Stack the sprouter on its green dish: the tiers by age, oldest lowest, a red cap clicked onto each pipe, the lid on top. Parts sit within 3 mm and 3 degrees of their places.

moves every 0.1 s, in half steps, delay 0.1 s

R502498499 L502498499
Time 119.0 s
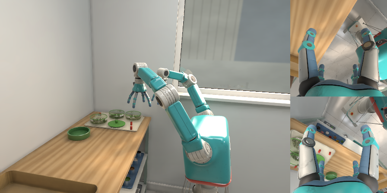C514 R532592576500600500459500409126t500427623i572500623m500572623r428500623e592557613 L492578513500600501541499591126t500573623i573500623m500427623r427500623e526552455

B500500503
B499500510
B499500520
B498500531
L503496498 B497501540
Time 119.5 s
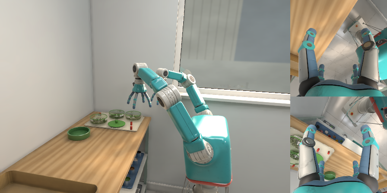C514 R530592574500600500463500407126t500427623i572500623m500572623r428500623e590557612 L492578509500600501537499593126t500573623i573500623m500427623r427500623e527552453

B496503548
R499498498 B496504556
L499498498 B496506564
B496507571
R499496498 B495510575
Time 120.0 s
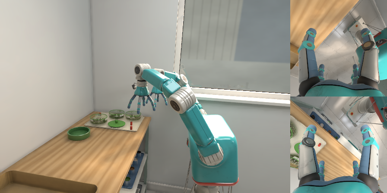C514 R519592556500600500484500401126t500427623i572500623m500572623r428500623e568557607 L497578484500600501516499599126t500573623i573500623m500427623r427500623e544552437

B495512579
R502498499 L502498499 B494514583
B494517585
B495519588
B496522589
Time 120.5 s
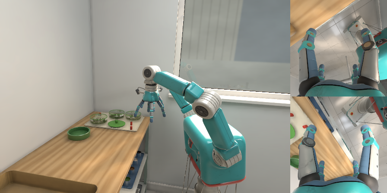C514 R512591534500600500509500400126t500427623i572500623m500572623r428500623e549557597 L509578459500600500491499600126t500573623i573500623m500427623r427500623e563552426

R499498498 B497524585
B498527582
B500530576
B501532567
B501534553
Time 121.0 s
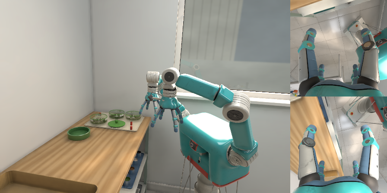C514 R510591505500600500539500408126t500427623i572500623m500572623r428500623e524557573 L530578432499600500461499592126t500573623i573500623m500427623r427500623e595552418

B501536537
B501538531
L503496500 B501539525
R501498502 B501541514
B502541507
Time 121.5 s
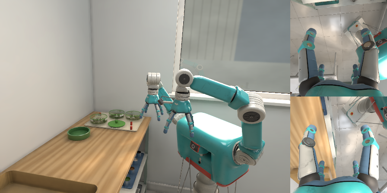C514 R510592495500600501548500412126t500427623i572500623m500572623r428500623e518557565 L537578425500600501452499588126t500573623i573500623m500427623r427500623e603552417

B510542511
L502498499 B525543516
B540543518
B549541525
B556542532
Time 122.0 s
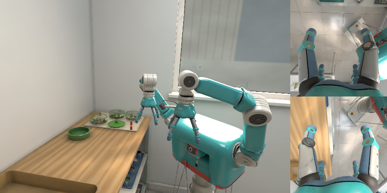C514 R502592476500600500558500419126t500427623i572500623m500572623r428500623e504557550 L537579409500600500441500581126t500573623i573500623m500427623r427500623e604552411

B558543532
R499500496 B555543530
L501496502 B547544521
B535545507
R505494507 B519546493
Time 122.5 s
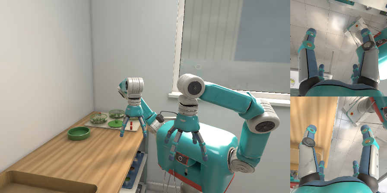C514 R486592440500600501572500431126t500427623i572500623m500572623r428500623e474557512 L532579381500600500428499569126t500573623i573500623m500427623r427500623e599552395

hold
L503494508
hold
hold
L505498497
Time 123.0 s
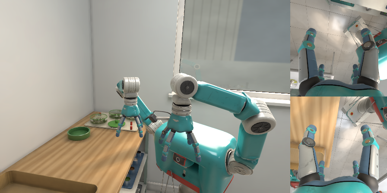C514 R483592441500600501570500429126t500427623i572500623m500572623r428500623e471557510 L527578380500600500430499571126t500573623i573500623m500427623r427500623e593552391

hold
L502496503
hold
hold
B500500500
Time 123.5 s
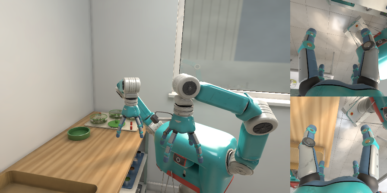C514 R483592441500600500571500429126t500427623i572500623m500572623r428500623e471557510 L528578380499600500429499571126t500573623i573500623m500427623r427500623e594552391

R500496500 L500496500
R500490500e488504494 L502490499e500498490
R504480502e480504489 L507480503e501494484
R505472507e481496491 L505470507e500488486
R501468504e487488492 L500468503e498480490
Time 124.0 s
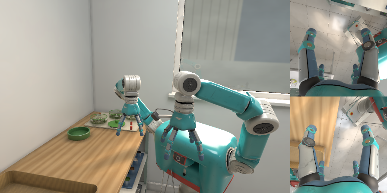C514 R483589441500600500571500429126t500427623i572500623m500572623r428500623e468557508 L529575381499600500429500571126t500573623i573500623m500427623r427500623e594551389

R500460500e490480492 L499462498e497474492
R501454502498500501500e491476491 L501454502e497470492
R502448503e493472490 L502448503498500501500e495468496
R501446502e498472490 L501446502e493468500
R500452500e499472491 L501452502e494468499
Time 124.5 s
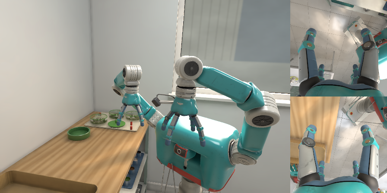C514 R483577441500600500571500429126t500427623i572500623m500572623r428500623e466551507 L529563381499600499429500571126t500573623i573500623m500427623r427500623e593544388

R501458502e498470494 L501458502e496466498
R503458500e499468496 L501458502e499466498
R501456502e499468496 L503456500e497464500
R501456502e499468496 L503456500e497464500
R501460502e499468496 L501458502e497466500
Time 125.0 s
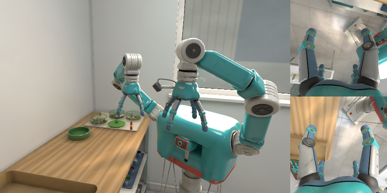C514 R483565441500600500571500429126t500427623i572500623m500572623r428500623e466543505 L529552381499600499429500571126t500573623i573500623m500427623r427500623e592535388

R501460502e499468496 L501460502e497466500
R501456502e500468493 L501458502e496466501
R501456502e500468493 L501458502e496466501
R501458502e499468496 L501460502e497466500
R501460502e499468496 L501460502e498464501
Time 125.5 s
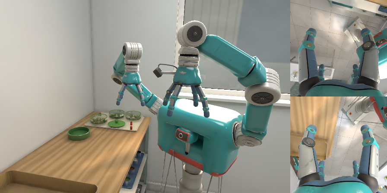C514 R483554441500600500571500429126t500427623i572500623m500572623r428500623e466534504 L529541381499600499429500571126t500573623i573500623m500427623r427500623e591525388

R501460502e499468496 L500458500e498462504
R501460502e499468496 L500458500e500460503
R500460500e499468496 L501460502e500462500
R502460499e499466496 L501460502e501462502
R503458500e501466494 L503456500502500499500e499458506
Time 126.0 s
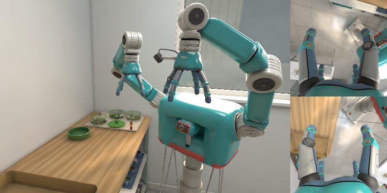C514 R483543441500600500571500429126t500427623i572500623m500572623r428500623e465524502 L528530381499600499429500571126t500573623i573500623m500427623r427500623e590513389

R501456502e500462497 L501458502e500458503
R501456502e502460499 L500456503e500460500
R501456502e503458500 L501456502e500460500
R501456502e503458500 L503454500e501458502
R501452502e504456499 L501452502e499456506
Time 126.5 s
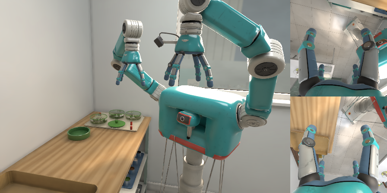C514 R483532441500600500571500429126t500427623i572500623m500572623r428500623e466512502 L528518380499600500429499571126t500573623i573500623m500427623r427500623e590501390

R501454502e504456499 L501454502e500458503
R501456502e503458500 L501454502e500458503
R501456502502500499500e502458499 L503456500e501460502
R501456502e502460499 L501456502e500460500
R503458500e500460500 L501458502e500460497
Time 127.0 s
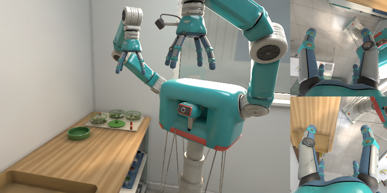C514 R483521441500600500571500429126t500427623i572500623m500572623r428500623e466503502 L528507381499600500429499571126t500573623i573500623m500427623r427500623e590492391

R503456500e500458500 L501456502e498458501
R501454502e500458500 L501456502e500458500
R501460502e497460502 L501460502e501462494
R501468502e495464503 L501468502e505464489
R501476502e495474503 L500474500e505472494
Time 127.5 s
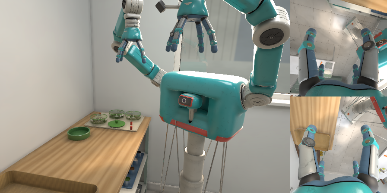C514 R483510441500600501571500429126t500427623i572500623m500572623r428500623e466492502 L528497381500600500429500571126t500573623i573500623m500427623r427500623e590481390

R501482502e498484501 L503482500e503482498
L503490500e500494500
hold
hold
hold
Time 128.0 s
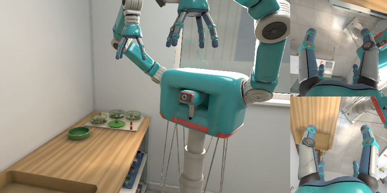C514 R483508441500600501571500429126t500427623i572500623m500572623r428500623e466488502 L528494380500600500429500571126t500573623i573500623m500427623r427500623e591477390

Rt500497499i504500499m500504499r496500499
Rt500486493i514500493m500514493r486500493
Rt500476484i524500484m500524484r476500484
Rt500474479i526500479m500526479r474500479
R501496502t500481483i520500482m500520482r480500482
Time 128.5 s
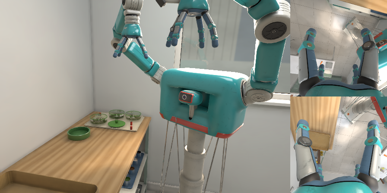C514 R483508441500600501571500429126t500409613i590500614m500590614r410500614e466488502 L528494380500600500429500571126t500573623i573500623m500427623r427500623e590477390

hold
Ri505500494m500505494r495500494
hold
hold
hold
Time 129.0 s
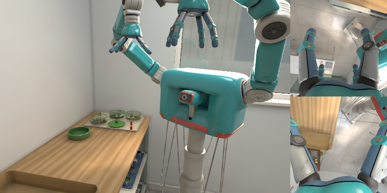C514 R483508441500600501571500429126t500396600i604500601m500604601r396500601e466488502 L528494380499600500429500571126t500573623i573500623m500427623r427500623e590476390

R494500499497504500500
R485502496496510498500e488514501
R473508492495518496500e482524498
R462512490493524493500e477530499
R450516488491532491500e472538502
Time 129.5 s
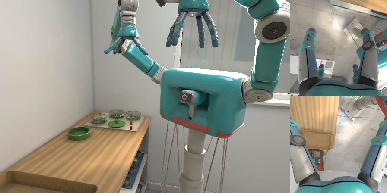C514 R477510439503600496561495421126t500396600i603500601m500603601r397500601e462492503 L528494380499600500429499571126t500573623i573500623m500427623r427500623e591477390

R439522489490538490500e466546504
R427530490490544490500e464554508
R415538494489552488500e462560512
R404546499490560485500e461568518
R394552506491566484500e462574519
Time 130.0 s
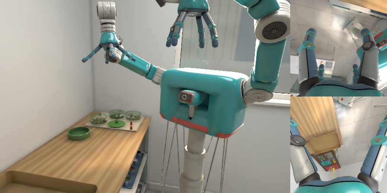C514 R459518436509599485526484405126t500395600i603500601m500603601r397500601e455503504 L528494380499600500429499571126t500573623i573500623m500427623r427500623e591476390

R384562515493572483500e464578525
R379572529495578482500e466580536
R374584544499582481500e471584539
R373592559502584482500e477584543
R375598575503586481500e481582550
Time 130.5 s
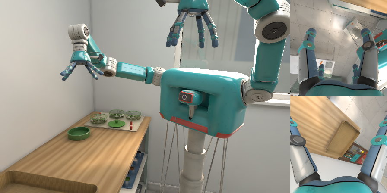C514 R423541445510596473446483417126t500395599i604500601m500604601r396500601e445529514 L528494380500600500429500571126t500573623i573500623m500427623r427500623e590476390

R380604594506588484500e487580555
R390608608509588484500e492576562 L502496503
R401606620511588485500e497570558
R412602630515586487500e504562558
R427600636516580489500e508560558
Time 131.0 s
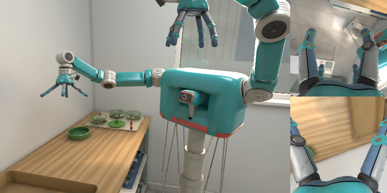C514 R396568472504597475403498476126t500395599i604500601m500604601r396500601e443545527 L528494380499600500429500571126t500573623i573500623m500427623r427500623e591476390

R442592641516576491500e508550560
R457582637517570493500e511542558
R470570631517562493500e512532552
R479558620515554494500e515528546
R487548607515548497500e512526538
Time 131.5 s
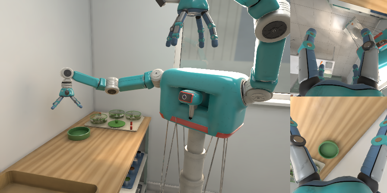C514 R383592510500599489409505542126t500395599i604500601m500604601r396500601e446558543 L528494380499600500429499571126t500573623i573500623m500427623r427500623e591476390

R493538591513540498500e512522531
R496526571512530499500
R499516552509520499500
R502510530504512499500
hold
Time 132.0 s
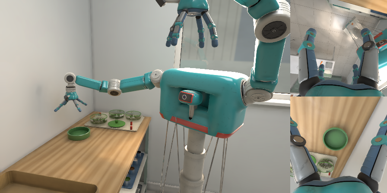C514 R381601530500600500426500568126t500395599i604500600m500604600r396500600e449563551 L528494380499600500429500571126t500573623i573500623m500427623r427500623e591476390

R501498502
hold
hold
hold
hold
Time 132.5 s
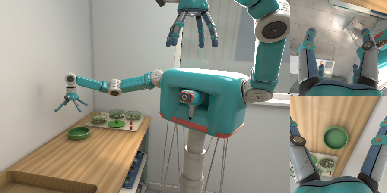C514 R381601531500600500426500568126t500395599i604500600m500604600r396500600e449563551 L528494380499600500429500571126t500573623i573500623m500427623r427500623e591476390

R503494500
hold
hold
hold
R508504521t500505505i493500507m500493507r507500507
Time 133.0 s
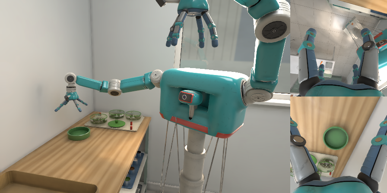C514 R382600531500600500426500568126t500395599i604500600m500604600r396500600e449563551 L528494380499600500429500571126t500573623i573500623m500427623r427500623e591476390

R515510546t500512510i488500510m500488510r512500510
R522518573t500510508i490500508m500490508r510500508
R525524592t500503501i496500502m500496502r504500502
R529528601i501500498m500501498r499500498
R529526601t500498497i505500495m500505495r495500495
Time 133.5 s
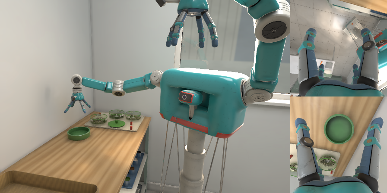C514 R387605548500600500426500568126t500409613i590500614m500590614r410500614e454566563 L528494380500600500429500571126t500573623i573500623m500427623r427500623e591476390

R529524601t500496496i512500489m500512489r488500489
R529524601t500503502i501500499m500501499r499500499
R531524603t500500499i505500495m500505495r495500495
R529526601t500501500i494500503m500494503r506500503
R529526601t500503503i494500503m500494503r506500503
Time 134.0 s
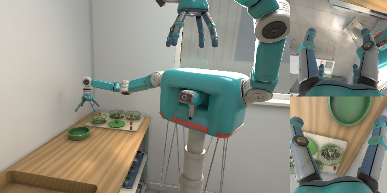C514 R396614578500600499426501568126t500408610i594500610m500594610r406500610e467568582 L528494380500600500429500571126t500573623i573500623m500427623r427500623e590476390

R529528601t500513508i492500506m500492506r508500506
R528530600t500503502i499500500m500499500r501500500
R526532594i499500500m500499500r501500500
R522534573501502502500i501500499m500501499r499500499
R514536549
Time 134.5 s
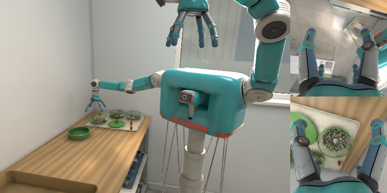C514 R403621602500600499427501568126t500412613i588500613m500588613r412500613e473568588 L528494381499600500429500571126t500573623i573500623m500427623r427500623e590476390

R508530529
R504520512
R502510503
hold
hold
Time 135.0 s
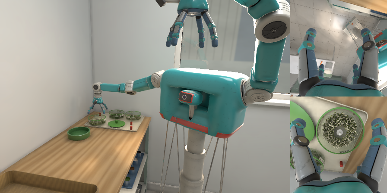C514 R405628607500600500427500568126t500411613i589500613m500589613r411500613e474569588 L528494380499600500429500571126t500573623i573500623m500427623r427500623e591476390

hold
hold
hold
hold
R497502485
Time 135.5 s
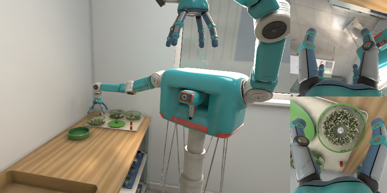C514 R405628607500600500427500568126t500411613i589500613m500589613r411500613e475570588 L528494380499600500429500571126t500573623i573500623m500427623r427500623e591476390

R491508470
R493510469
R496506476
R498502490
hold
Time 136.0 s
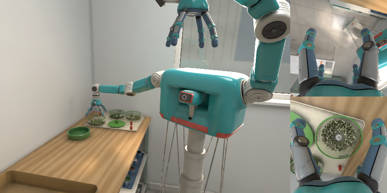C514 R403630601500600500427500568126t500411613i589500613m500589613r411500613e474572587 L528494380499600500429500571126t500573623i573500623m500427623r427500623e591476390

hold
hold
hold
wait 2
R502510499
R502522499
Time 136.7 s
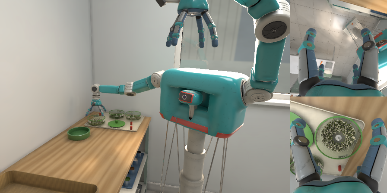C514 R403630601500600500427500568126t500411613i589500613m500589613r411500613e474572586 L528494380499600500429500571126t500573623i573500623m500427623r427500623e591476390

R502532499
R500534500
R500532500
R501524502
R501514502
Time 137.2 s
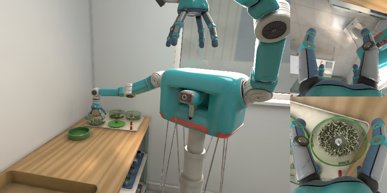C514 R403638601500600500427500568126t500411613i589500613m500589613r411500613e473575584 L528494380499600500429500571126t500573623i573500623m500427623r427500623e591476390

hold
hold
hold
Rt500508506i494500504m500494504r506500504
Rt500511508i490500506m500490506r509500506
Rt500512508i488500508m500488508r512500508
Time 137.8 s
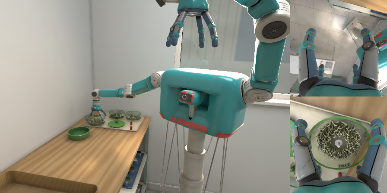C514 R403640601500600500427500568126t500415616i587500615m500587615r413500615e472575583 L528494380499600500429500571126t500573623i573500623m500427623r427500623e591476390

Rt500501500i496500502m500496502r505500502
Rt500503501i492500504m500492504r509500504
Rt500507503i486500505m500486505r513500505
Rt500510504i483500506m500483506r516500506
Rm500485505
R500488500
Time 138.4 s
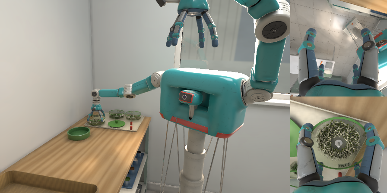C514 R403640601500600500427500568126t500423620i578500620m500577620r423500620e472575583 L528494380499600500429500571126t500573623i573500623m500427623r427500623e591476390

R500470500
R499444496
R498418490
R491418472
R481438445
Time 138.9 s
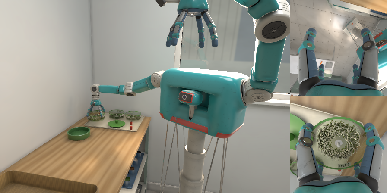C514 R402627599500600500427500568126t500423620i578500620m500577620r423500620e474572586 L528494381499600500429500571126t500573623i573500623m500427623r427500623e590476390

R472462422
R467478411
R467490408
R467496408
R466500409
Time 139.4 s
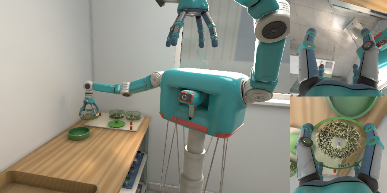C514 R394621577500600500427500568126t500423620i578500620m500577620r423500620e467571580 L528494380499600500429500571126t500573623i573500623m500427623r427500623e591476390

R467504411
R472508422
R480510443
R486510463
R493510476
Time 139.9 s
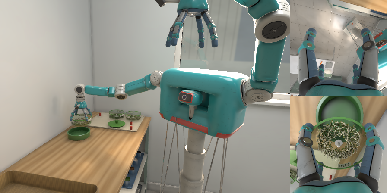C514 R386624557500600500427500568126t500423620i578500620m500577620r423500620e458573566 L528494380499600500429500571126t500573623i573500623m500427623r427500623e591476390

R496504488
hold
hold
hold
hold
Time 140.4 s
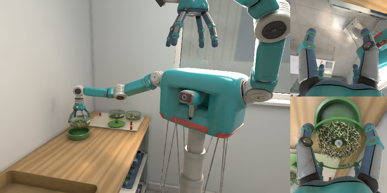C514 R385625554500600500427500568126t500423620i578500620m500577620r423500620e457573562 L528494380499600500429500571126t500573623i573500623m500427623r427500623e591476390

hold
hold
hold
R502498489
R504500475
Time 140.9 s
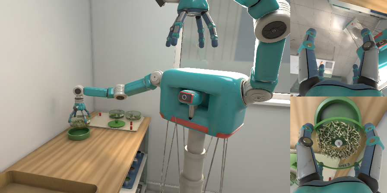C514 R385625553499600500427500568126t500423620i578500620m500577620r423500620e457573562 L528494380500600500429500571126t500573623i573500623m500427623r427500623e591476390

R504502463
R504506461
R504510468
R505516479
R503518490
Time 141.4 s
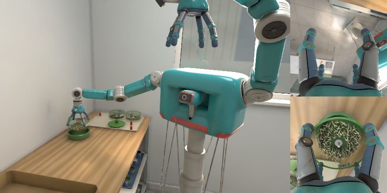C514 R386628545500600500427500568126t500423620i578500620m500577620r423500620e457576559 L528494380500600500429500571126t500573623i573500623m500427623r427500623e591476390

R500518497
R500518500i484499506r514499505
R501516502
R501508502
hold
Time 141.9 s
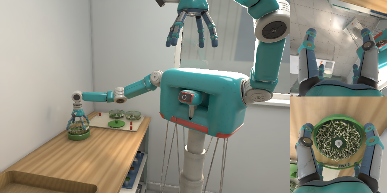C514 R386633544499600500427500568126t500423620i578500620m500577620r423500620e457578557 L528494380499600500429500571126t500573623i573500623m500427623r427500623e591476390

hold
hold
Rt500504502i492500504m500493503r507500503
Rt500499500i500500501m500500501r500500501
Rt500499499i501500499m500501499r498500499
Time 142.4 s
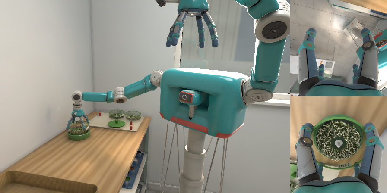C514 R386633544499600500427500568126t500422620i579500620m500577620r423500620e457578557 L528494380499600500429500571126t500573623i573500623m500427623r427500623e591476390

Rt500498498i502500498m500502498r498500498
Rt500497497i503500497m500503497r497500497
Rt500491494i508500494m500509494r492500494
R501498502m500508495r492500495
Ri505500497
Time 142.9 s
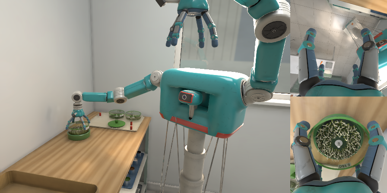C514 R386634544499600500427500568126t500414614i586500614m500585615r415500615e457578557 L528494380499600500429500571126t500573623i573500623m500427623r427500623e591476390

Rr496500498
Rm500502499
hold
hold
R503476500t500507506i492500506m500491507r509500506
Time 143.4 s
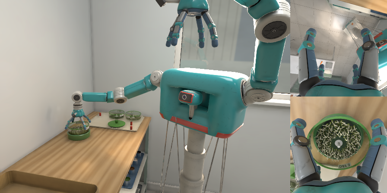C514 R386634544499600500427500568126t500412613i588500613m500589613r411500613e457578557 L528494380499600500429500571126t500573623i573500623m500427623r427500623e591476390

R504454502t500511508i488500508m500488508r512500508
R515436507t500512508i487500508m500487508r513500508
R532432511t500513506i487500506m500486506r512500506
R560450524t500510503i488500503m500488503r512500503e535504568
R585472534t500508502i489500502m500490502r511500502e555506589
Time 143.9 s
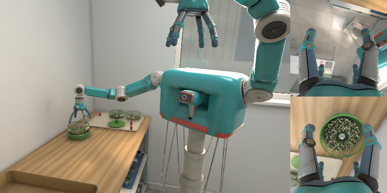C514 R390620545499600500427499568126t500427623i573500622m500573622r426500622e459576563 L528494380500600500429500571126t500573623i573500623m500427623r427500623e591476390

R595486538t500504500i487500500m500487500r513500500e565492601
R598492536t500503500i488500500m500488500r512500500e568472604
R600496535t500504500i489500500m500488500r512500500e571472592
R600500535500498497500t500509500i488500500m500488500r512500500e575488572
R598504536t500510500i488500500m500488500r512500500
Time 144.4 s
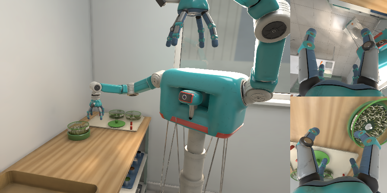C514 R417618555499600500427499568105t500436624i555500623m500555623r445500623e477573589 L528494380500600500429500571126t500573623i573500623m500427623r427500623e590476390

R597506537t500510499i488500500m500488500r512500500
R597510537t500509499i488500500m500488500r512500500
R597516537t500509500i488500500m500488500r512500500
R596520536t500510500i488500500m500488500r512500500
R596522536t500510500i488500500m500488500r512500500
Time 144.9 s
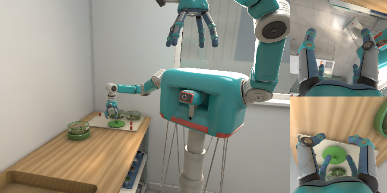C514 R443621564500600500427500568072t500452623i537500623m500537623r463500623e501575602 L528494380500600500429500571126t500573623i573500623m500427623r427500623e590476390

R594524537t500511500i492500500m500490500r510500500
R593526535t500512500i494500500m500495500r505500500e609506509
R592528533t500512500i496500500m500496500r504500500e608504500
R585530531t500509500i499500500m500499500r501500500
R564534526t500503499i492500498m500493498r508500498
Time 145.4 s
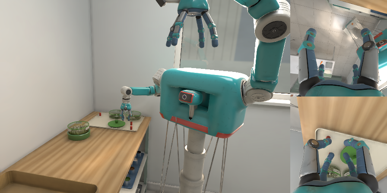C514 R469628573500600500427500568043t500470623i526500623m500526623r474500623e530576606 L528494381500600500429500571126t500573623i573500623m500427623r427500623e591476390

R541534517t500503500i499500500m500499500r501500500e555514484
R523528508t500503500i496500499m500496499r504500499e536528478
R511520505t500508498i492500497m500491497r508500497e519526482
R504510502t500501500i500500499m500499500r499500500e508514490
Rt500500501i504500501m500504501r496500501
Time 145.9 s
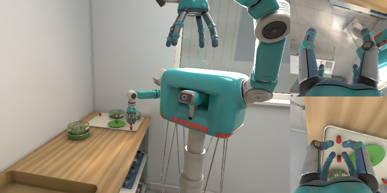C514 R477636577500600500427500568028t500477622i519500621m500519621r481500621e545579602 L528494380499600500429499571126t500573623i573500623m500427623r427500623e591476390

Rr494500502
hold
hold
hold
R500510497
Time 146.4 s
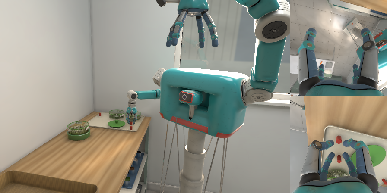C514 R477636577500600500427500568035t500475623i524500623m500524623r476500623e545580601 L528494381499600500429500571126t500573623i573500623m500427623r427500623e591476390

R498522494
R498532494
R499534496
R499532498
R500526500
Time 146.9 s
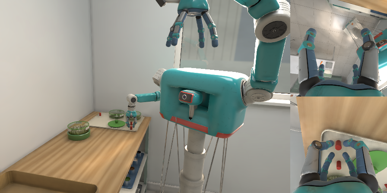C514 R477644575500600500426500568035t500475623i524500623m500524623r476500623e545583600 L528494380499600500429500571126t500573623i573500623m500427623r427500623e591476390

R500514500
hold
hold
hold
Rt500509499i492500500m500492500r508500500
Rt500507499i495500499m500495499r506500499
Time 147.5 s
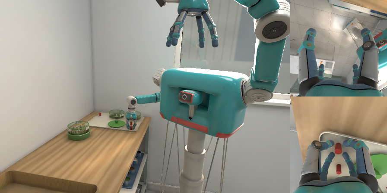C514 R477646575500600500426500568032t500477623i523500623m500523623r477500623e545584599 L528494381499600500429500571126t500573623i573500623m500427623r427500623e591476390

Rt500512495i484500493m500484493r516500493
Rt500504500i496500500m500496500r505500500
hold
Rt500502499i496500499m500496499r504500499
Rt500515491i478500487m500478487r522500486
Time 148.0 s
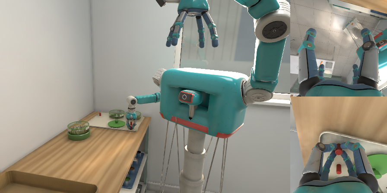C514 R477646575500600500426500568017t500485622i516500622m500516622r485500623e545584599 L528494380499600500429500571126t500573623i573500623m500427623r427500623e591476390

Rt500524484i467500475m500467475r532500474
R500486500
R500466500r530500476
R493440497
R484416494r530500477
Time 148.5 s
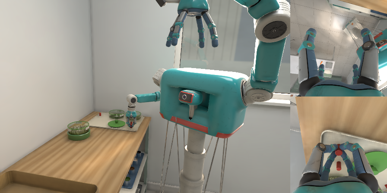C514 R477642575500600500427500568011t500488621i512500621m500512621r488500620e544583599 L528494381499600500429500571126t500573623i573500623m500427623r427500623e591476390

R462414488
R435430477
R414448468
R405462466e381482508
R403470466e380456510
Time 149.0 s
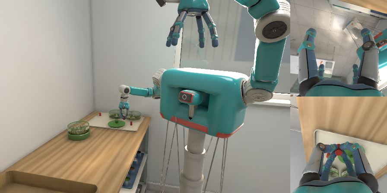C514 R461624570500600500427500568011t500488621i512500621m500512621r488500621e527581603 L528494381499600500429500571126t500573623i573500623m500427623r427500623e591476390

R403474466e386454501
R403474466e393472482
R402476464
R402480464
R402482464
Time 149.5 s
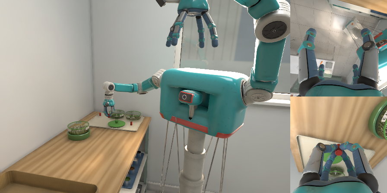C514 R434618560501600500427501568011t500488621i512500621m500512621r488500621e496572601 L528494380499600500429500571126t500573623i573500623m500427623r427500623e591476390

R402486464
R400492465
R401496467
R400498465
R402506464
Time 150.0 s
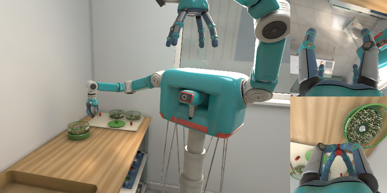C514 R403616550501600500426500568011t500488621i512500621m500512621r488500621e467568582 L528494380499600500429499571126t500573623i573500623m500427623r427500623e591476390

R404512464
R423524473
R454536483
R479540490
R492530499498502501500
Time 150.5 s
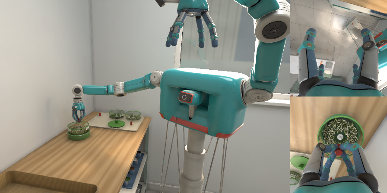C514 R386623544501600501426500568011t500488621i512500621m500512621r488500621e456568565 L528494380499600500429499571126t500573623i573500623m500427623r427500623e591476390

R498516501
R500504500
hold
hold
hold
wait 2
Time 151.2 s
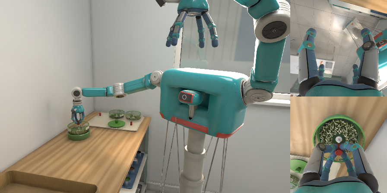C514 R386626544500600500427500568011t500488621i512500621m500512621r488500621e455570562 L528494380499600500429500571126t500573623i573500623m500427623r427500623e591476390

hold
R500504500
R500512500
R502518499
R500522500
R501524502
R501528502
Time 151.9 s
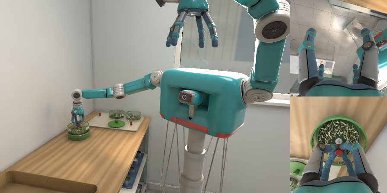C514 R385631544500600500427500568011t500488621i512500621m500512621r488500621e455572560 L528494380499600500429500571126t500573623i573500623m500427623r427500623e591476390

R501530502
R500528500
R500524500
R500522500
R503526500t500522484r529500478
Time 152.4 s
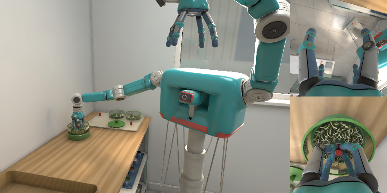C514 R385637544500600500427500568011t500488621i512500621m500512620r488500621e455574558 L528494380499600500429499571126t500573623i573500623m500427623r427500623e591476390

R503532500i470500476m500470476r530500476
hold
R504530502
R505516504
R505502504
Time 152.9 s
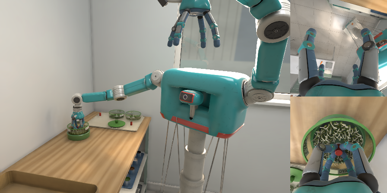C514 R385638543499600500427499568011t500488621i512500621m500512620r488500620e455574558 L529494380499600500429499571126t500573623i573500623m500427623r427500623e591476390

R505498504
R504496502500500500500
hold
hold
hold
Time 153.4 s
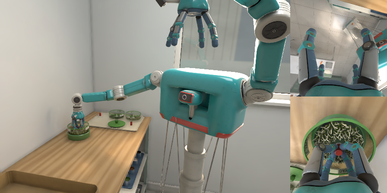C514 R386637544500600500427500568011t500488621i512500621m500512620r488500620e456574559 L528494380499600500429500571126t500573623i573500623m500427623r427500623e591476390

hold
hold
R501484502
R501470502
R501462502
R501460502
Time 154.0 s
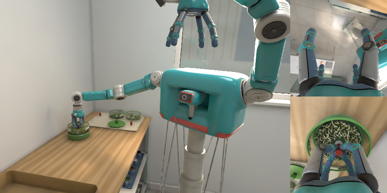C514 R386634544500600500427500568011t500488621i512500621m500512620r488500620e456573560 L528494380500600500429500571126t500573623i573500623m500427623r427500623e591476390

R501460502
R503468500
R501480502
hold
hold
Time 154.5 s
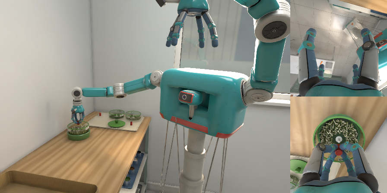C514 R386626544500600500427500568011t500488621i512500621m500512620r488500620e456570562 L528494380499600500429500571126t500573623i573500623m500427623r427500623e591476390

hold
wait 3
R500504500
R499512498
R500518497
R500522500
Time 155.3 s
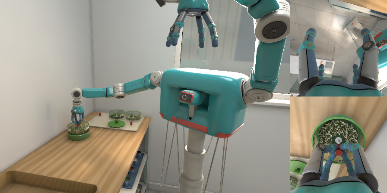C514 R385628543500600500427500568011t500488621i512500621m500512620r488500620e455571562 L528494380499600500429500571126t500573623i573500623m500427623r427500623e591476390

R501526502
R501528502
R501530502
R500530500
R500528500
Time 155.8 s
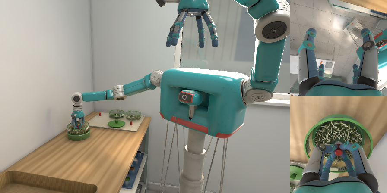C514 R385637543500600500427500568011t500488621i512500621m500512620r488500620e456574558 L528494380499600500429500571126t500573623i573500623m500427623r427500623e591476390

R501526502
R503534500
R504540502
R504542502
R505538504
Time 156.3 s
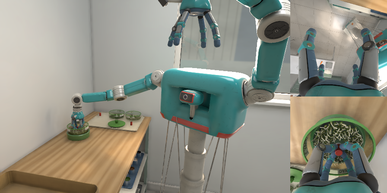C514 R385638543498600500427498568011t500488621i512500620m500512620r489500620e455574557 L530494380499600500429499571126t500573623i573500623m500427623r427500623e591476390

R505522504
R506506505
R506500505
R505498504
hold
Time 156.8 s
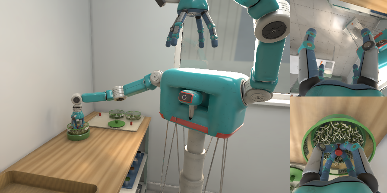C514 R385637543499600500427500568011t500488621i512500621m500512620r488500620e456574558 L528494380500600500429500571126t500573623i573500623m500427623r427500623e591476390

hold
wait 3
R502502503t500512493i483500490m500483490r517500490
Rt500499500i499500500m500499500r501500500
R502504503t500499500i501500500m500501500r499500500
Rt500498500i502500500m500502500r497500500
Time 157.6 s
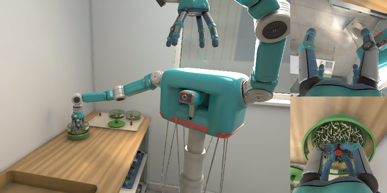C514 R385637543499600500427500568014t500486621i514500621m500513621r488500621e456574558 L528494380499600500429499571126t500573623i573500623m500427623r427500623e591476390

Rt500497500i503500500m500504500r496500500
Rt500494500i507500501m500507501r492500501
Rt500492501i510500502m500510502r489500503
Rt500490502i512500503m500512503r487500504
Rt500489503i513500503m500514504r485500504
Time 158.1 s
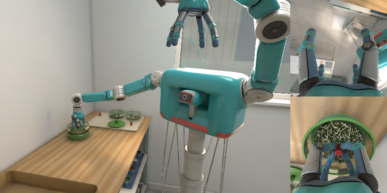C514 R385637543499600500427499568019t500483620i516500620m500515620r485500620e456574558 L528494380499600500429499571126t500573623i573500623m500427623r427500623e591476390

Rt500488504i514500504m500515505r484500505
Rt500486504i516500504m500517505r483500505
R504502502t500485504i517500505m500518505r481500505
R503496500t500484505i518500506m500520506r480500506
R501496502t500483505i518500505m500520505r480500505
Rt500483505i519500505m500521505r479500505
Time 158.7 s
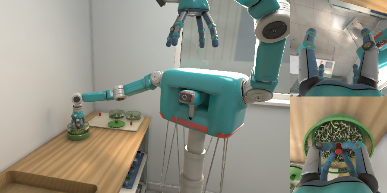C514 R385636543500600500427500568024t500481621i518500621m500518621r482500621e456574559 L528494380500600500429500571126t500573623i573500623m500427623r427500623e591476390

Rt500482505i521500505m500522505r478500505
Rt500481505i522500505m500524505r476500505
Rt500480505i523500505m500525505r475500505
Rt500479506i525500506m500526506r474500506
Rt500478506i526500505m500527505r473500506
Rt500477506i527500505m500529505r471500506
Rt500476506i528500505m500530505r470500505
Ri530500505m500531505r469500505
Rt500475506i531500505m500533505r468500505
Ri532500505m500534505r466500505
Rt500474505i533500504m500535504r465500504
Rt500479506i528500505m500530505r470500505
Rt500497504i505500504m500506504r495500504
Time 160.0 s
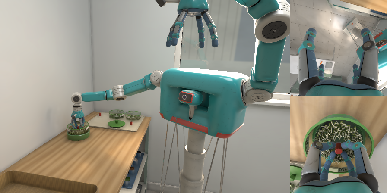C514 R385636543500600500427501568024t500481621i518500622m500518622r482500622e455574558 L528494380499600500429500571126t500573623i573500623m500427623r427500623e591476390

Rt500500502i500500502m500501502r500500502
Rt500504501i497500501m500497501r504500501
R503506500t500507499i493500499m500494499r507500499
Rm500495500
Rt500507497i489500495m500490496r510500495
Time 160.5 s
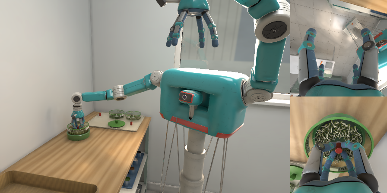C514 R385636544500600500427500568020t500484623i517500624m500516623r484500624e456574559 L528494380499600500429500571126t500573623i573500623m500427623r427500623e591476390

Rt500513492i479500487m500480488r521500487
Rt500515491i477500485m500478486r523500485
R500502500i479500487m500480487r521500487
R500510500t500515491i477500485m500478485r523500485
R501514502i476500485m500477485r524500485
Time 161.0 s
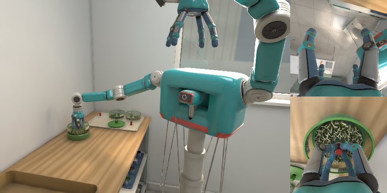C514 R385637543500600500427500568012t500488622i513500622m500513622r488500622e456574559 L528494380499600500429500571126t500573623i573500623m500427623r427500623e591476390

R501520502r524500484
R501526502t500516490i475500484m500477485
R501530502i475500483m500476484r525500483
R501532502
hold
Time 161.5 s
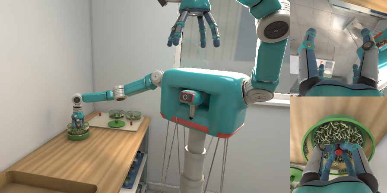C514 R385637543499600500427499568011t500488621i513500622m500512621r488500621e455574557 L529494380499600500429499571126t500573623i573500623m500427623r427500623e591476390

Rt500517489i474500482m500475483r526500482
Ri473500482
Rm500474482
R505532504t500518489i473500481r527500481
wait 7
R506516505
R506502505
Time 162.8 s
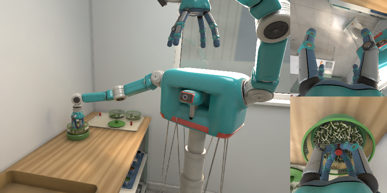C514 R385637543498600500427499568011t500488621i513500622m500512621r489500621e455574557 L529494380499600500429499571126t500573623i573500623m500427623r427500623e591476390

R505494504
R505488504
hold
hold
hold
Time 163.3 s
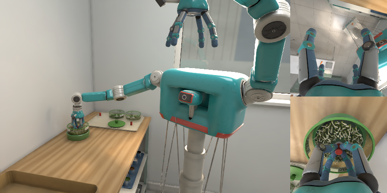C514 R385636543500600500427500568011t500488622i513500622m500512621r488500622e456574559 L528494380500600500429500571126t500573623i573500623m500427623r427500623e590476390

Rt500517489i474500482m500475483r526500482
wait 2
Rt500509496i486500493m500487493r514500493
Rt500500501i499500500m500499500r501500500
Rt500499500i501500500m500501500r499500500
Rt500498499i502500499m500502499r498500499
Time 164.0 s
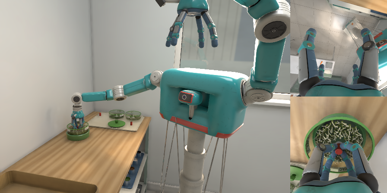C514 R385636543500600500427500568015t500486623i515500623m500514622r487500623e456574559 L528494380500600500429500571126t500573623i573500623m500427623r427500623e591476390

Rt500497499i503500499m500503499r497500499
R501496502t500495500i504500500m500505500r494500500
Rt500495501i505500500m500505501r494500501
Rt500496501i504500501r494500502
Rt500497501m500503501r494500502
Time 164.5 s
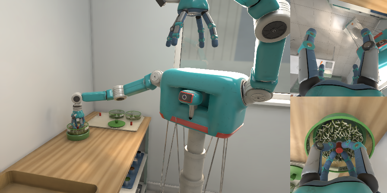C514 R385636544500600500427500568024t500481622i520500622m500519622r482500622e456574559 L528494380499600500429500571126t500573623i573500623m500427623r427500623e591476390

Rt500496501r494500502
Rt500496501r494500502
R501498502t500496501m500502501r493500502
R501496502t500495502m500502501
Rr493500502
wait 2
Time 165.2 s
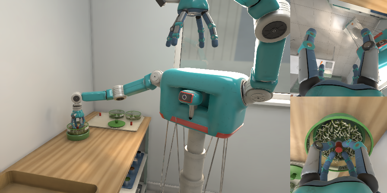C514 R385635543500600500427500568030t500479623i521500623m500522623r479500623e456573559 L528494380499600500429500571126t500573623i573500623m500427623r427500623e591476390

Rt500507501i492500500m500491500r506500501
Rt500506498i493500497m500492497r506500498
Rt500517491i477500487m500476487r523500488
Rt500525483i466500475m500467475r535500475
Rt500522486r529500479
Rt500516492i476500486m500477486r521500488
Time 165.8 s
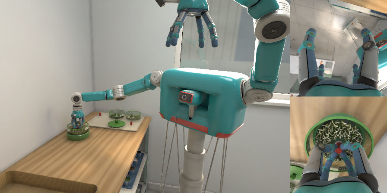C514 R385635543500600500427500568011t500487620i513500620m500512620r489500620e456574559 L528494380500600500429500571126t500573623i573500623m500427623r427500623e591476390

R501488502i476500485
R501470502t500516491r521500487
R501458502t500516490m500477485r521500486
R501456502
R501466502
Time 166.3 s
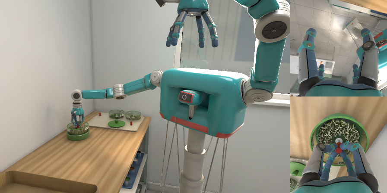C514 R385629543500600500427500568011t500487622i513500621m500512621r488500621e455572560 L528494380499600500429500571126t500573623i573500623m500427623r427500623e591476390

hold
hold
hold
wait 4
R500504500499500496500
R500510500498500494500
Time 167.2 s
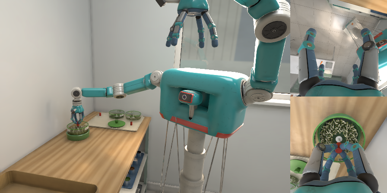C514 R385627544500600500427500568011t500487622i513500621m500512621r488500621e455571561 L528494380499600500429500571126t500573623i573500623m500427623r427500623e591476390

R499516498499500496500
R500522500
R500522500
R501520502
R501520502
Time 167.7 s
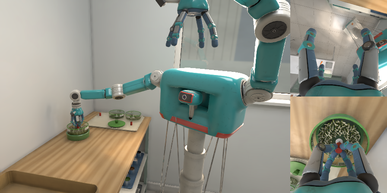C514 R385632543503600500427503568011t500487622i513500621m500512621r488500621e454571557 L528494380499600500429500571126t500573623i573500623m500427623r427500623e591476390

R503522500
R502522499
R500522500m501477485r522500485
R501528502t500518488i472500481m501474482r525500483
R501532502t500521486i469500477m501471478r527500480
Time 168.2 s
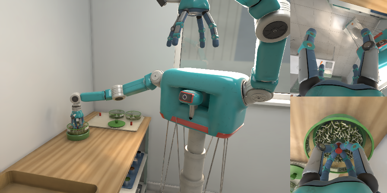C514 R385636543502600500427502568011t500487621i513500621m500512621r489500620e454573555 L529494380499600500429499571126t500573623i573500623m500427623r427500623e591476390

R501532502t500523483i467500473m500469474r530500475
Rt500523484i468500474
Rm500469475r530500476
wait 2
R503516500
R503506500
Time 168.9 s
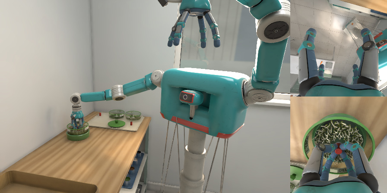C514 R385637543502600500427502568010t500487621i513500620m500511620r489500620e454573554 L529494380499600500429499571126t500573623i573500623m500427623r427500623e591476390

R501500502
R501494502
R501492502
R501490502t500521486i470500477m500471478r528500479
Rt500516491i476500485m500477485r522500486
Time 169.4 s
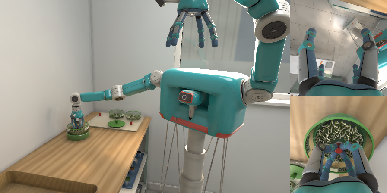C514 R385636543503600500427503568011t500487621i513500621m500512620r489500620e454573556 L528494380500600500429500571126t500573623i573500623m500427623r427500623e591476390

hold
Rt500516490i476500484
Ri475500483r522500485
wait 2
R503500500t500509495i486500493m500487493r512500493
R503502500t500500501i499500500m500499500r501500500
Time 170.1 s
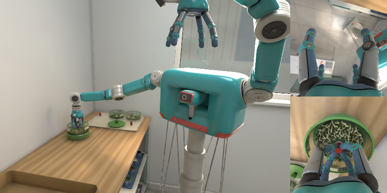C514 R385636543503600500427502568012t500487622i513500622m500512621r488500621e454573556 L528494380500600500429500571126t500573623i573500623m500427623r427500623e591476390

Rt500498500i501500500m500501500r499500500
Rt500497500i502500500m500502500r498500500
R501500502t500497499i503500499m500503499r497500499
Rt500494500i506500500m500507500r493500501
Rt500494501i507500501m500508501r492500502
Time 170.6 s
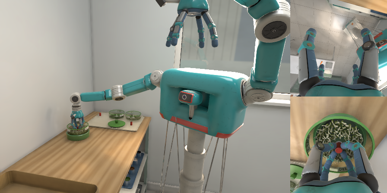C514 R385636543503600500427502568021t500482622i518500622m500516621r484500621e454573556 L528494380500600500429500571126t500573623i573500623m500427623r427500623e591476390

Rt500495501r493500502
R501494502t500493501i507500501m500509502r491500502
R501478502t500483501i517500501m500519502r481500501
R505456504t500472500i527500500m500529501r471500500
R516436516t500474500i527500500m500529500r471500500e509478548
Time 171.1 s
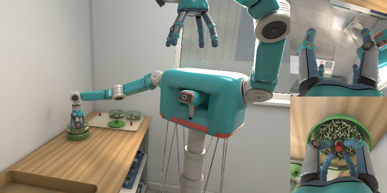C514 R385633543503600500427502568048t500469623i530500623m500530623r470500623e454572556 L528494380500600500429500571126t500573623i573500623m500427623r427500623e591476390

R529428528t500476500i526500500m500526500r474500500
R550446550t500477500i525500500m500524500r476500500
R567468568t500476498i525500498m500524498r476500498
R575480577500502500500t500475492i526500492m500525492r475500492
R578484577t500480490i522500489m500521489r479500489
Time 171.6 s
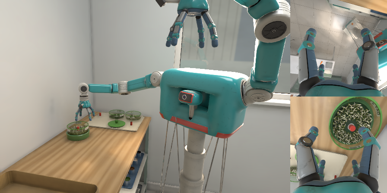C514 R397620555503600500427502568126t500428622i571500623m500571623r429500623e462568576 L528494380500600500429500571126t500573623i573500623m500427623r427500623e590476390

R578490577t500489493i514500491
R578492577500500500500t500495496
R577494578500502500500t500497498
R578496580t500499499
R577498578r499500500
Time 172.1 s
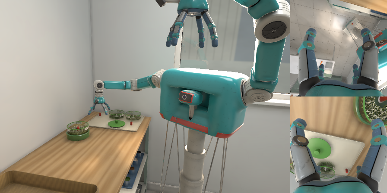C514 R418617576502600499428502569126t500411613i588500613m500588613r412500613e484565597 L528494380500600500429500571126t500573623i573500623m500427623r427500623e590476390

R578500577
R578502577501502502500
R577504578
R577504578
R577506578
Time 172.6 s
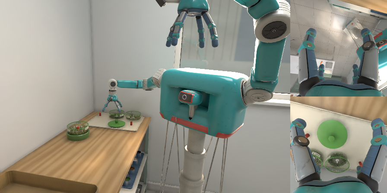C514 R440618597501600499429501570126t500412613i589500613m500588613r411500613e508565608 L528494381500600500429500571126t500573623i573500623m500427623r427500623e590476390

R575508577502502499500e581510507
R575510577e579522498
R575514577500502500500e574530490
R575516577e568520489
R574516575e561520486
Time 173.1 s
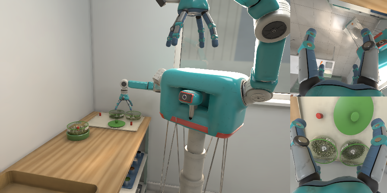C514 R461621618500600499430501571126t500412613i589500613m500588613r411500613e530569609 L528494381500600500429500571126t500573623i573500623m500427623r427500623e590476390

R570518573501502502500e552524483
R556526556e539520485
R538530537e524520486
R520528522e507526485
R510520510e499524488
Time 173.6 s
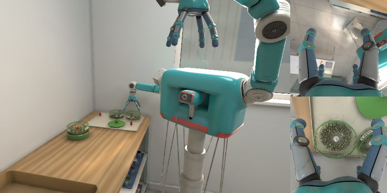C514 R476628632500600500430500572126t500412613i589500613m500588613r411500613e542574605 L528494381499600500429500571126t500573623i573500623m500427623r427500623e591476390

R503510505
hold
R500498500
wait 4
R504508502
R507520503
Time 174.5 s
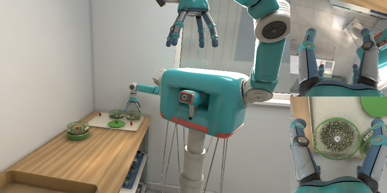C514 R477630633500600500430500572126t500412613i589500613m500588613r411500613e542577603 L528494381499600500429500571126t500573623i573500623m500427623r427500623e590476390

R507530503
R504534502
R503532500
R501526502
R500512500
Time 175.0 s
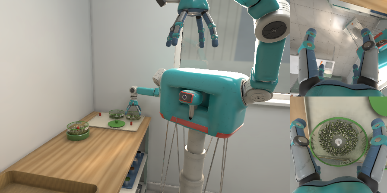C514 R478638634500600500430500572126t500412613i589500613m500588613r411500613e542580602 L528494381499600500429500571126t500573623i573500623m500427623r427500623e590476390

R502502499
hold
hold
Rt500503502i496500503m500496503r504500503
Rt500511508i488500508m500488508r512500508
Ri488500508m500488508r512500508
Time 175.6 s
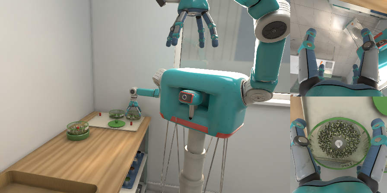C514 R478640634500600500430500572126t500412613i588500613m500588613r412500613e542581601 L528494381499600500429500571126t500573623i573500623m500427623r427500623e591476390

Rt500510507i489500507m500490507r511500507
Rt500502501i496500502m500496502r505500503
Rt500504501i491500503m500491503r510500503
Rt500509502i484500505m500483505r517500505
Rt500510503i483500505r517500505
R500496500i483500506
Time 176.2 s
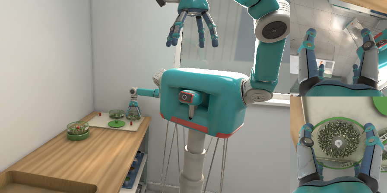C514 R478640634500600500430500572126t500424620i577500620m500577620r424500621e542581601 L528494381499600500429500571126t500573623i573500623m500427623r427500623e591476390

R500478500
R498454501
R495424496
R489408488
R467420470
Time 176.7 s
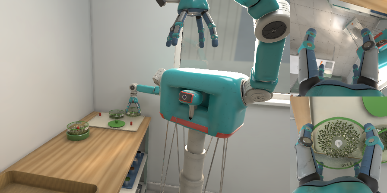C514 R477628633500600500430500572126t500424620i577500620m500576620r424500621e543577603 L528494381499600500429500571126t500573623i573500623m500427623r427500623e590476390

R444444451500498500500
R429460437
R426470432
R423474432
R422476430500498500500
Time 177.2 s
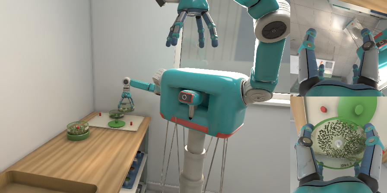C514 R458615617500600500430500571126t500424620i577500620m500576620r424500621e528574607 L528494381499600500429500571126t500573623i573500623m500427623r427500623e591476390

R422478430e423484502
R422480430e422474503
R422482430498498501500e421466502
R421484429e417472492
R421486429e415468486
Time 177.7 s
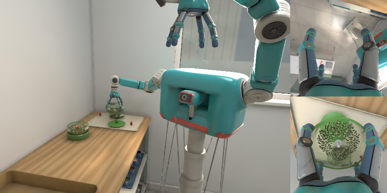C514 R438611600500600500429500570126t500424620i577500620m500576620r424500621e511570607 L528494380499600500429499571126t500573623i573500623m500427623r427500623e590476390

R422488430500498500500e416466481
R422488430e413476470
R421490429
R422494430
R422498430498498501500
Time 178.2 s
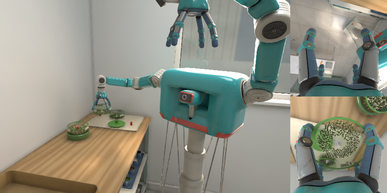C514 R414610579501600500428500569126t500424620i577500620m500576620r424500621e483562598 L528494380499600500429500571126t500573623i573500623m500427623r427500623e591476390

R422500430
R420500431
R420500431
R427504434m501486505r515500505
R439508445498498501500m501486505
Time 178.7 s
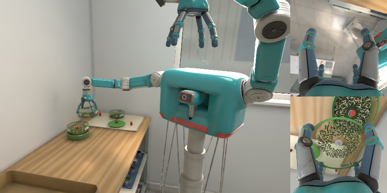C514 R394611562500600500427500569126t500424620i577500620m500576620r424500621e466562583 L528494380499600500429499571126t500573623i573500623m500427623r427500623e591476390

R454510459m501486505
R471508472m501485505
R483504483m501485505
R494502492m502486505
Rt501509504m502486505
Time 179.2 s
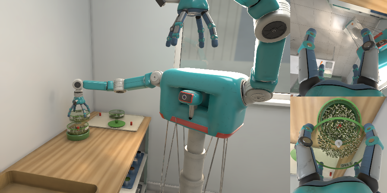C514 R384614553500600500427500568126t500424620i577500620m500577620r424500621e455563567 L528494380499600500429500571126t500573623i573500623m500427623r427500623e591476390

Rt501509504m502486505
Rm502486505
Rt501509503m502486505
Rt501509503m502486505
Rt501509503m502486505
Rt501509503m502485505
Rt501509503m502485505
R501496502t501509503m502486505
Rt501509503m502486505
Rt501509503m502486505
R501496494t501509503m502485505
R502498482t501509503m502486505
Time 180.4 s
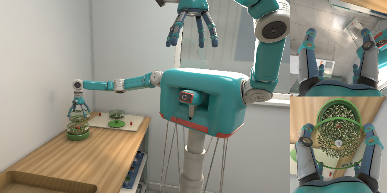C514 R385614553500600500427500568126t500424620i577500620m500577620r424500621e455563567 L528494380500600500429500571126t500573623i573500623m500427623r427500623e591476390

R504500471t501509504m502486505
R504502463t501509504m502486505
R504508463t501509504m502486505
R503512473t501510503m502486505
R501514484t501510503m502486505r514500505
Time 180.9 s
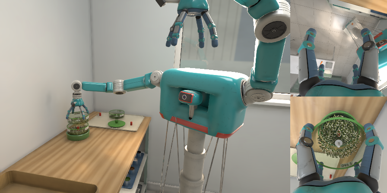C514 R385616545500600500427500568126t500424621i577500620m500577620r424500621e455565565 L528494380500600500429500571126t500573623i573500623m500427623r427500623e591476390

R501518494t501510503m502486505
R502518499t501509503m502485505
R501518502t501509503m503485505
R501512502t501509503m503486505
Rt501509503m503486505
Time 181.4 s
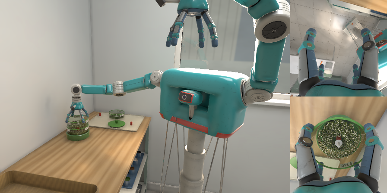C514 R385622543500600500427500568126t500424620i577500620m500577620r424500620e455568563 L528494380499600500429500571126t500573623i573500623m500427623r427500623e591476390

Rt501509503m503485505
Rt501509503m503485505
R501500502t501509504m503486505
Rt501505502i492500503m501493503r507500503
Rt500500499i500500501m500500501r500500501
Rt500499499i502500499m500501499r499500499
Rt500497498i502500498m500502498r498500498
Rt500496498i503500498m500503498r497500498
Rt500491494i508500494m500509494r491500494
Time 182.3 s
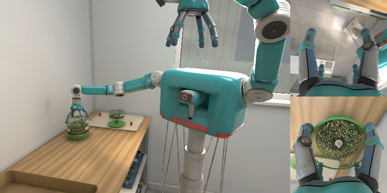C514 R385622543500600500427500568126t500422619i579500619m500579619r422500619e455568563 L528494380499600500429500571126t500573623i573500623m500427623r427500623e591476390

Rt500491494i509500494
Ri506500496r493500496
Rm500503498
Rt500499500r498500499
hold
hold
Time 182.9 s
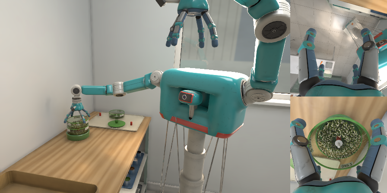C514 R385622543500600500427500568126t500411613i588500613m500588613r412500613e455568563 L528494380499600500429500571126t500573623i573500623m500427623r427500623e591476390

hold
R503476500t500504503i496500503m500496503r506500504
R504454502t500512508i488500508m500488508r514500509
R514436510t500512508i488500508m500488508r514500509
R531432520t500512507i488500507m500488507r513500506
R556448534t500510504i488500504m500489504r514500503
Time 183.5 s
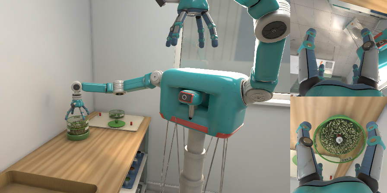C514 R387612544500600500427500568126t500422620i578500620m500578620r423500621e456564569 L528494380500600500429500571126t500573623i573500623m500427623r427500623e591476390

R579472547502500499500t500508502i488500502m500489502r512500501
R589486555t500506500i488500501m500489501r512500500
R591492556t500504500i488500500m500487500r512500500
R591496556t500505500i488500500m500488500r512500500e575498577
R591502553t500510500i489500500m500488500r512500500e582486575
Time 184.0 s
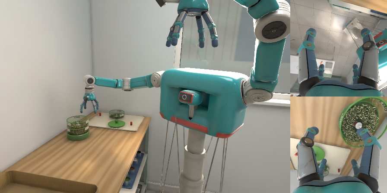C514 R406606556500600500427500568115t500433623i561500623m500562623r441500623e470563587 L528494381500600500429500571126t500573623i573500623m500427623r427500623e590476390

R589506555t500510500i488500500m500488500r512500500e583488566
R589510555t500509500i488500500m500488500r512500500
R589518555t500508500i488500500m500488500r512500500
R587526554t500509500i488500500m500488500r512500500
R584532554t500509500i488500500m500488500r512500500
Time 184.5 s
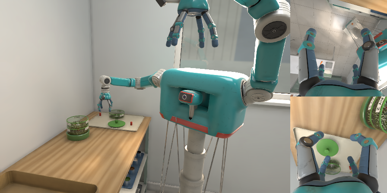C514 R433610571500600500427500568081t500448624i542500623m500542623r461500623e499565606 L528494380500600500429500571126t500573623i573500623m500427623r427500623e590476390

R583536552t500510500i488500500m500488500r512500500
R583538549t500510500i488500500m500488500r505500500e600526513
R584540551t500512500i494500500m500495500r505500500
R582540550t500513500i495500500m500495500r504500500
R579540550t500513500m500497500e597518493
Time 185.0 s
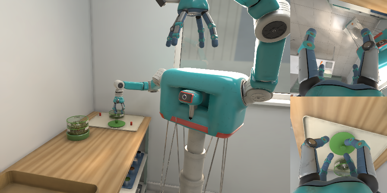C514 R456620585500600500427500568050t500465624i527500623m500528623r473500623e526569609 L528494381500600500429500571126t500573623i573500623m500427623r427500623e591476390

R578544548t500503499i493500498m500492498r507500498e598542476
R573546544t500503500i499500500m500498500r501500500e589538470
R556544534t500502500e565532471
R535540522t500503500e541534471
R518532512i501500500e521528478
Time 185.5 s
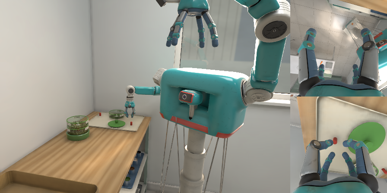C514 R474631595500600500427500568037t500474623i524500623m500523623r477500623e545577603 L528494381499600500429499571126t500573623i573500623m500427623r427500623e591476390

R508520504m500501500
R504510502
hold
hold
hold
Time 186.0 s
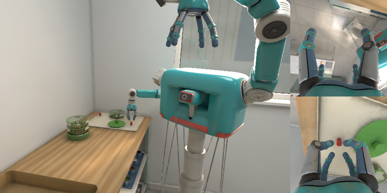C514 R476636597500600500427500568036t500475623i525500623m500525623r476500623e548581600 L528494381499600500429500571126t500573623i573500623m500427623r427500623e591476390

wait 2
R498514501
R497530502
R497536502
R498534501
R500520500
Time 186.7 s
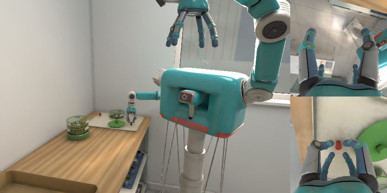C514 R476643597500600500427501568036t500475623i525500623m500525623r476500623e547583599 L528494381499600500429500571126t500573623i573500623m500427623r427500623e591476390

hold
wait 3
Rt500504500i496500500m500496500r504500500
Rt500512500i488500500m500488500r512500500
Rt500512500i488500500m500488500r512500500
Rt500505499i495500498m500495498r505500498
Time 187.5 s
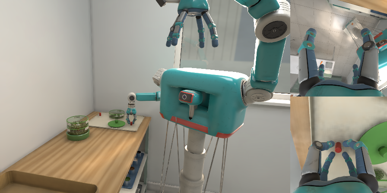C514 R476645597500600500427500568028t500480623i521500623m500521623r479500624e547584598 L528494381499600500429500571126t500573623i573500623m500427623r427500623e591476390

Rt500512494i482500491m500482491r518500491
Rt500520487i471500480m500471480r529500480
R500494500t500526481i465500472m500465472r535500471
R500476500t500525482
R499454498r534500472
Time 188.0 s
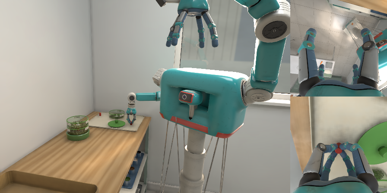C514 R476644597500600500427500568011t500488622i512500621m500512621r488500622e547584598 L528494381499600500429500571126t500573623i573500623m500427623r427500623e591476390

R488430494
R474414484
R449420469
R431438458
R420448451
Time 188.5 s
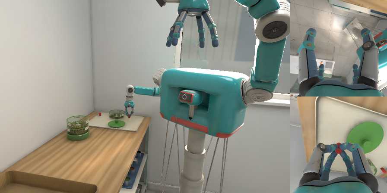C514 R470627593500600500427500568011t500488622i512500621m500512621r488500622e540579603 L528494381499600500429499571126t500573623i573500623m500427623r427500623e591476390

R418454450e398484511
R417456448e397464513
R417458448e396448512
R414462448e398452501
R414464448e398446491
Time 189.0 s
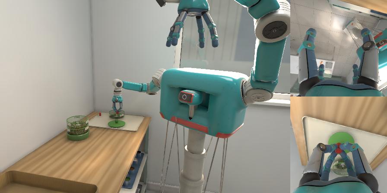C514 R447615580501600500427500568011t500488622i512500621m500512621r488500622e513572607 L528494380499600500429499571126t500573623i573500623m500427623r427500623e591476390

R414464448e403454480
R414466448e407468468
R414470448
R413474446
R413484446
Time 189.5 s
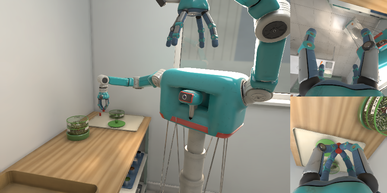C514 R423606566501600500427500568011t500488622i512500621m500512621r488500622e485561600 L528494380499600500429499571126t500573623i573500623m500427623r427500623e591476390

R411492445
R411496445
R411500445
R413510449
R420520451
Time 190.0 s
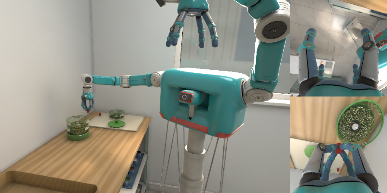C514 R398605551501600501427500568011t500488622i512500621m500512621r488500622e463557581 L528494380499600500429499571126t500573623i573500623m500427623r427500623e591476390

R446530465
R471538479
R490534492
R497522500
R500510500498500501500
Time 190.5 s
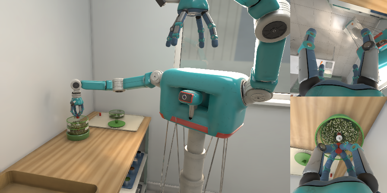C514 R385613543501600501427500568011t500488622i512500621m500512621r488500622e454561565 L528494380499600500429499571126t500573623i573500623m500427623r427500623e591476390

R500502500
hold
hold
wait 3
R501504502
R502512499
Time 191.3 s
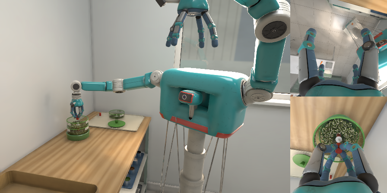C514 R385615543500600500427500568011t500488622i512500621m500512621r488500622e454562565 L528494380499600500429500571126t500573623i573500623m500427623r427500623e591476390

R502518499
R500520500
R501522502t500525482m500467474r534499472
R501520502
R501520502
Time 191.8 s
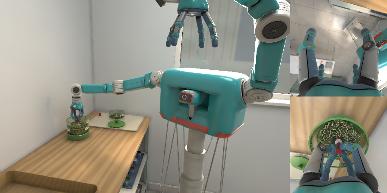C514 R385622543500600500427500568011t500488622i512500621m500513621r488500622e454565564 L528494380499600500429500571126t500573623i573500623m500427623r427500623e591476390

R502520499
R502522499
R501522502
R501526502i467499474r534499472
R501530502
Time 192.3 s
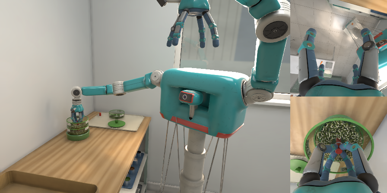C514 R385625543499600500427500568011t500488622i512500621m500513621r488500622e454567563 L529494380499600500429499571126t500573623i573500623m500427623r427500623e591476390

R501530502t500524482i466500472m500466472r534500471
R501528502
R501514502
R501500502
R501494502
R501490502
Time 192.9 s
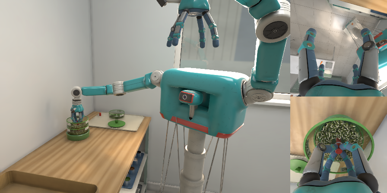C514 R385625543500600500427500568011t500488621i512500621m500512621r488500621e454567563 L528494380499600500429499571126t500573623i573500623m500427623r427500623e591476390

R501490502
hold
hold
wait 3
R503498500t500513492i480500488m500480488r520500488
R503502500t500501500i499500500m500499500r501500500
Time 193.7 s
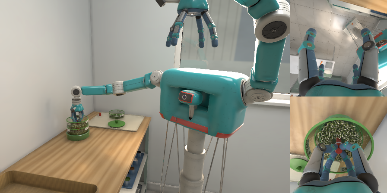C514 R385624543500600500427500568011t500488621i512500621m500513621r488500621e454566563 L528494380499600500429500571126t500573623i573500623m500427623r427500623e591476390

Rt500499500i501500500m500501500r499500500
Rt500498499i502500499m500502499r498500499
Rt500497499i503500499m500503499r497500499
Rt500493500i507500500m500507500r493500500
Rt500492501i508500501m500507501r492500501
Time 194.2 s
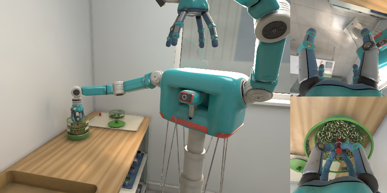C514 R385625543500600500427500568019t500484621i516500622m500516622r484500622e454567563 L528494380500600500429500571126t500573623i573500623m500427623r427500623e591476390

Rm500506501
R501494502t500495501i506500501m500505501r494500501
R501478502t500488501i512500501m500512501r488500501
R502456503t500481500i519500500m500520500r480500500
R510436515t500476500i525500500m500525500r475500500
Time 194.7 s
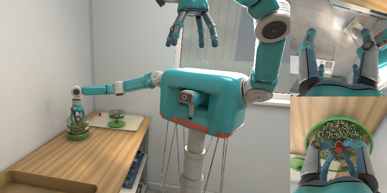C514 R385623543500600500427500568039t500474623i526500623m500525623r474500623e454566563 L528494380500600500429500571126t500573623i573500623m500427623r427500623e591476390

R520430532t500474500i527500500m500528500r472500500
R532446560t500472500i528500500m500528500r472500500
R545466581t500477499i528500497m500528497r472500497
R549480590t500477494i528500492m500528492r473500492
R550486592t500479490i523500489m500523489r477500489
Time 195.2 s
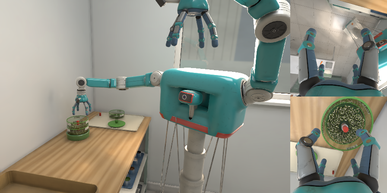C514 R392609555500600500427500568119t500433624i566500624m500566624r434500624e460559577 L528494380500600500429500571126t500573623i573500623m500427623r427500623e591476390

R550490592
R551492594t500491494
R551498594
R551504594t500499499r499500499
R551512594
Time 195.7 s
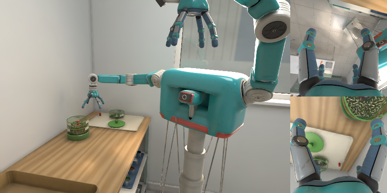C514 R407607582500600499427500568126t500411613i588500613m500588613r412500613e479554597 L528494380500600500429500571126t500573623i573500623m500427623r427500623e590476390

R550518592
R549522590e553504531
R549524590e551502528
R549526590
R549528590
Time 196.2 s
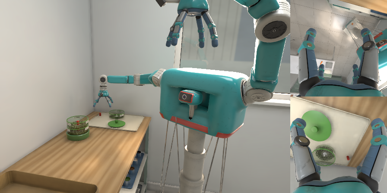C514 R419612605500600499427500568126t500411613i589500613m500589613r412500613e491556604 L528494380499600500429499571126t500573623i573500623m500427623r427500623e591476390

R547530589
R546532587
R545534586
R542536581501500502500
R534538562
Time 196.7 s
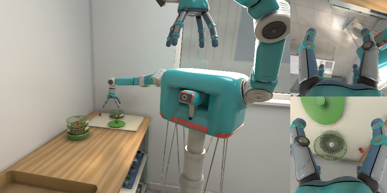C514 R432621629500600499427501568126t500411613i589500613m500589613r412500613e501559608 L528494381499600500429500571126t500573623i573500623m500427623r427500623e590476390

R521536541
R510530522
R505520511
R502510503
hold
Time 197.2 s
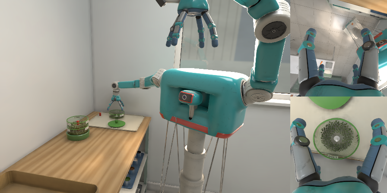C514 R438630639500600500427500568126t500411613i589500613m500589613r412500613e501563607 L528494380499600500429500571126t500573623i573500623m500427623r427500623e590476390

hold
hold
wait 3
R504508502
R508520504
R508530504
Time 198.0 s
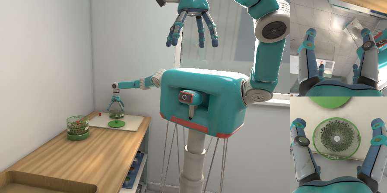C514 R439631639500600500427500568126t500411613i589500613m500589613r412500613e501563607 L528494380499600500429500571126t500573623i573500623m500427623r427500623e590476390

R507534503
R503530500
R500524500
R500514500
hold
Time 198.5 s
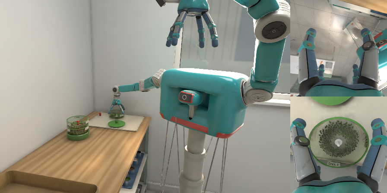C514 R440640640500600500427500568126t500411613i589500613m500589613r412500613e500568605 L528494380499600500429500571126t500573623i573500623m500427623r427500623e590476390

hold
hold
Rt500509506i492500506m500492506r508500506
Rt500513508i488500508m500488508r512500508
Rt500512508i488500508m500488508r512500508
Rt500501500i497500501m500497501r503500501
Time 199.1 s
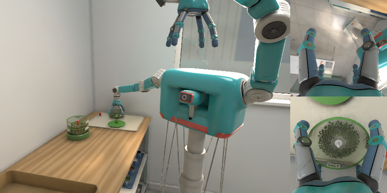C514 R440640640500600500427500568126t500421619i581500618m500581618r419500618e500568605 L528494380499600500429500571126t500573623i573500623m500427623r427500623e590476390

Rt500503501i493500503m500493503r507500503
Rt500508503i486500505m500487505r513500505
Rt500510504i483500506m500484506r516500506
hold
R501488502r515500505
R500466500
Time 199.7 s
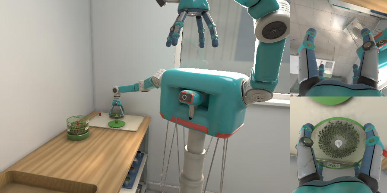C514 R440639640500600500427500568126t500423620i577500620m500577620r423500620e500568605 L528494381499600500429500571126t500573623i573500623m500427623r427500623e590476390

R495436493
R492412481
R478408462e504450517
R463424440
R453440423
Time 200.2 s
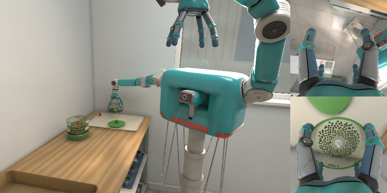C514 R436621634500600500427500568126t500423620i577500620m500577620r423500620e503559608 L528494381499600500429500571126t500573623i573500623m500427623r427500623e590476390

R450450415
R448454415
R448456415
R448458415
R448460412
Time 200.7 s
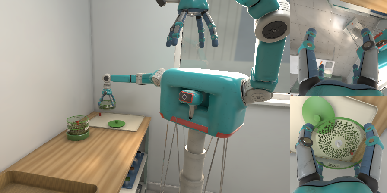C514 R420608609500600500427500568126t500423620i577500620m500577620r423500620e492554605 L528494381499600500429500571126t500573623i573500623m500427623r427500623e591476390

R448460412
R446462413
R445468411e439476462
R445474411
R445482411
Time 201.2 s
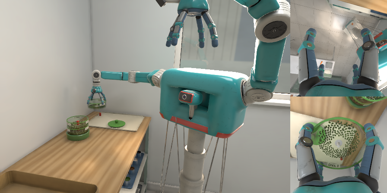C514 R406600587500600500427500568126t500423620i577500620m500577620r423500620e479549598 L528494380499600500429500571126t500573623i573500623m500427623r427500623e591476390

R444490410
R444496410
R444502410
R450504418
R460508433
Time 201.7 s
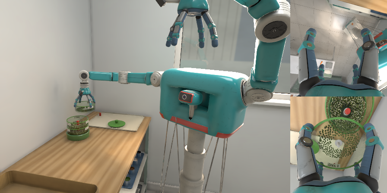C514 R390600563500600500427500568126t500423620i577500620m500577620r423500620e462549582 L528494380499600500429499571126t500573623i573500623m500427623r427500623e591476390

R473508455
R483508473
R492504486
R498500494
hold
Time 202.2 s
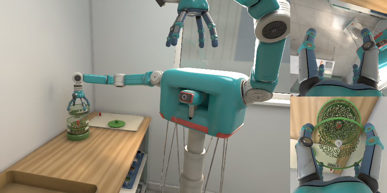C514 R385603553500600500427500568126t500423620i577500620m500577620r423500620e455553571 L528494380499600500429500571126t500573623i573500623m500427623r427500623e591476390

hold
hold
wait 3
R502498489
R503498476
R503502466
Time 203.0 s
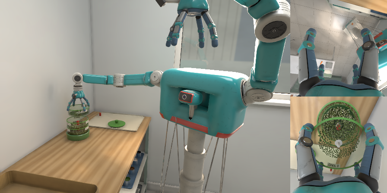C514 R385603551500600500427500568126t500423620i577500620m500577620r423500620e455553571 L528494381499600500429500571126t500573623i573500623m500427623r427500623e591476390

R502506462
R503510469
R502514479499500498500
R503518490
R500520497
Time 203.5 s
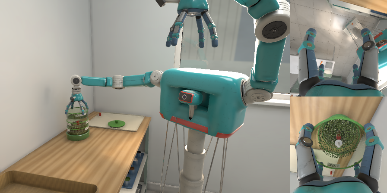C514 R385606543500600500427500568126t500423620i577500620m500577620r423500620e453556567 L528494380500600500429500571126t500573623i573500623m500427623r427500623e591476390

R500518500
R501516502
hold
hold
hold
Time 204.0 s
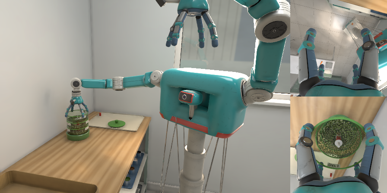C514 R385611543500600500427500568126t500423620i577500620m500577620r423500620e454558566 L528494380499600500429500571126t500573623i573500623m500427623r427500623e591476390

hold
R503500500t500504502i492500503m500493503r507500503
Rt500501500i500500501m500500501r500500501
Rt500499499i501500499m500501499r499500499
Rt500497498i502500498m500502498r498500498
Rt500496497i503500497m500503497r497500497
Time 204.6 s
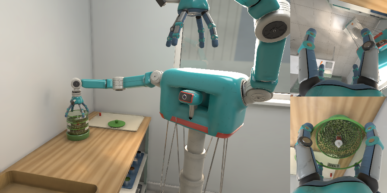C514 R385611543500600500427500568126t500422619i579500619m500579619r421500619e454559566 L528494380499600500429500571126t500573623i573500623m500427623r427500623e591476390

R500498500500500500500t500491494i509500494m500509494r491500494
Rm500508495
Rt500494496
Rr497500498
hold
Rm500501499
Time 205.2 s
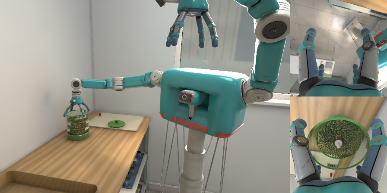C514 R385611543500600500427500568126t500411612i588500613m500588613r412500613e454559566 L528494380499600500429500571126t500573623i573500623m500427623r427500623e591476390

hold
Rr499500500
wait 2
R501474502t500507505i492500506m500492506r509500506
R502448503t500510508i488500508m500488508r512500508
R509428509500504500500t500510508i488500508m500489508r513500509
R519426521500508500500t500511506i488500506m500489506r513500506
R537448545500514500500t500512504i489500504m500489504r514500504
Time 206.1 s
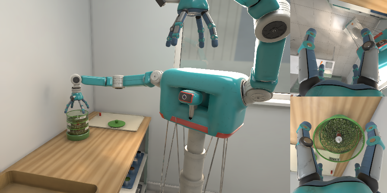C514 R386600544500600500428500569126t500421620i577500620m500578620r422500621e454553570 L528494380500600500429500571126t500573623i573500623m500427623r427500623e591476390

R556474566500518500500t500510502i489500502m500488502r514500501
R563488573500518500500i487500501m500488501r512500500
R562490571500516500500t500503500i488500500m500488500r511500499e559488574
R564494575499516498500t500503500i489500500m500488500r511500500
R569496581500518497500t500509500i489500500m500488500r512500500
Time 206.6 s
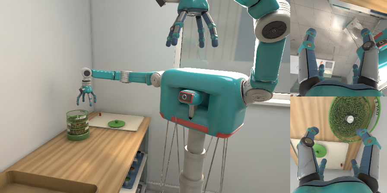C514 R399594560499600500438500579115t500433623i560500624m500561623r441500623e466548587 L528494381499600500429500571126t500573623i573500623m500427623r427500623e590476390

R572494586502520499500t500510500i489500500m500488500r512500500
R575492589502520499500t500510500i489500500m500488500r512500500e579518557
R574492588500520500500t500509500i489500500m500488500r512500500e580512551
R572492586500520500500t500509500i488500500m500488500r512500500
R572492586502520499500t500510500i488500500m500488500r512500500
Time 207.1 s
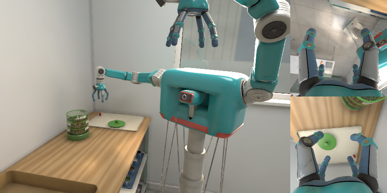C514 R421593584499600500455500589080t500448624i543500623m500542623r460500623e491553605 L528494381500600500429500571126t500573623i573500623m500427623r427500623e591476390

R572494586502520499500t500510500i488500500m500488500r512500500
R562494574499518498500t500510500i487500500m500488500r505500500
R545494554499512498500t500512500i494500500m500495500r505500500
R528496534502508499500t500513500i494500500m500495500r504500500
R512498514t500512500
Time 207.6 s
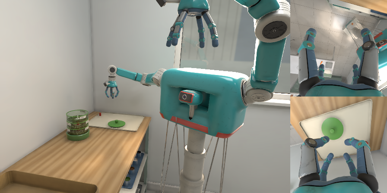C514 R437591603500600500470500595049t500465624i528500624m500527623r472500623e507556610 L528494381499600500429500571126t500573623i573500623m500427623r427500623e591476390

Rt500503499i492500498m500492498r507500498
Rt500504500i499500500m500499500r501500500
Rt500503500i501500500
hold
hold
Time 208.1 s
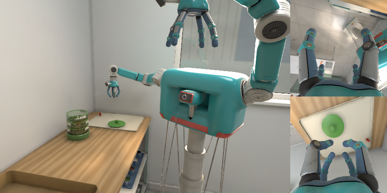C514 R438591604500600500471500596036t500475623i524500623m500524623r476500623e507556610 L528494381499600500429500571126t500573623i573500623m500427623r427500623e591476390

R500500500
hold
R500498500
R500498500
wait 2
B500500506
B501500517
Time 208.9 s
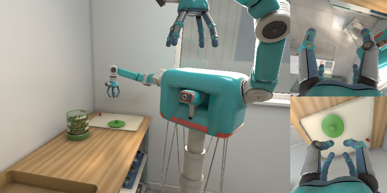C514 R438591604500600500470500596036t500475623i525500623m500525623r476500623e507556610 L528494380499600500429500571126t500573623i573500623m500427623r427500623e591476390

B501500532
R499498498 L502498499 B501501544
R498498497 B502501554
L502498499 B502502563
R499498498 L502498499 B502503570
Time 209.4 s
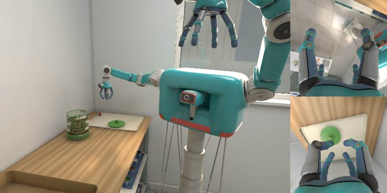C514 R422591583500600500458500591036t500475623i525500623m500525623r476500623e486556597 L543494374499600500420500560126t500573623i573500623m500427623r427500623e605476393

R499498498 B503504575
L500498500500498500500 B503506577
B503506577
B502507576
B502509569
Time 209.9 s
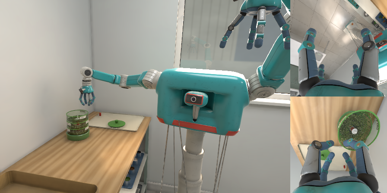C514 R398591534500600500434500575036t500475623i525500623m500525623r476500623e456556565 L573494368499600500406499535126t500573623i573500623m500427623r427500623e628476404

R501498502 L501498502 B501511562
B500513554
R501498502 L500498500 B499514546
B500515538
R500498503 L497498502500502500500 B500516527
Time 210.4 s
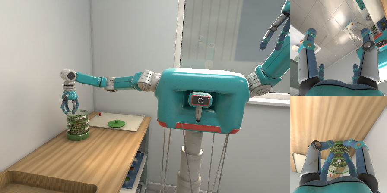C514 R390591496500600500420500560036t500475623i525500623m500525623r476500623e441556540 L595494369499600500401499515126t500573623i573500623m500427623r427500623e641476414

R501496502 B499517513
B495518505
L499494508 B488518503
B478517508
B467515516
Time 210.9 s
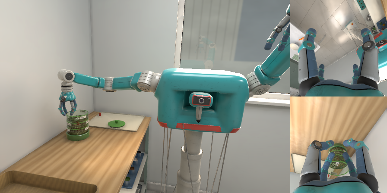C514 R391591498500600501420500560036t500475623i525500623m500525623r476500623e443556544 L596495371499600500401499515126t500573623i573500623m500427623r427500623e641476416

R500498507 B457514518
R500498507 B450512518
B444511517
B438510516
B436509516
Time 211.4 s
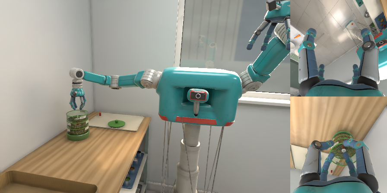C514 R395591526500600500421500561036t500475623i525500623m500525623r476500623e448556572 L598494395499600500402499517126t500573623i573500623m500427623r427500623e644476439

B435507516
B437506515
B441505514
B447505514
B455504514
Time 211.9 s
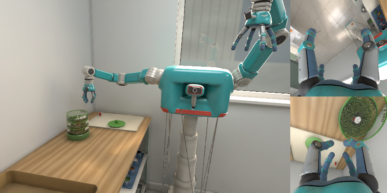C514 R402591564500600500422500563036t500475623i525500623m500525623r476500623e455556607 L602494430499600500402499519126t500573623i573500623m500427623r427500623e649476472

B464504514
B475504514
B486504514
hold
hold
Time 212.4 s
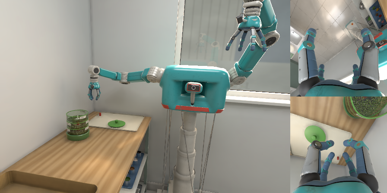C514 R405591580500600500422500562036t500475623i525500623m500525623r476500623e459556624 L606494447499600499402499519126t500573623i573500623m500427623r427500623e652476489

hold
hold
L500494510
hold
hold
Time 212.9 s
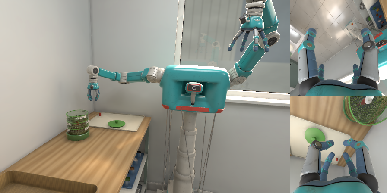C514 R405591577500600500421500561036t500475623i525500623m500525623r476500623e457556622 L608494447499600500401499517126t500573623i573500623m500427623r427500623e653476490

hold
hold
hold
R499502523500504500500 B500500500
R496508547500508500500
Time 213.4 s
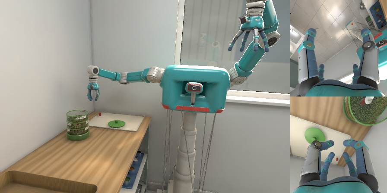C514 R405591576500600500421500561036t500475623i525500623m500525623r476500623e457556621 L608494446499600500401499517126t500573623i573500623m500427623r427500623e653476490

R493520573500512500500
R491532592500514500500
R490544597500516500500
R490552595500516500500
R490556595500516500500
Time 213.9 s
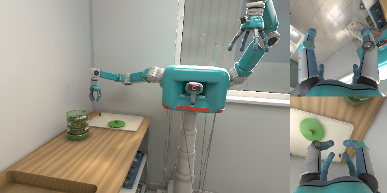C514 R403600599500600500429500571036t500475623i525500623m500525623r476500623e467560630 L608494446499600500401499517126t500573623i573500623m500427623r427500623e653476490

R491554592500516500500
R491554592500516500500
R490554595500516500500
R489556593501516502500
R490556590501516502500
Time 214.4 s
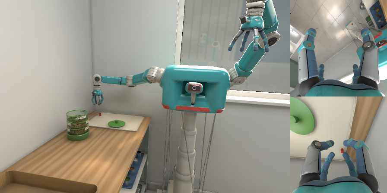C514 R401614622501600500440500580036t500475623i525500623m500525623r476500623e472564632 L608494446499600500401499517126t500573623i573500623m500427623r427500623e653476490

R491558589500516500500
R491556582500516500500
R493552563501512502500
R495548542501508502500
R497534524
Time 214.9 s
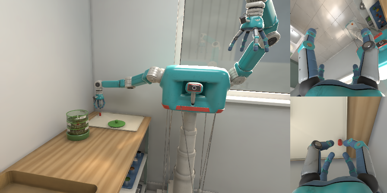C514 R399631645500600500452500588036t500475623i525500623m500525623r476500623e468568627 L608494446499600500401499517126t500573623i573500623m500427623r427500623e653476490

R498522511500502500500
hold
R500502500
hold
R501498502
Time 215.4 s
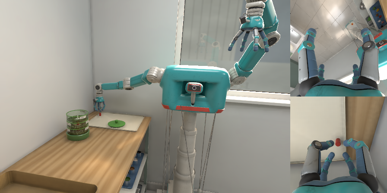C514 R399636647500600500453500588036t500475623i525500623m500525623r476500623e466569626 L608494446499600500401499517126t500573623i573500623m500427623r427500623e653476490

hold
hold
hold
R502516503
R503532505
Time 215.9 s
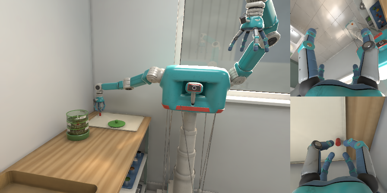C514 R399636647500600500453500588036t500475623i525500623m500525623r476500623e466569626 L608494446499600500401499517126t500573623i573500623m500427623r427500623e653476490

R503540505
R501536502
R502522499
hold
hold
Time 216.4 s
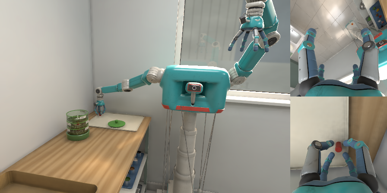C514 R400644648500600500453500588036t500475623i525500623m500525623r476500623e464572621 L607494446499600500401499517126t500573623i573500623m500427623r427500623e653476490

hold
Rt500505500i495500500m500495500r504500500
Rt500513500i488500500m500488500r512500500
Rt500513500i488500500m500487500r512500500
Rt500504498i494500498m500494498r506500498
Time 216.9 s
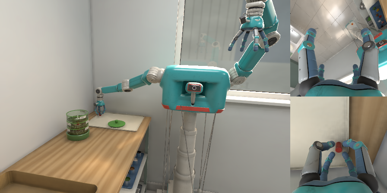C514 R400645648500600500453500588026t500481624i521500624m500521624r479500624e464572622 L608494446499600500401499517126t500573623i573500623m500427623r427500623e653476490

Rt500512493i481500490m500481490r518500490
Rt500518488i474500483m500473482r525500483
R500494500t500523485i468500477m500468476r530500478
R500476500t500525483i466500473m500466472r532500474
R500452497t500525482i466500472m500466471r532500474
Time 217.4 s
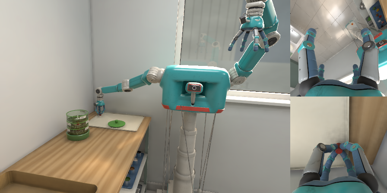C514 R400644648500600500453500588011t500488622i513500622m500513622r488500621e465571623 L608494446499600500401499517126t500573623i573500623m500427623r427500623e653476490

R499426484m500465471
R497410468
R494414443
R491426424
R489436410e495480503
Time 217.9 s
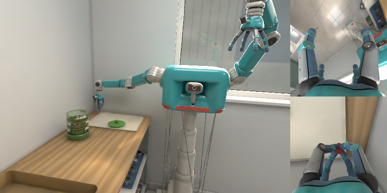C514 R399626641500600500453500588011t500489622i513500622m500513622r488500621e470566630 L608494446499600500401499517126t500573623i573500623m500427623r427500623e653476490

R488440406
R488444406
R488446406
R488446406
R488448403
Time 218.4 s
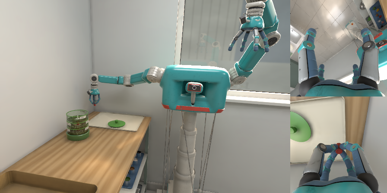C514 R395610616500600500453500588011t500489622i513500622m500513622r488500621e466562628 L608494446499600500401499517126t500573623i573500623m500427623r427500623e653476490

R488450403
R488452403
R487452402
R486456400
R487468397e456468448
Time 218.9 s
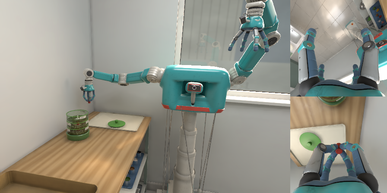C514 R391596586500600500453500588011t500489622i513500622m500513622r488500621e453557615 L608494446499600500401499517126t500573623i573500623m500427623r427500623e653476490

R487480394e461462447
R487490394500500500500e461470437
R486500393
R485510395
R488516403
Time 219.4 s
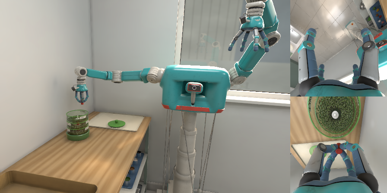C514 R387593560500600501453499588011t500489622i513500622m500513622r488500621e444551601 L608494446499600500401499517126t500573623i573500623m500427623r427500623e653476490

R492528432
R495538462
R497536485
R499526496
R500512500
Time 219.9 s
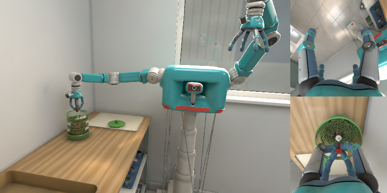C514 R384602543500600501453499588011t500489622i513500622m500513622r488500621e440553589 L608494446499600500401499517126t500573623i573500623m500427623r427500623e653476490

hold
hold
hold
hold
R501498502
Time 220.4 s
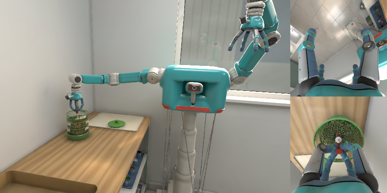C514 R384603543500600500453500588011t500489622i513500622m500513622r488500621e440554589 L608494446499600500401499517126t500573623i573500623m500427623r427500623e653476490

hold
hold
hold
hold
R500496503
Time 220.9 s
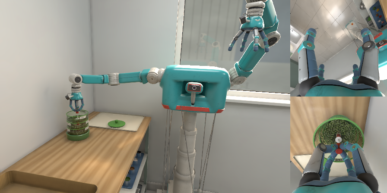C514 R384603543500600500453500588011t500489622i513500622m500513622r488500621e441554589 L608494446499600500401499517126t500573623i573500623m500427623r427500623e653476490

hold
hold
R501498502
hold
hold
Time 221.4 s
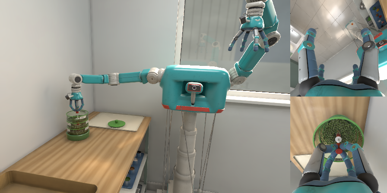C514 R385603544500600500453500588011t500489622i513500622m500513622r488500621e441554589 L608494446499600500401499517126t500573623i573500623m500427623r427500623e653476490

R501504502
R501512502
R500518503
R500522503
R501524502
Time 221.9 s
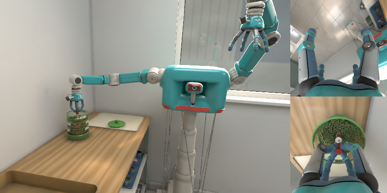C514 R385606544500600500453500588011t500489622i513500622m500513622r488500621e441555589 L608494446499600500401499517126t500573623i573500623m500427623r427500623e653476490

R500524500
R500524500
R501524502
R501524502
R500522500
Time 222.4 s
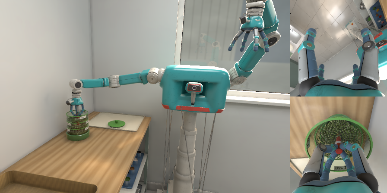C514 R385613544500600500453500588011t500489622i513500622m500513622r488500621e441559589 L608494446499600500401499517126t500573623i573500623m500427623r427500623e653476490

R500526503
R500532503
R500530503i466500472r533500473
R500528503
R498514504
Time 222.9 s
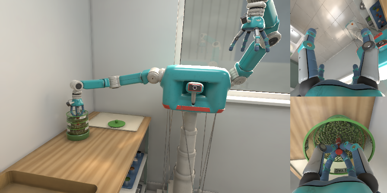C514 R385614543498600500453499588011t500489621i512500621m500513622r488500621e441560588 L609494446499600500401499517126t500573623i573500623m500427623r427500623e653476490

R500500503
R500494503
R500490503
hold
R501492502
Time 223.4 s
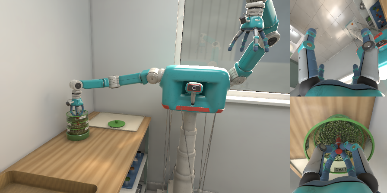C514 R385613544500600500453500588011t500489622i513500622m500513622r488500621e441559588 L607494446499600500401499517126t500573623i573500623m500427623r427500623e653476490

hold
hold
hold
hold
hold
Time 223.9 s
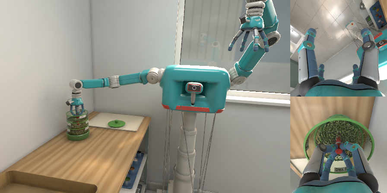C514 R385613544500600500453500588011t500489622i513500622m500513622r488500621e441559589 L607494446499600500401499517126t500573623i573500623m500427623r427500623e653476490

R500500500t500519487i472500480m500472480r527500481
R502504499t500507497i489500495m500489495r510500495
Rt500499500i501500500m500501500r499500500
Rt500498500i502500500m500502500r498500500
R501500502t500497499i502500499m500502499r498500499
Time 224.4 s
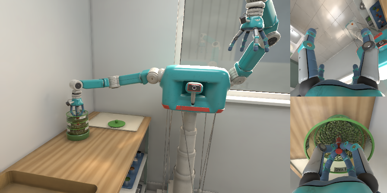C514 R385613543500600500453500588015t500487622i515500623m500515623r487500622e441559588 L608494446499600500401499517126t500573623i573500623m500427623r427500623e653476490

Rt500497499i503500499m500503499r497500499
Rt500492500i508500500m500508500r491500500
Rt500492501i508500501r492500502
hold
Rt500496501i504500501m500504501r495500501
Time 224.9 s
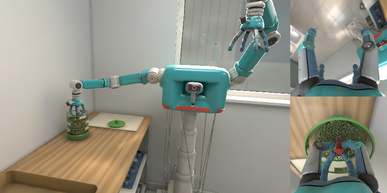C514 R385614543500600500453500588029t500479622i521500622m500521622r480500622e441559588 L608494446499600500401499517126t500573623i573500623m500427623r427500623e653476490

R501482502t500491501i509500501m500509501r490500501
R501464502r491500500e496478505
R501440502500502500500i506500500e493464505
R503422505500504500500
R516428516500506500500
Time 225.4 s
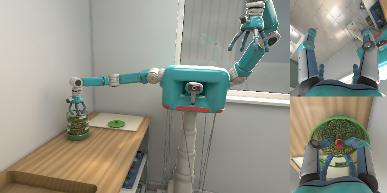C514 R385605544500600500454500589049t500469623i531500623m500531623r469500623e441553590 L608494446499600500401499517126t500573623i573500623m500427623r427500623e653476490

R533450530500508500500
R550472548502508499500
R562486561502508499500e534504584
R569492567500510500500e540500589
R571494567499510498500e547510584
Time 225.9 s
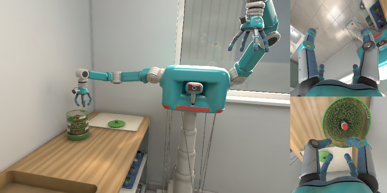C514 R397595555499600501461499592049t500469623i531500623m500531623r468500623e448552609 L607494446499600500401499517126t500573623i573500623m500427623r427500623e653476490

R569494564500510497500e549520573
R565496562502510499500e549516566
R553496551
R537496535500504500500
R520496518499504498500
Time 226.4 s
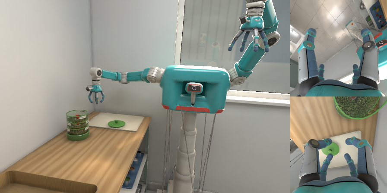C514 R414594570499600500468499595049t500469623i531500623m500531623r468500623e460556624 L608494446499600500401499517126t500573623i573500623m500427623r427500623e653476490

hold
hold
hold
hold
hold
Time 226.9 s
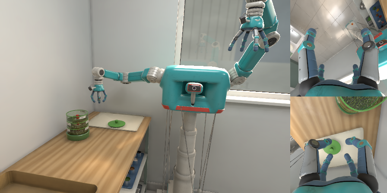C514 R416594571500600500469500595049t500469623i531500623m500531623r468500623e461556625 L608494446499600500401499517126t500573623i573500623m500427623r427500623e653476490

B502500498
B512500488
B527499472
R498500494 B541499456
R497502492 L491504484 B550499447
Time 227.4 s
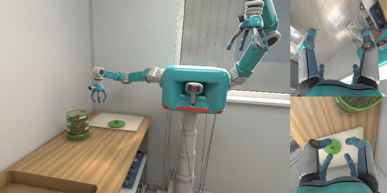C514 R415593573500600499473501596049t500469623i531500623m500531623r468500623e461556624 L603493442499600499402499520126t500573623i573500623m500427623r427500623e649476482

B554499440
B554498438
B547496451
B535496465
R500498503 B520495484
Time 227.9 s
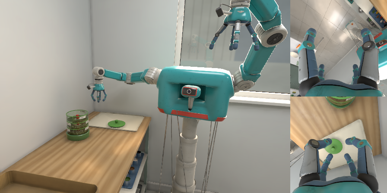C514 R414594578500600500492500600049t500469623i531500623m500531623r468500623e471556620 L572494412499600500408499539126t500573623i573500623m500427623r427500623e626476444

R503496505 L511492512
hold
hold
hold
hold
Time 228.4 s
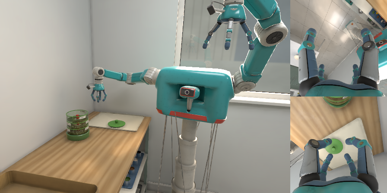C514 R414594578500600500495500600049t500469623i531500623m500531623r468500623e472556618 L567494408499600500409499542126t500573623i573500623m500427623r427500623e622476438

hold
hold
hold
hold
hold
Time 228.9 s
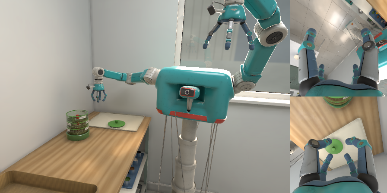C514 R414594578500600500495500600049t500469623i531500623m500531623r468500623e471556618 L568494408499600500409499542126t500573623i573500623m500427623r427500623e623476439

R513508508500504500500 B500500500
R528524519500510500500
R545542532500518500500
R552558537500522500500
R555566537500522500500
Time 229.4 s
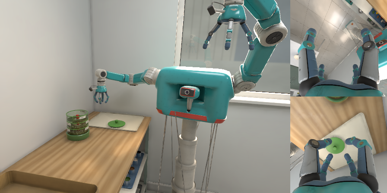C514 R420599582500600500502500600049t500469623i531500623m500531623r468500623e478559621 L568494408499600500409499542126t500573623i573500623m500427623r427500623e623476439

R557568540500524500500
R559568542500524500500
R557568540500524500500e582556499
R555568537500524500500e581558490
R550566533500522500500e572542488
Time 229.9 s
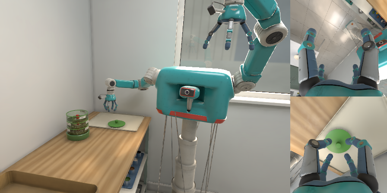C514 R435618592500600500524500597049t500469623i531500623m500531623r468500623e499571625 L568494408499600500409499542126t500573623i573500623m500427623r427500623e622476439

R537556525500518500500
R523546516500512500500
R510532508500506500500
R505520504e509522489
R501508502e503518490
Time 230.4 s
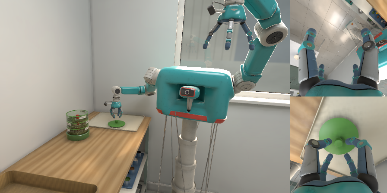C514 R444632598500600500538500593049t500469623i531500623m500531623r468500623e512579622 L568494408499600500409499542126t500573623i573500623m500427623r427500623e623476439

hold
hold
hold
hold
hold
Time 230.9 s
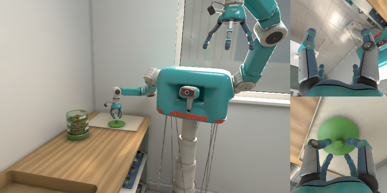C514 R444634598500600500538500593049t500469623i531500623m500531623r468500623e513581621 L568494408499600500409499542126t500573623i573500623m500427623r427500623e622476439

hold
R500498500
hold
hold
R502516499
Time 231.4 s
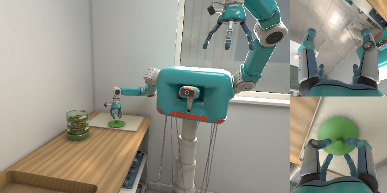C514 R444634598500600500538500593049t500469623i531500623m500531623r468500623e513581621 L568494408499600500409499542126t500573623i573500623m500427623r427500623e623476439

R504534499
R504540499
R503534500
R503520500
hold
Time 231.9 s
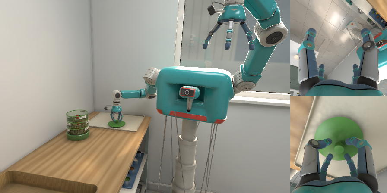C514 R445642598500600500538500593049t500469623i531500623m500531623r468500623e514584619 L568494408499600500409499542126t500573623i573500623m500427623r427500623e623476439

R500498500
hold
Rt500505500i496500500m500495500r504500500
Rt500513500i488500500m500487500r511500500
Rt500513500i488500500m500487500r511500500
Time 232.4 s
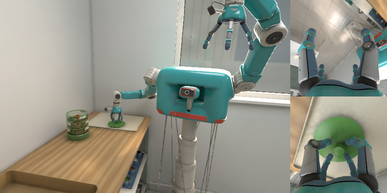C514 R445643598500600500538500593044t500471623i530500623m500529624r470500623e514585618 L568494408499600500409499542126t500573623i573500623m500427623r427500623e623476439

Rt500506500i489500500m500494500r511500500
Rt500504500i494500500m500494499r505500500
Rt500501500i498500500m500498499
Rt500507497i492500496m500490496r507500497
Rt500511494i485500492m500484492r514500493
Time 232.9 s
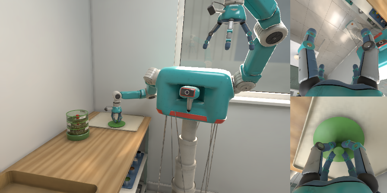C514 R445643598500600500538500593024t500482624i519500623m500519623r481500623e514585618 L568494408499600500409499542126t500573623i573500623m500427623r427500623e623476439

R500496500
R500476500t500509496i488500494m500486494r511500495
R497450500t500509496i487500494m500485493r512500494
R491422491t500510495i486500493m500484492r513500493
R482404481t500511495i485500493m500483492r514500493
R467402467t500512494i483500491m500481491r516500492
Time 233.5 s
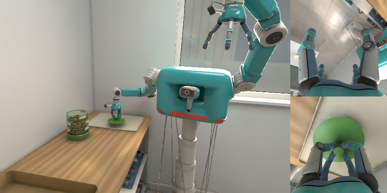C514 R444630596500600500538500593022t500483623i518500623m500518623r482500622e510580621 L568494408499600500409499542126t500573623i573500623m500427623r427500623e622476439

R455410453t500514493i481500490m500479489r518500491
R448416446t500515492i480500489m500478488r519500490
R444420444
R444422444m500479488r518500490e403454490
R444424444e404434489
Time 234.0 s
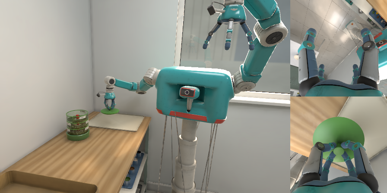C514 R432609585500600500538500593022t500483623i517500622m500518623r482500622e491575621 L568494408499600500409499542126t500573623i573500623m500427623r427500623e623476439

R442426441e406438478
R438434436e412434471
R432454430e414440460
R427474427
R425488423
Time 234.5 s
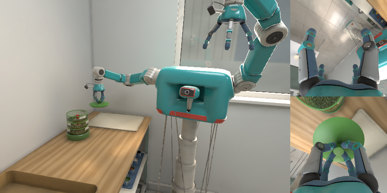C514 R412592566500600500538500592022t500483623i517500622m500518623r482500622e461556611 L568494408499600500409499542126t500573623i573500623m500427623r427500623e623476439

R426498425
R439506438
R453510454
R471510472
R484508484
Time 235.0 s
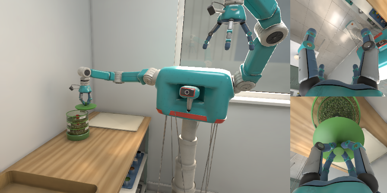C514 R395593549500600501538499592022t500483623i517500622m500518623r482500622e447551597 L567494408499600500409499542126t500573623i573500623m500427623r427500623e623476439

R493504493t500512494i483500492m500482491r515500493
Rt500511495i486500493m500484492r513500494
Rt500512494i483500492m500482491r515500493
Rt500514493i481500490m500480489r517500491
Ri481500489m500479488r518500490
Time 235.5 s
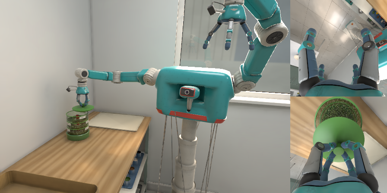C514 R394594548500600500538500593022t500483623i518500623m500518623r482500622e447551596 L568494408499600500409499542126t500573623i573500623m500427623r427500623e623476439

Rm500479489
Ri481500490r517500491
hold
hold
R489498495
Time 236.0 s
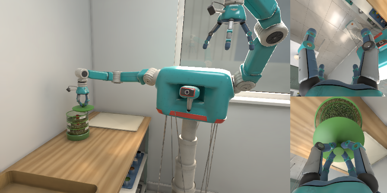C514 R394594548500600500538500593022t500483623i517500622m500518623r482500622e447551596 L567494408499600500409499542126t500573623i573500623m500427623r427500623e623476438

R478500489499500498500
R466504482
R463508482
R469510487
R480514492
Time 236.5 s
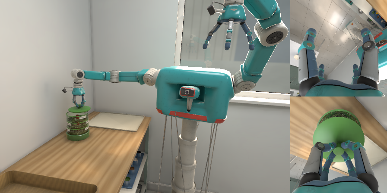C514 R386596544501600500538500593022t500483623i517500622m500518623r482500622e442549589 L567494408499600500409499542126t500573623i573500623m500427623r427500623e623476439

R490520497
R497520500e498504497
R500520500e500504500
R500516500
R501508502
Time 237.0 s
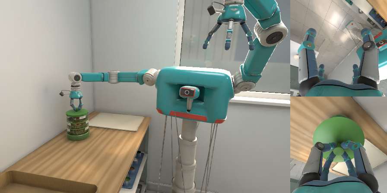C514 R384601543500600500538500593022t500483623i517500622m500518623r482500622e441550587 L567494408499600500409499542126t500573623i573500623m500427623r427500623e623476439

hold
R501500502
hold
Rt500511495i486500493m500484492r513500494
Rt500504498i495500498m500494498r505500498
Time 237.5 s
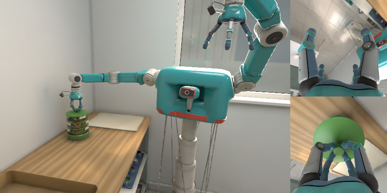C514 R384602543500600500538500593022t500483623i517500622m500518623r482500622e441550587 L568494408499600500409499542126t500573623i573500623m500427623r427500623e623476439

Rt500499500i501500500m500501500r499500500
Rt500498500i502500500m500502500r498500500
Rt500497500i503500500m500503500r497500500
Rt500496500i504500500m500504500r496500500
Rt500488500i512500500m500512500r488500500
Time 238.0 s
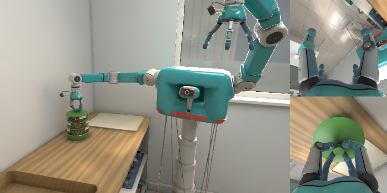C514 R384603543500600500538500593028t500480623i520500623m500521623r479500622e441550587 L567494408499600500409499542126t500573623i573500623m500427623r427500623e623476439

Rt500484500i515500500m500515500r485500500
Ri513500500r488500501
hold
hold
R501498502
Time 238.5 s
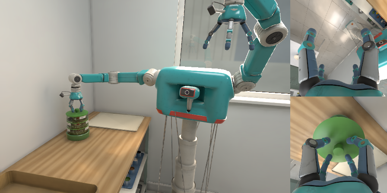C514 R384603543500600500538500593058t500464623i535500623m500536623r465500623e441550587 L567494408499600500409499542126t500573623i573500623m500427623r427500623e623476439

R501496502r499500500
R501480502
R501460502
R508438501
R518420502
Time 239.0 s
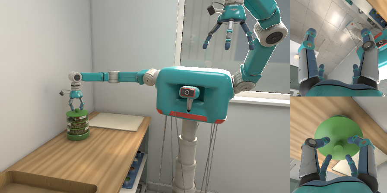C514 R384599543500600500538500593060t500463623i537500623m500537623r464500623e441549588 L567494408499600500409499542126t500573623i573500623m500427623r427500623e623476439

R538418502
R558428506e516480533
R567438509e523470540 Le502502499
R568444506e522474536
R557458504e517478525
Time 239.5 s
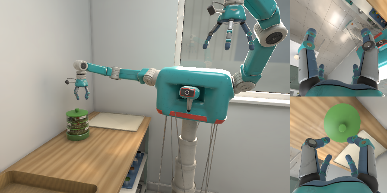C514 R397578544500600500538500592060t500463623i537500623m500537623r464500623e446541596 L567494408499600500409499542126t500573623i573500623m500427623r427500623e623476438

R538472502e511482516
R518486502e505490507
Re501494502 Le497502502
hold
hold
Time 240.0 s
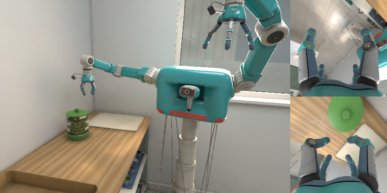C514 R404573544500600500538500592060t500463623i537500623m500537623r464500623e448538599 L568494408499600500409499542126t500573623i573500623m500427623r427500623e623477439

hold
hold
hold
hold
hold
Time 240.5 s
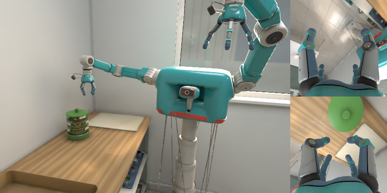C514 R404573544500600500538500592060t500463623i537500623m500537623r464500623e448538599 L567494408499600500409499542126t500573623i573500623m500427623r427500623e623476439

hold
hold
hold
hold
hold
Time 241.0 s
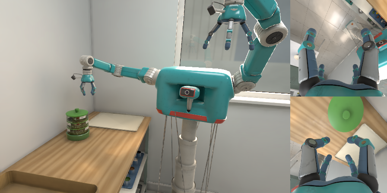C514 R404573544500600500538500592060t500463623i537500623m500537623r464500623e448538599 L567494408499600500409499542126t500573623i573500623m500427623r427500623e623476439

hold
hold
hold
hold
hold
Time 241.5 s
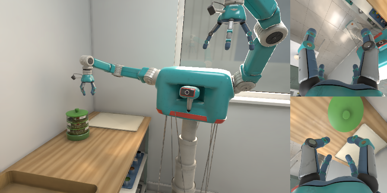C514 R404573544500600500538500592060t500463623i537500623m500537623r464500623e448538599 L568494408499600500409499542126t500573623i573500623m500427623r427500623e623476439

done
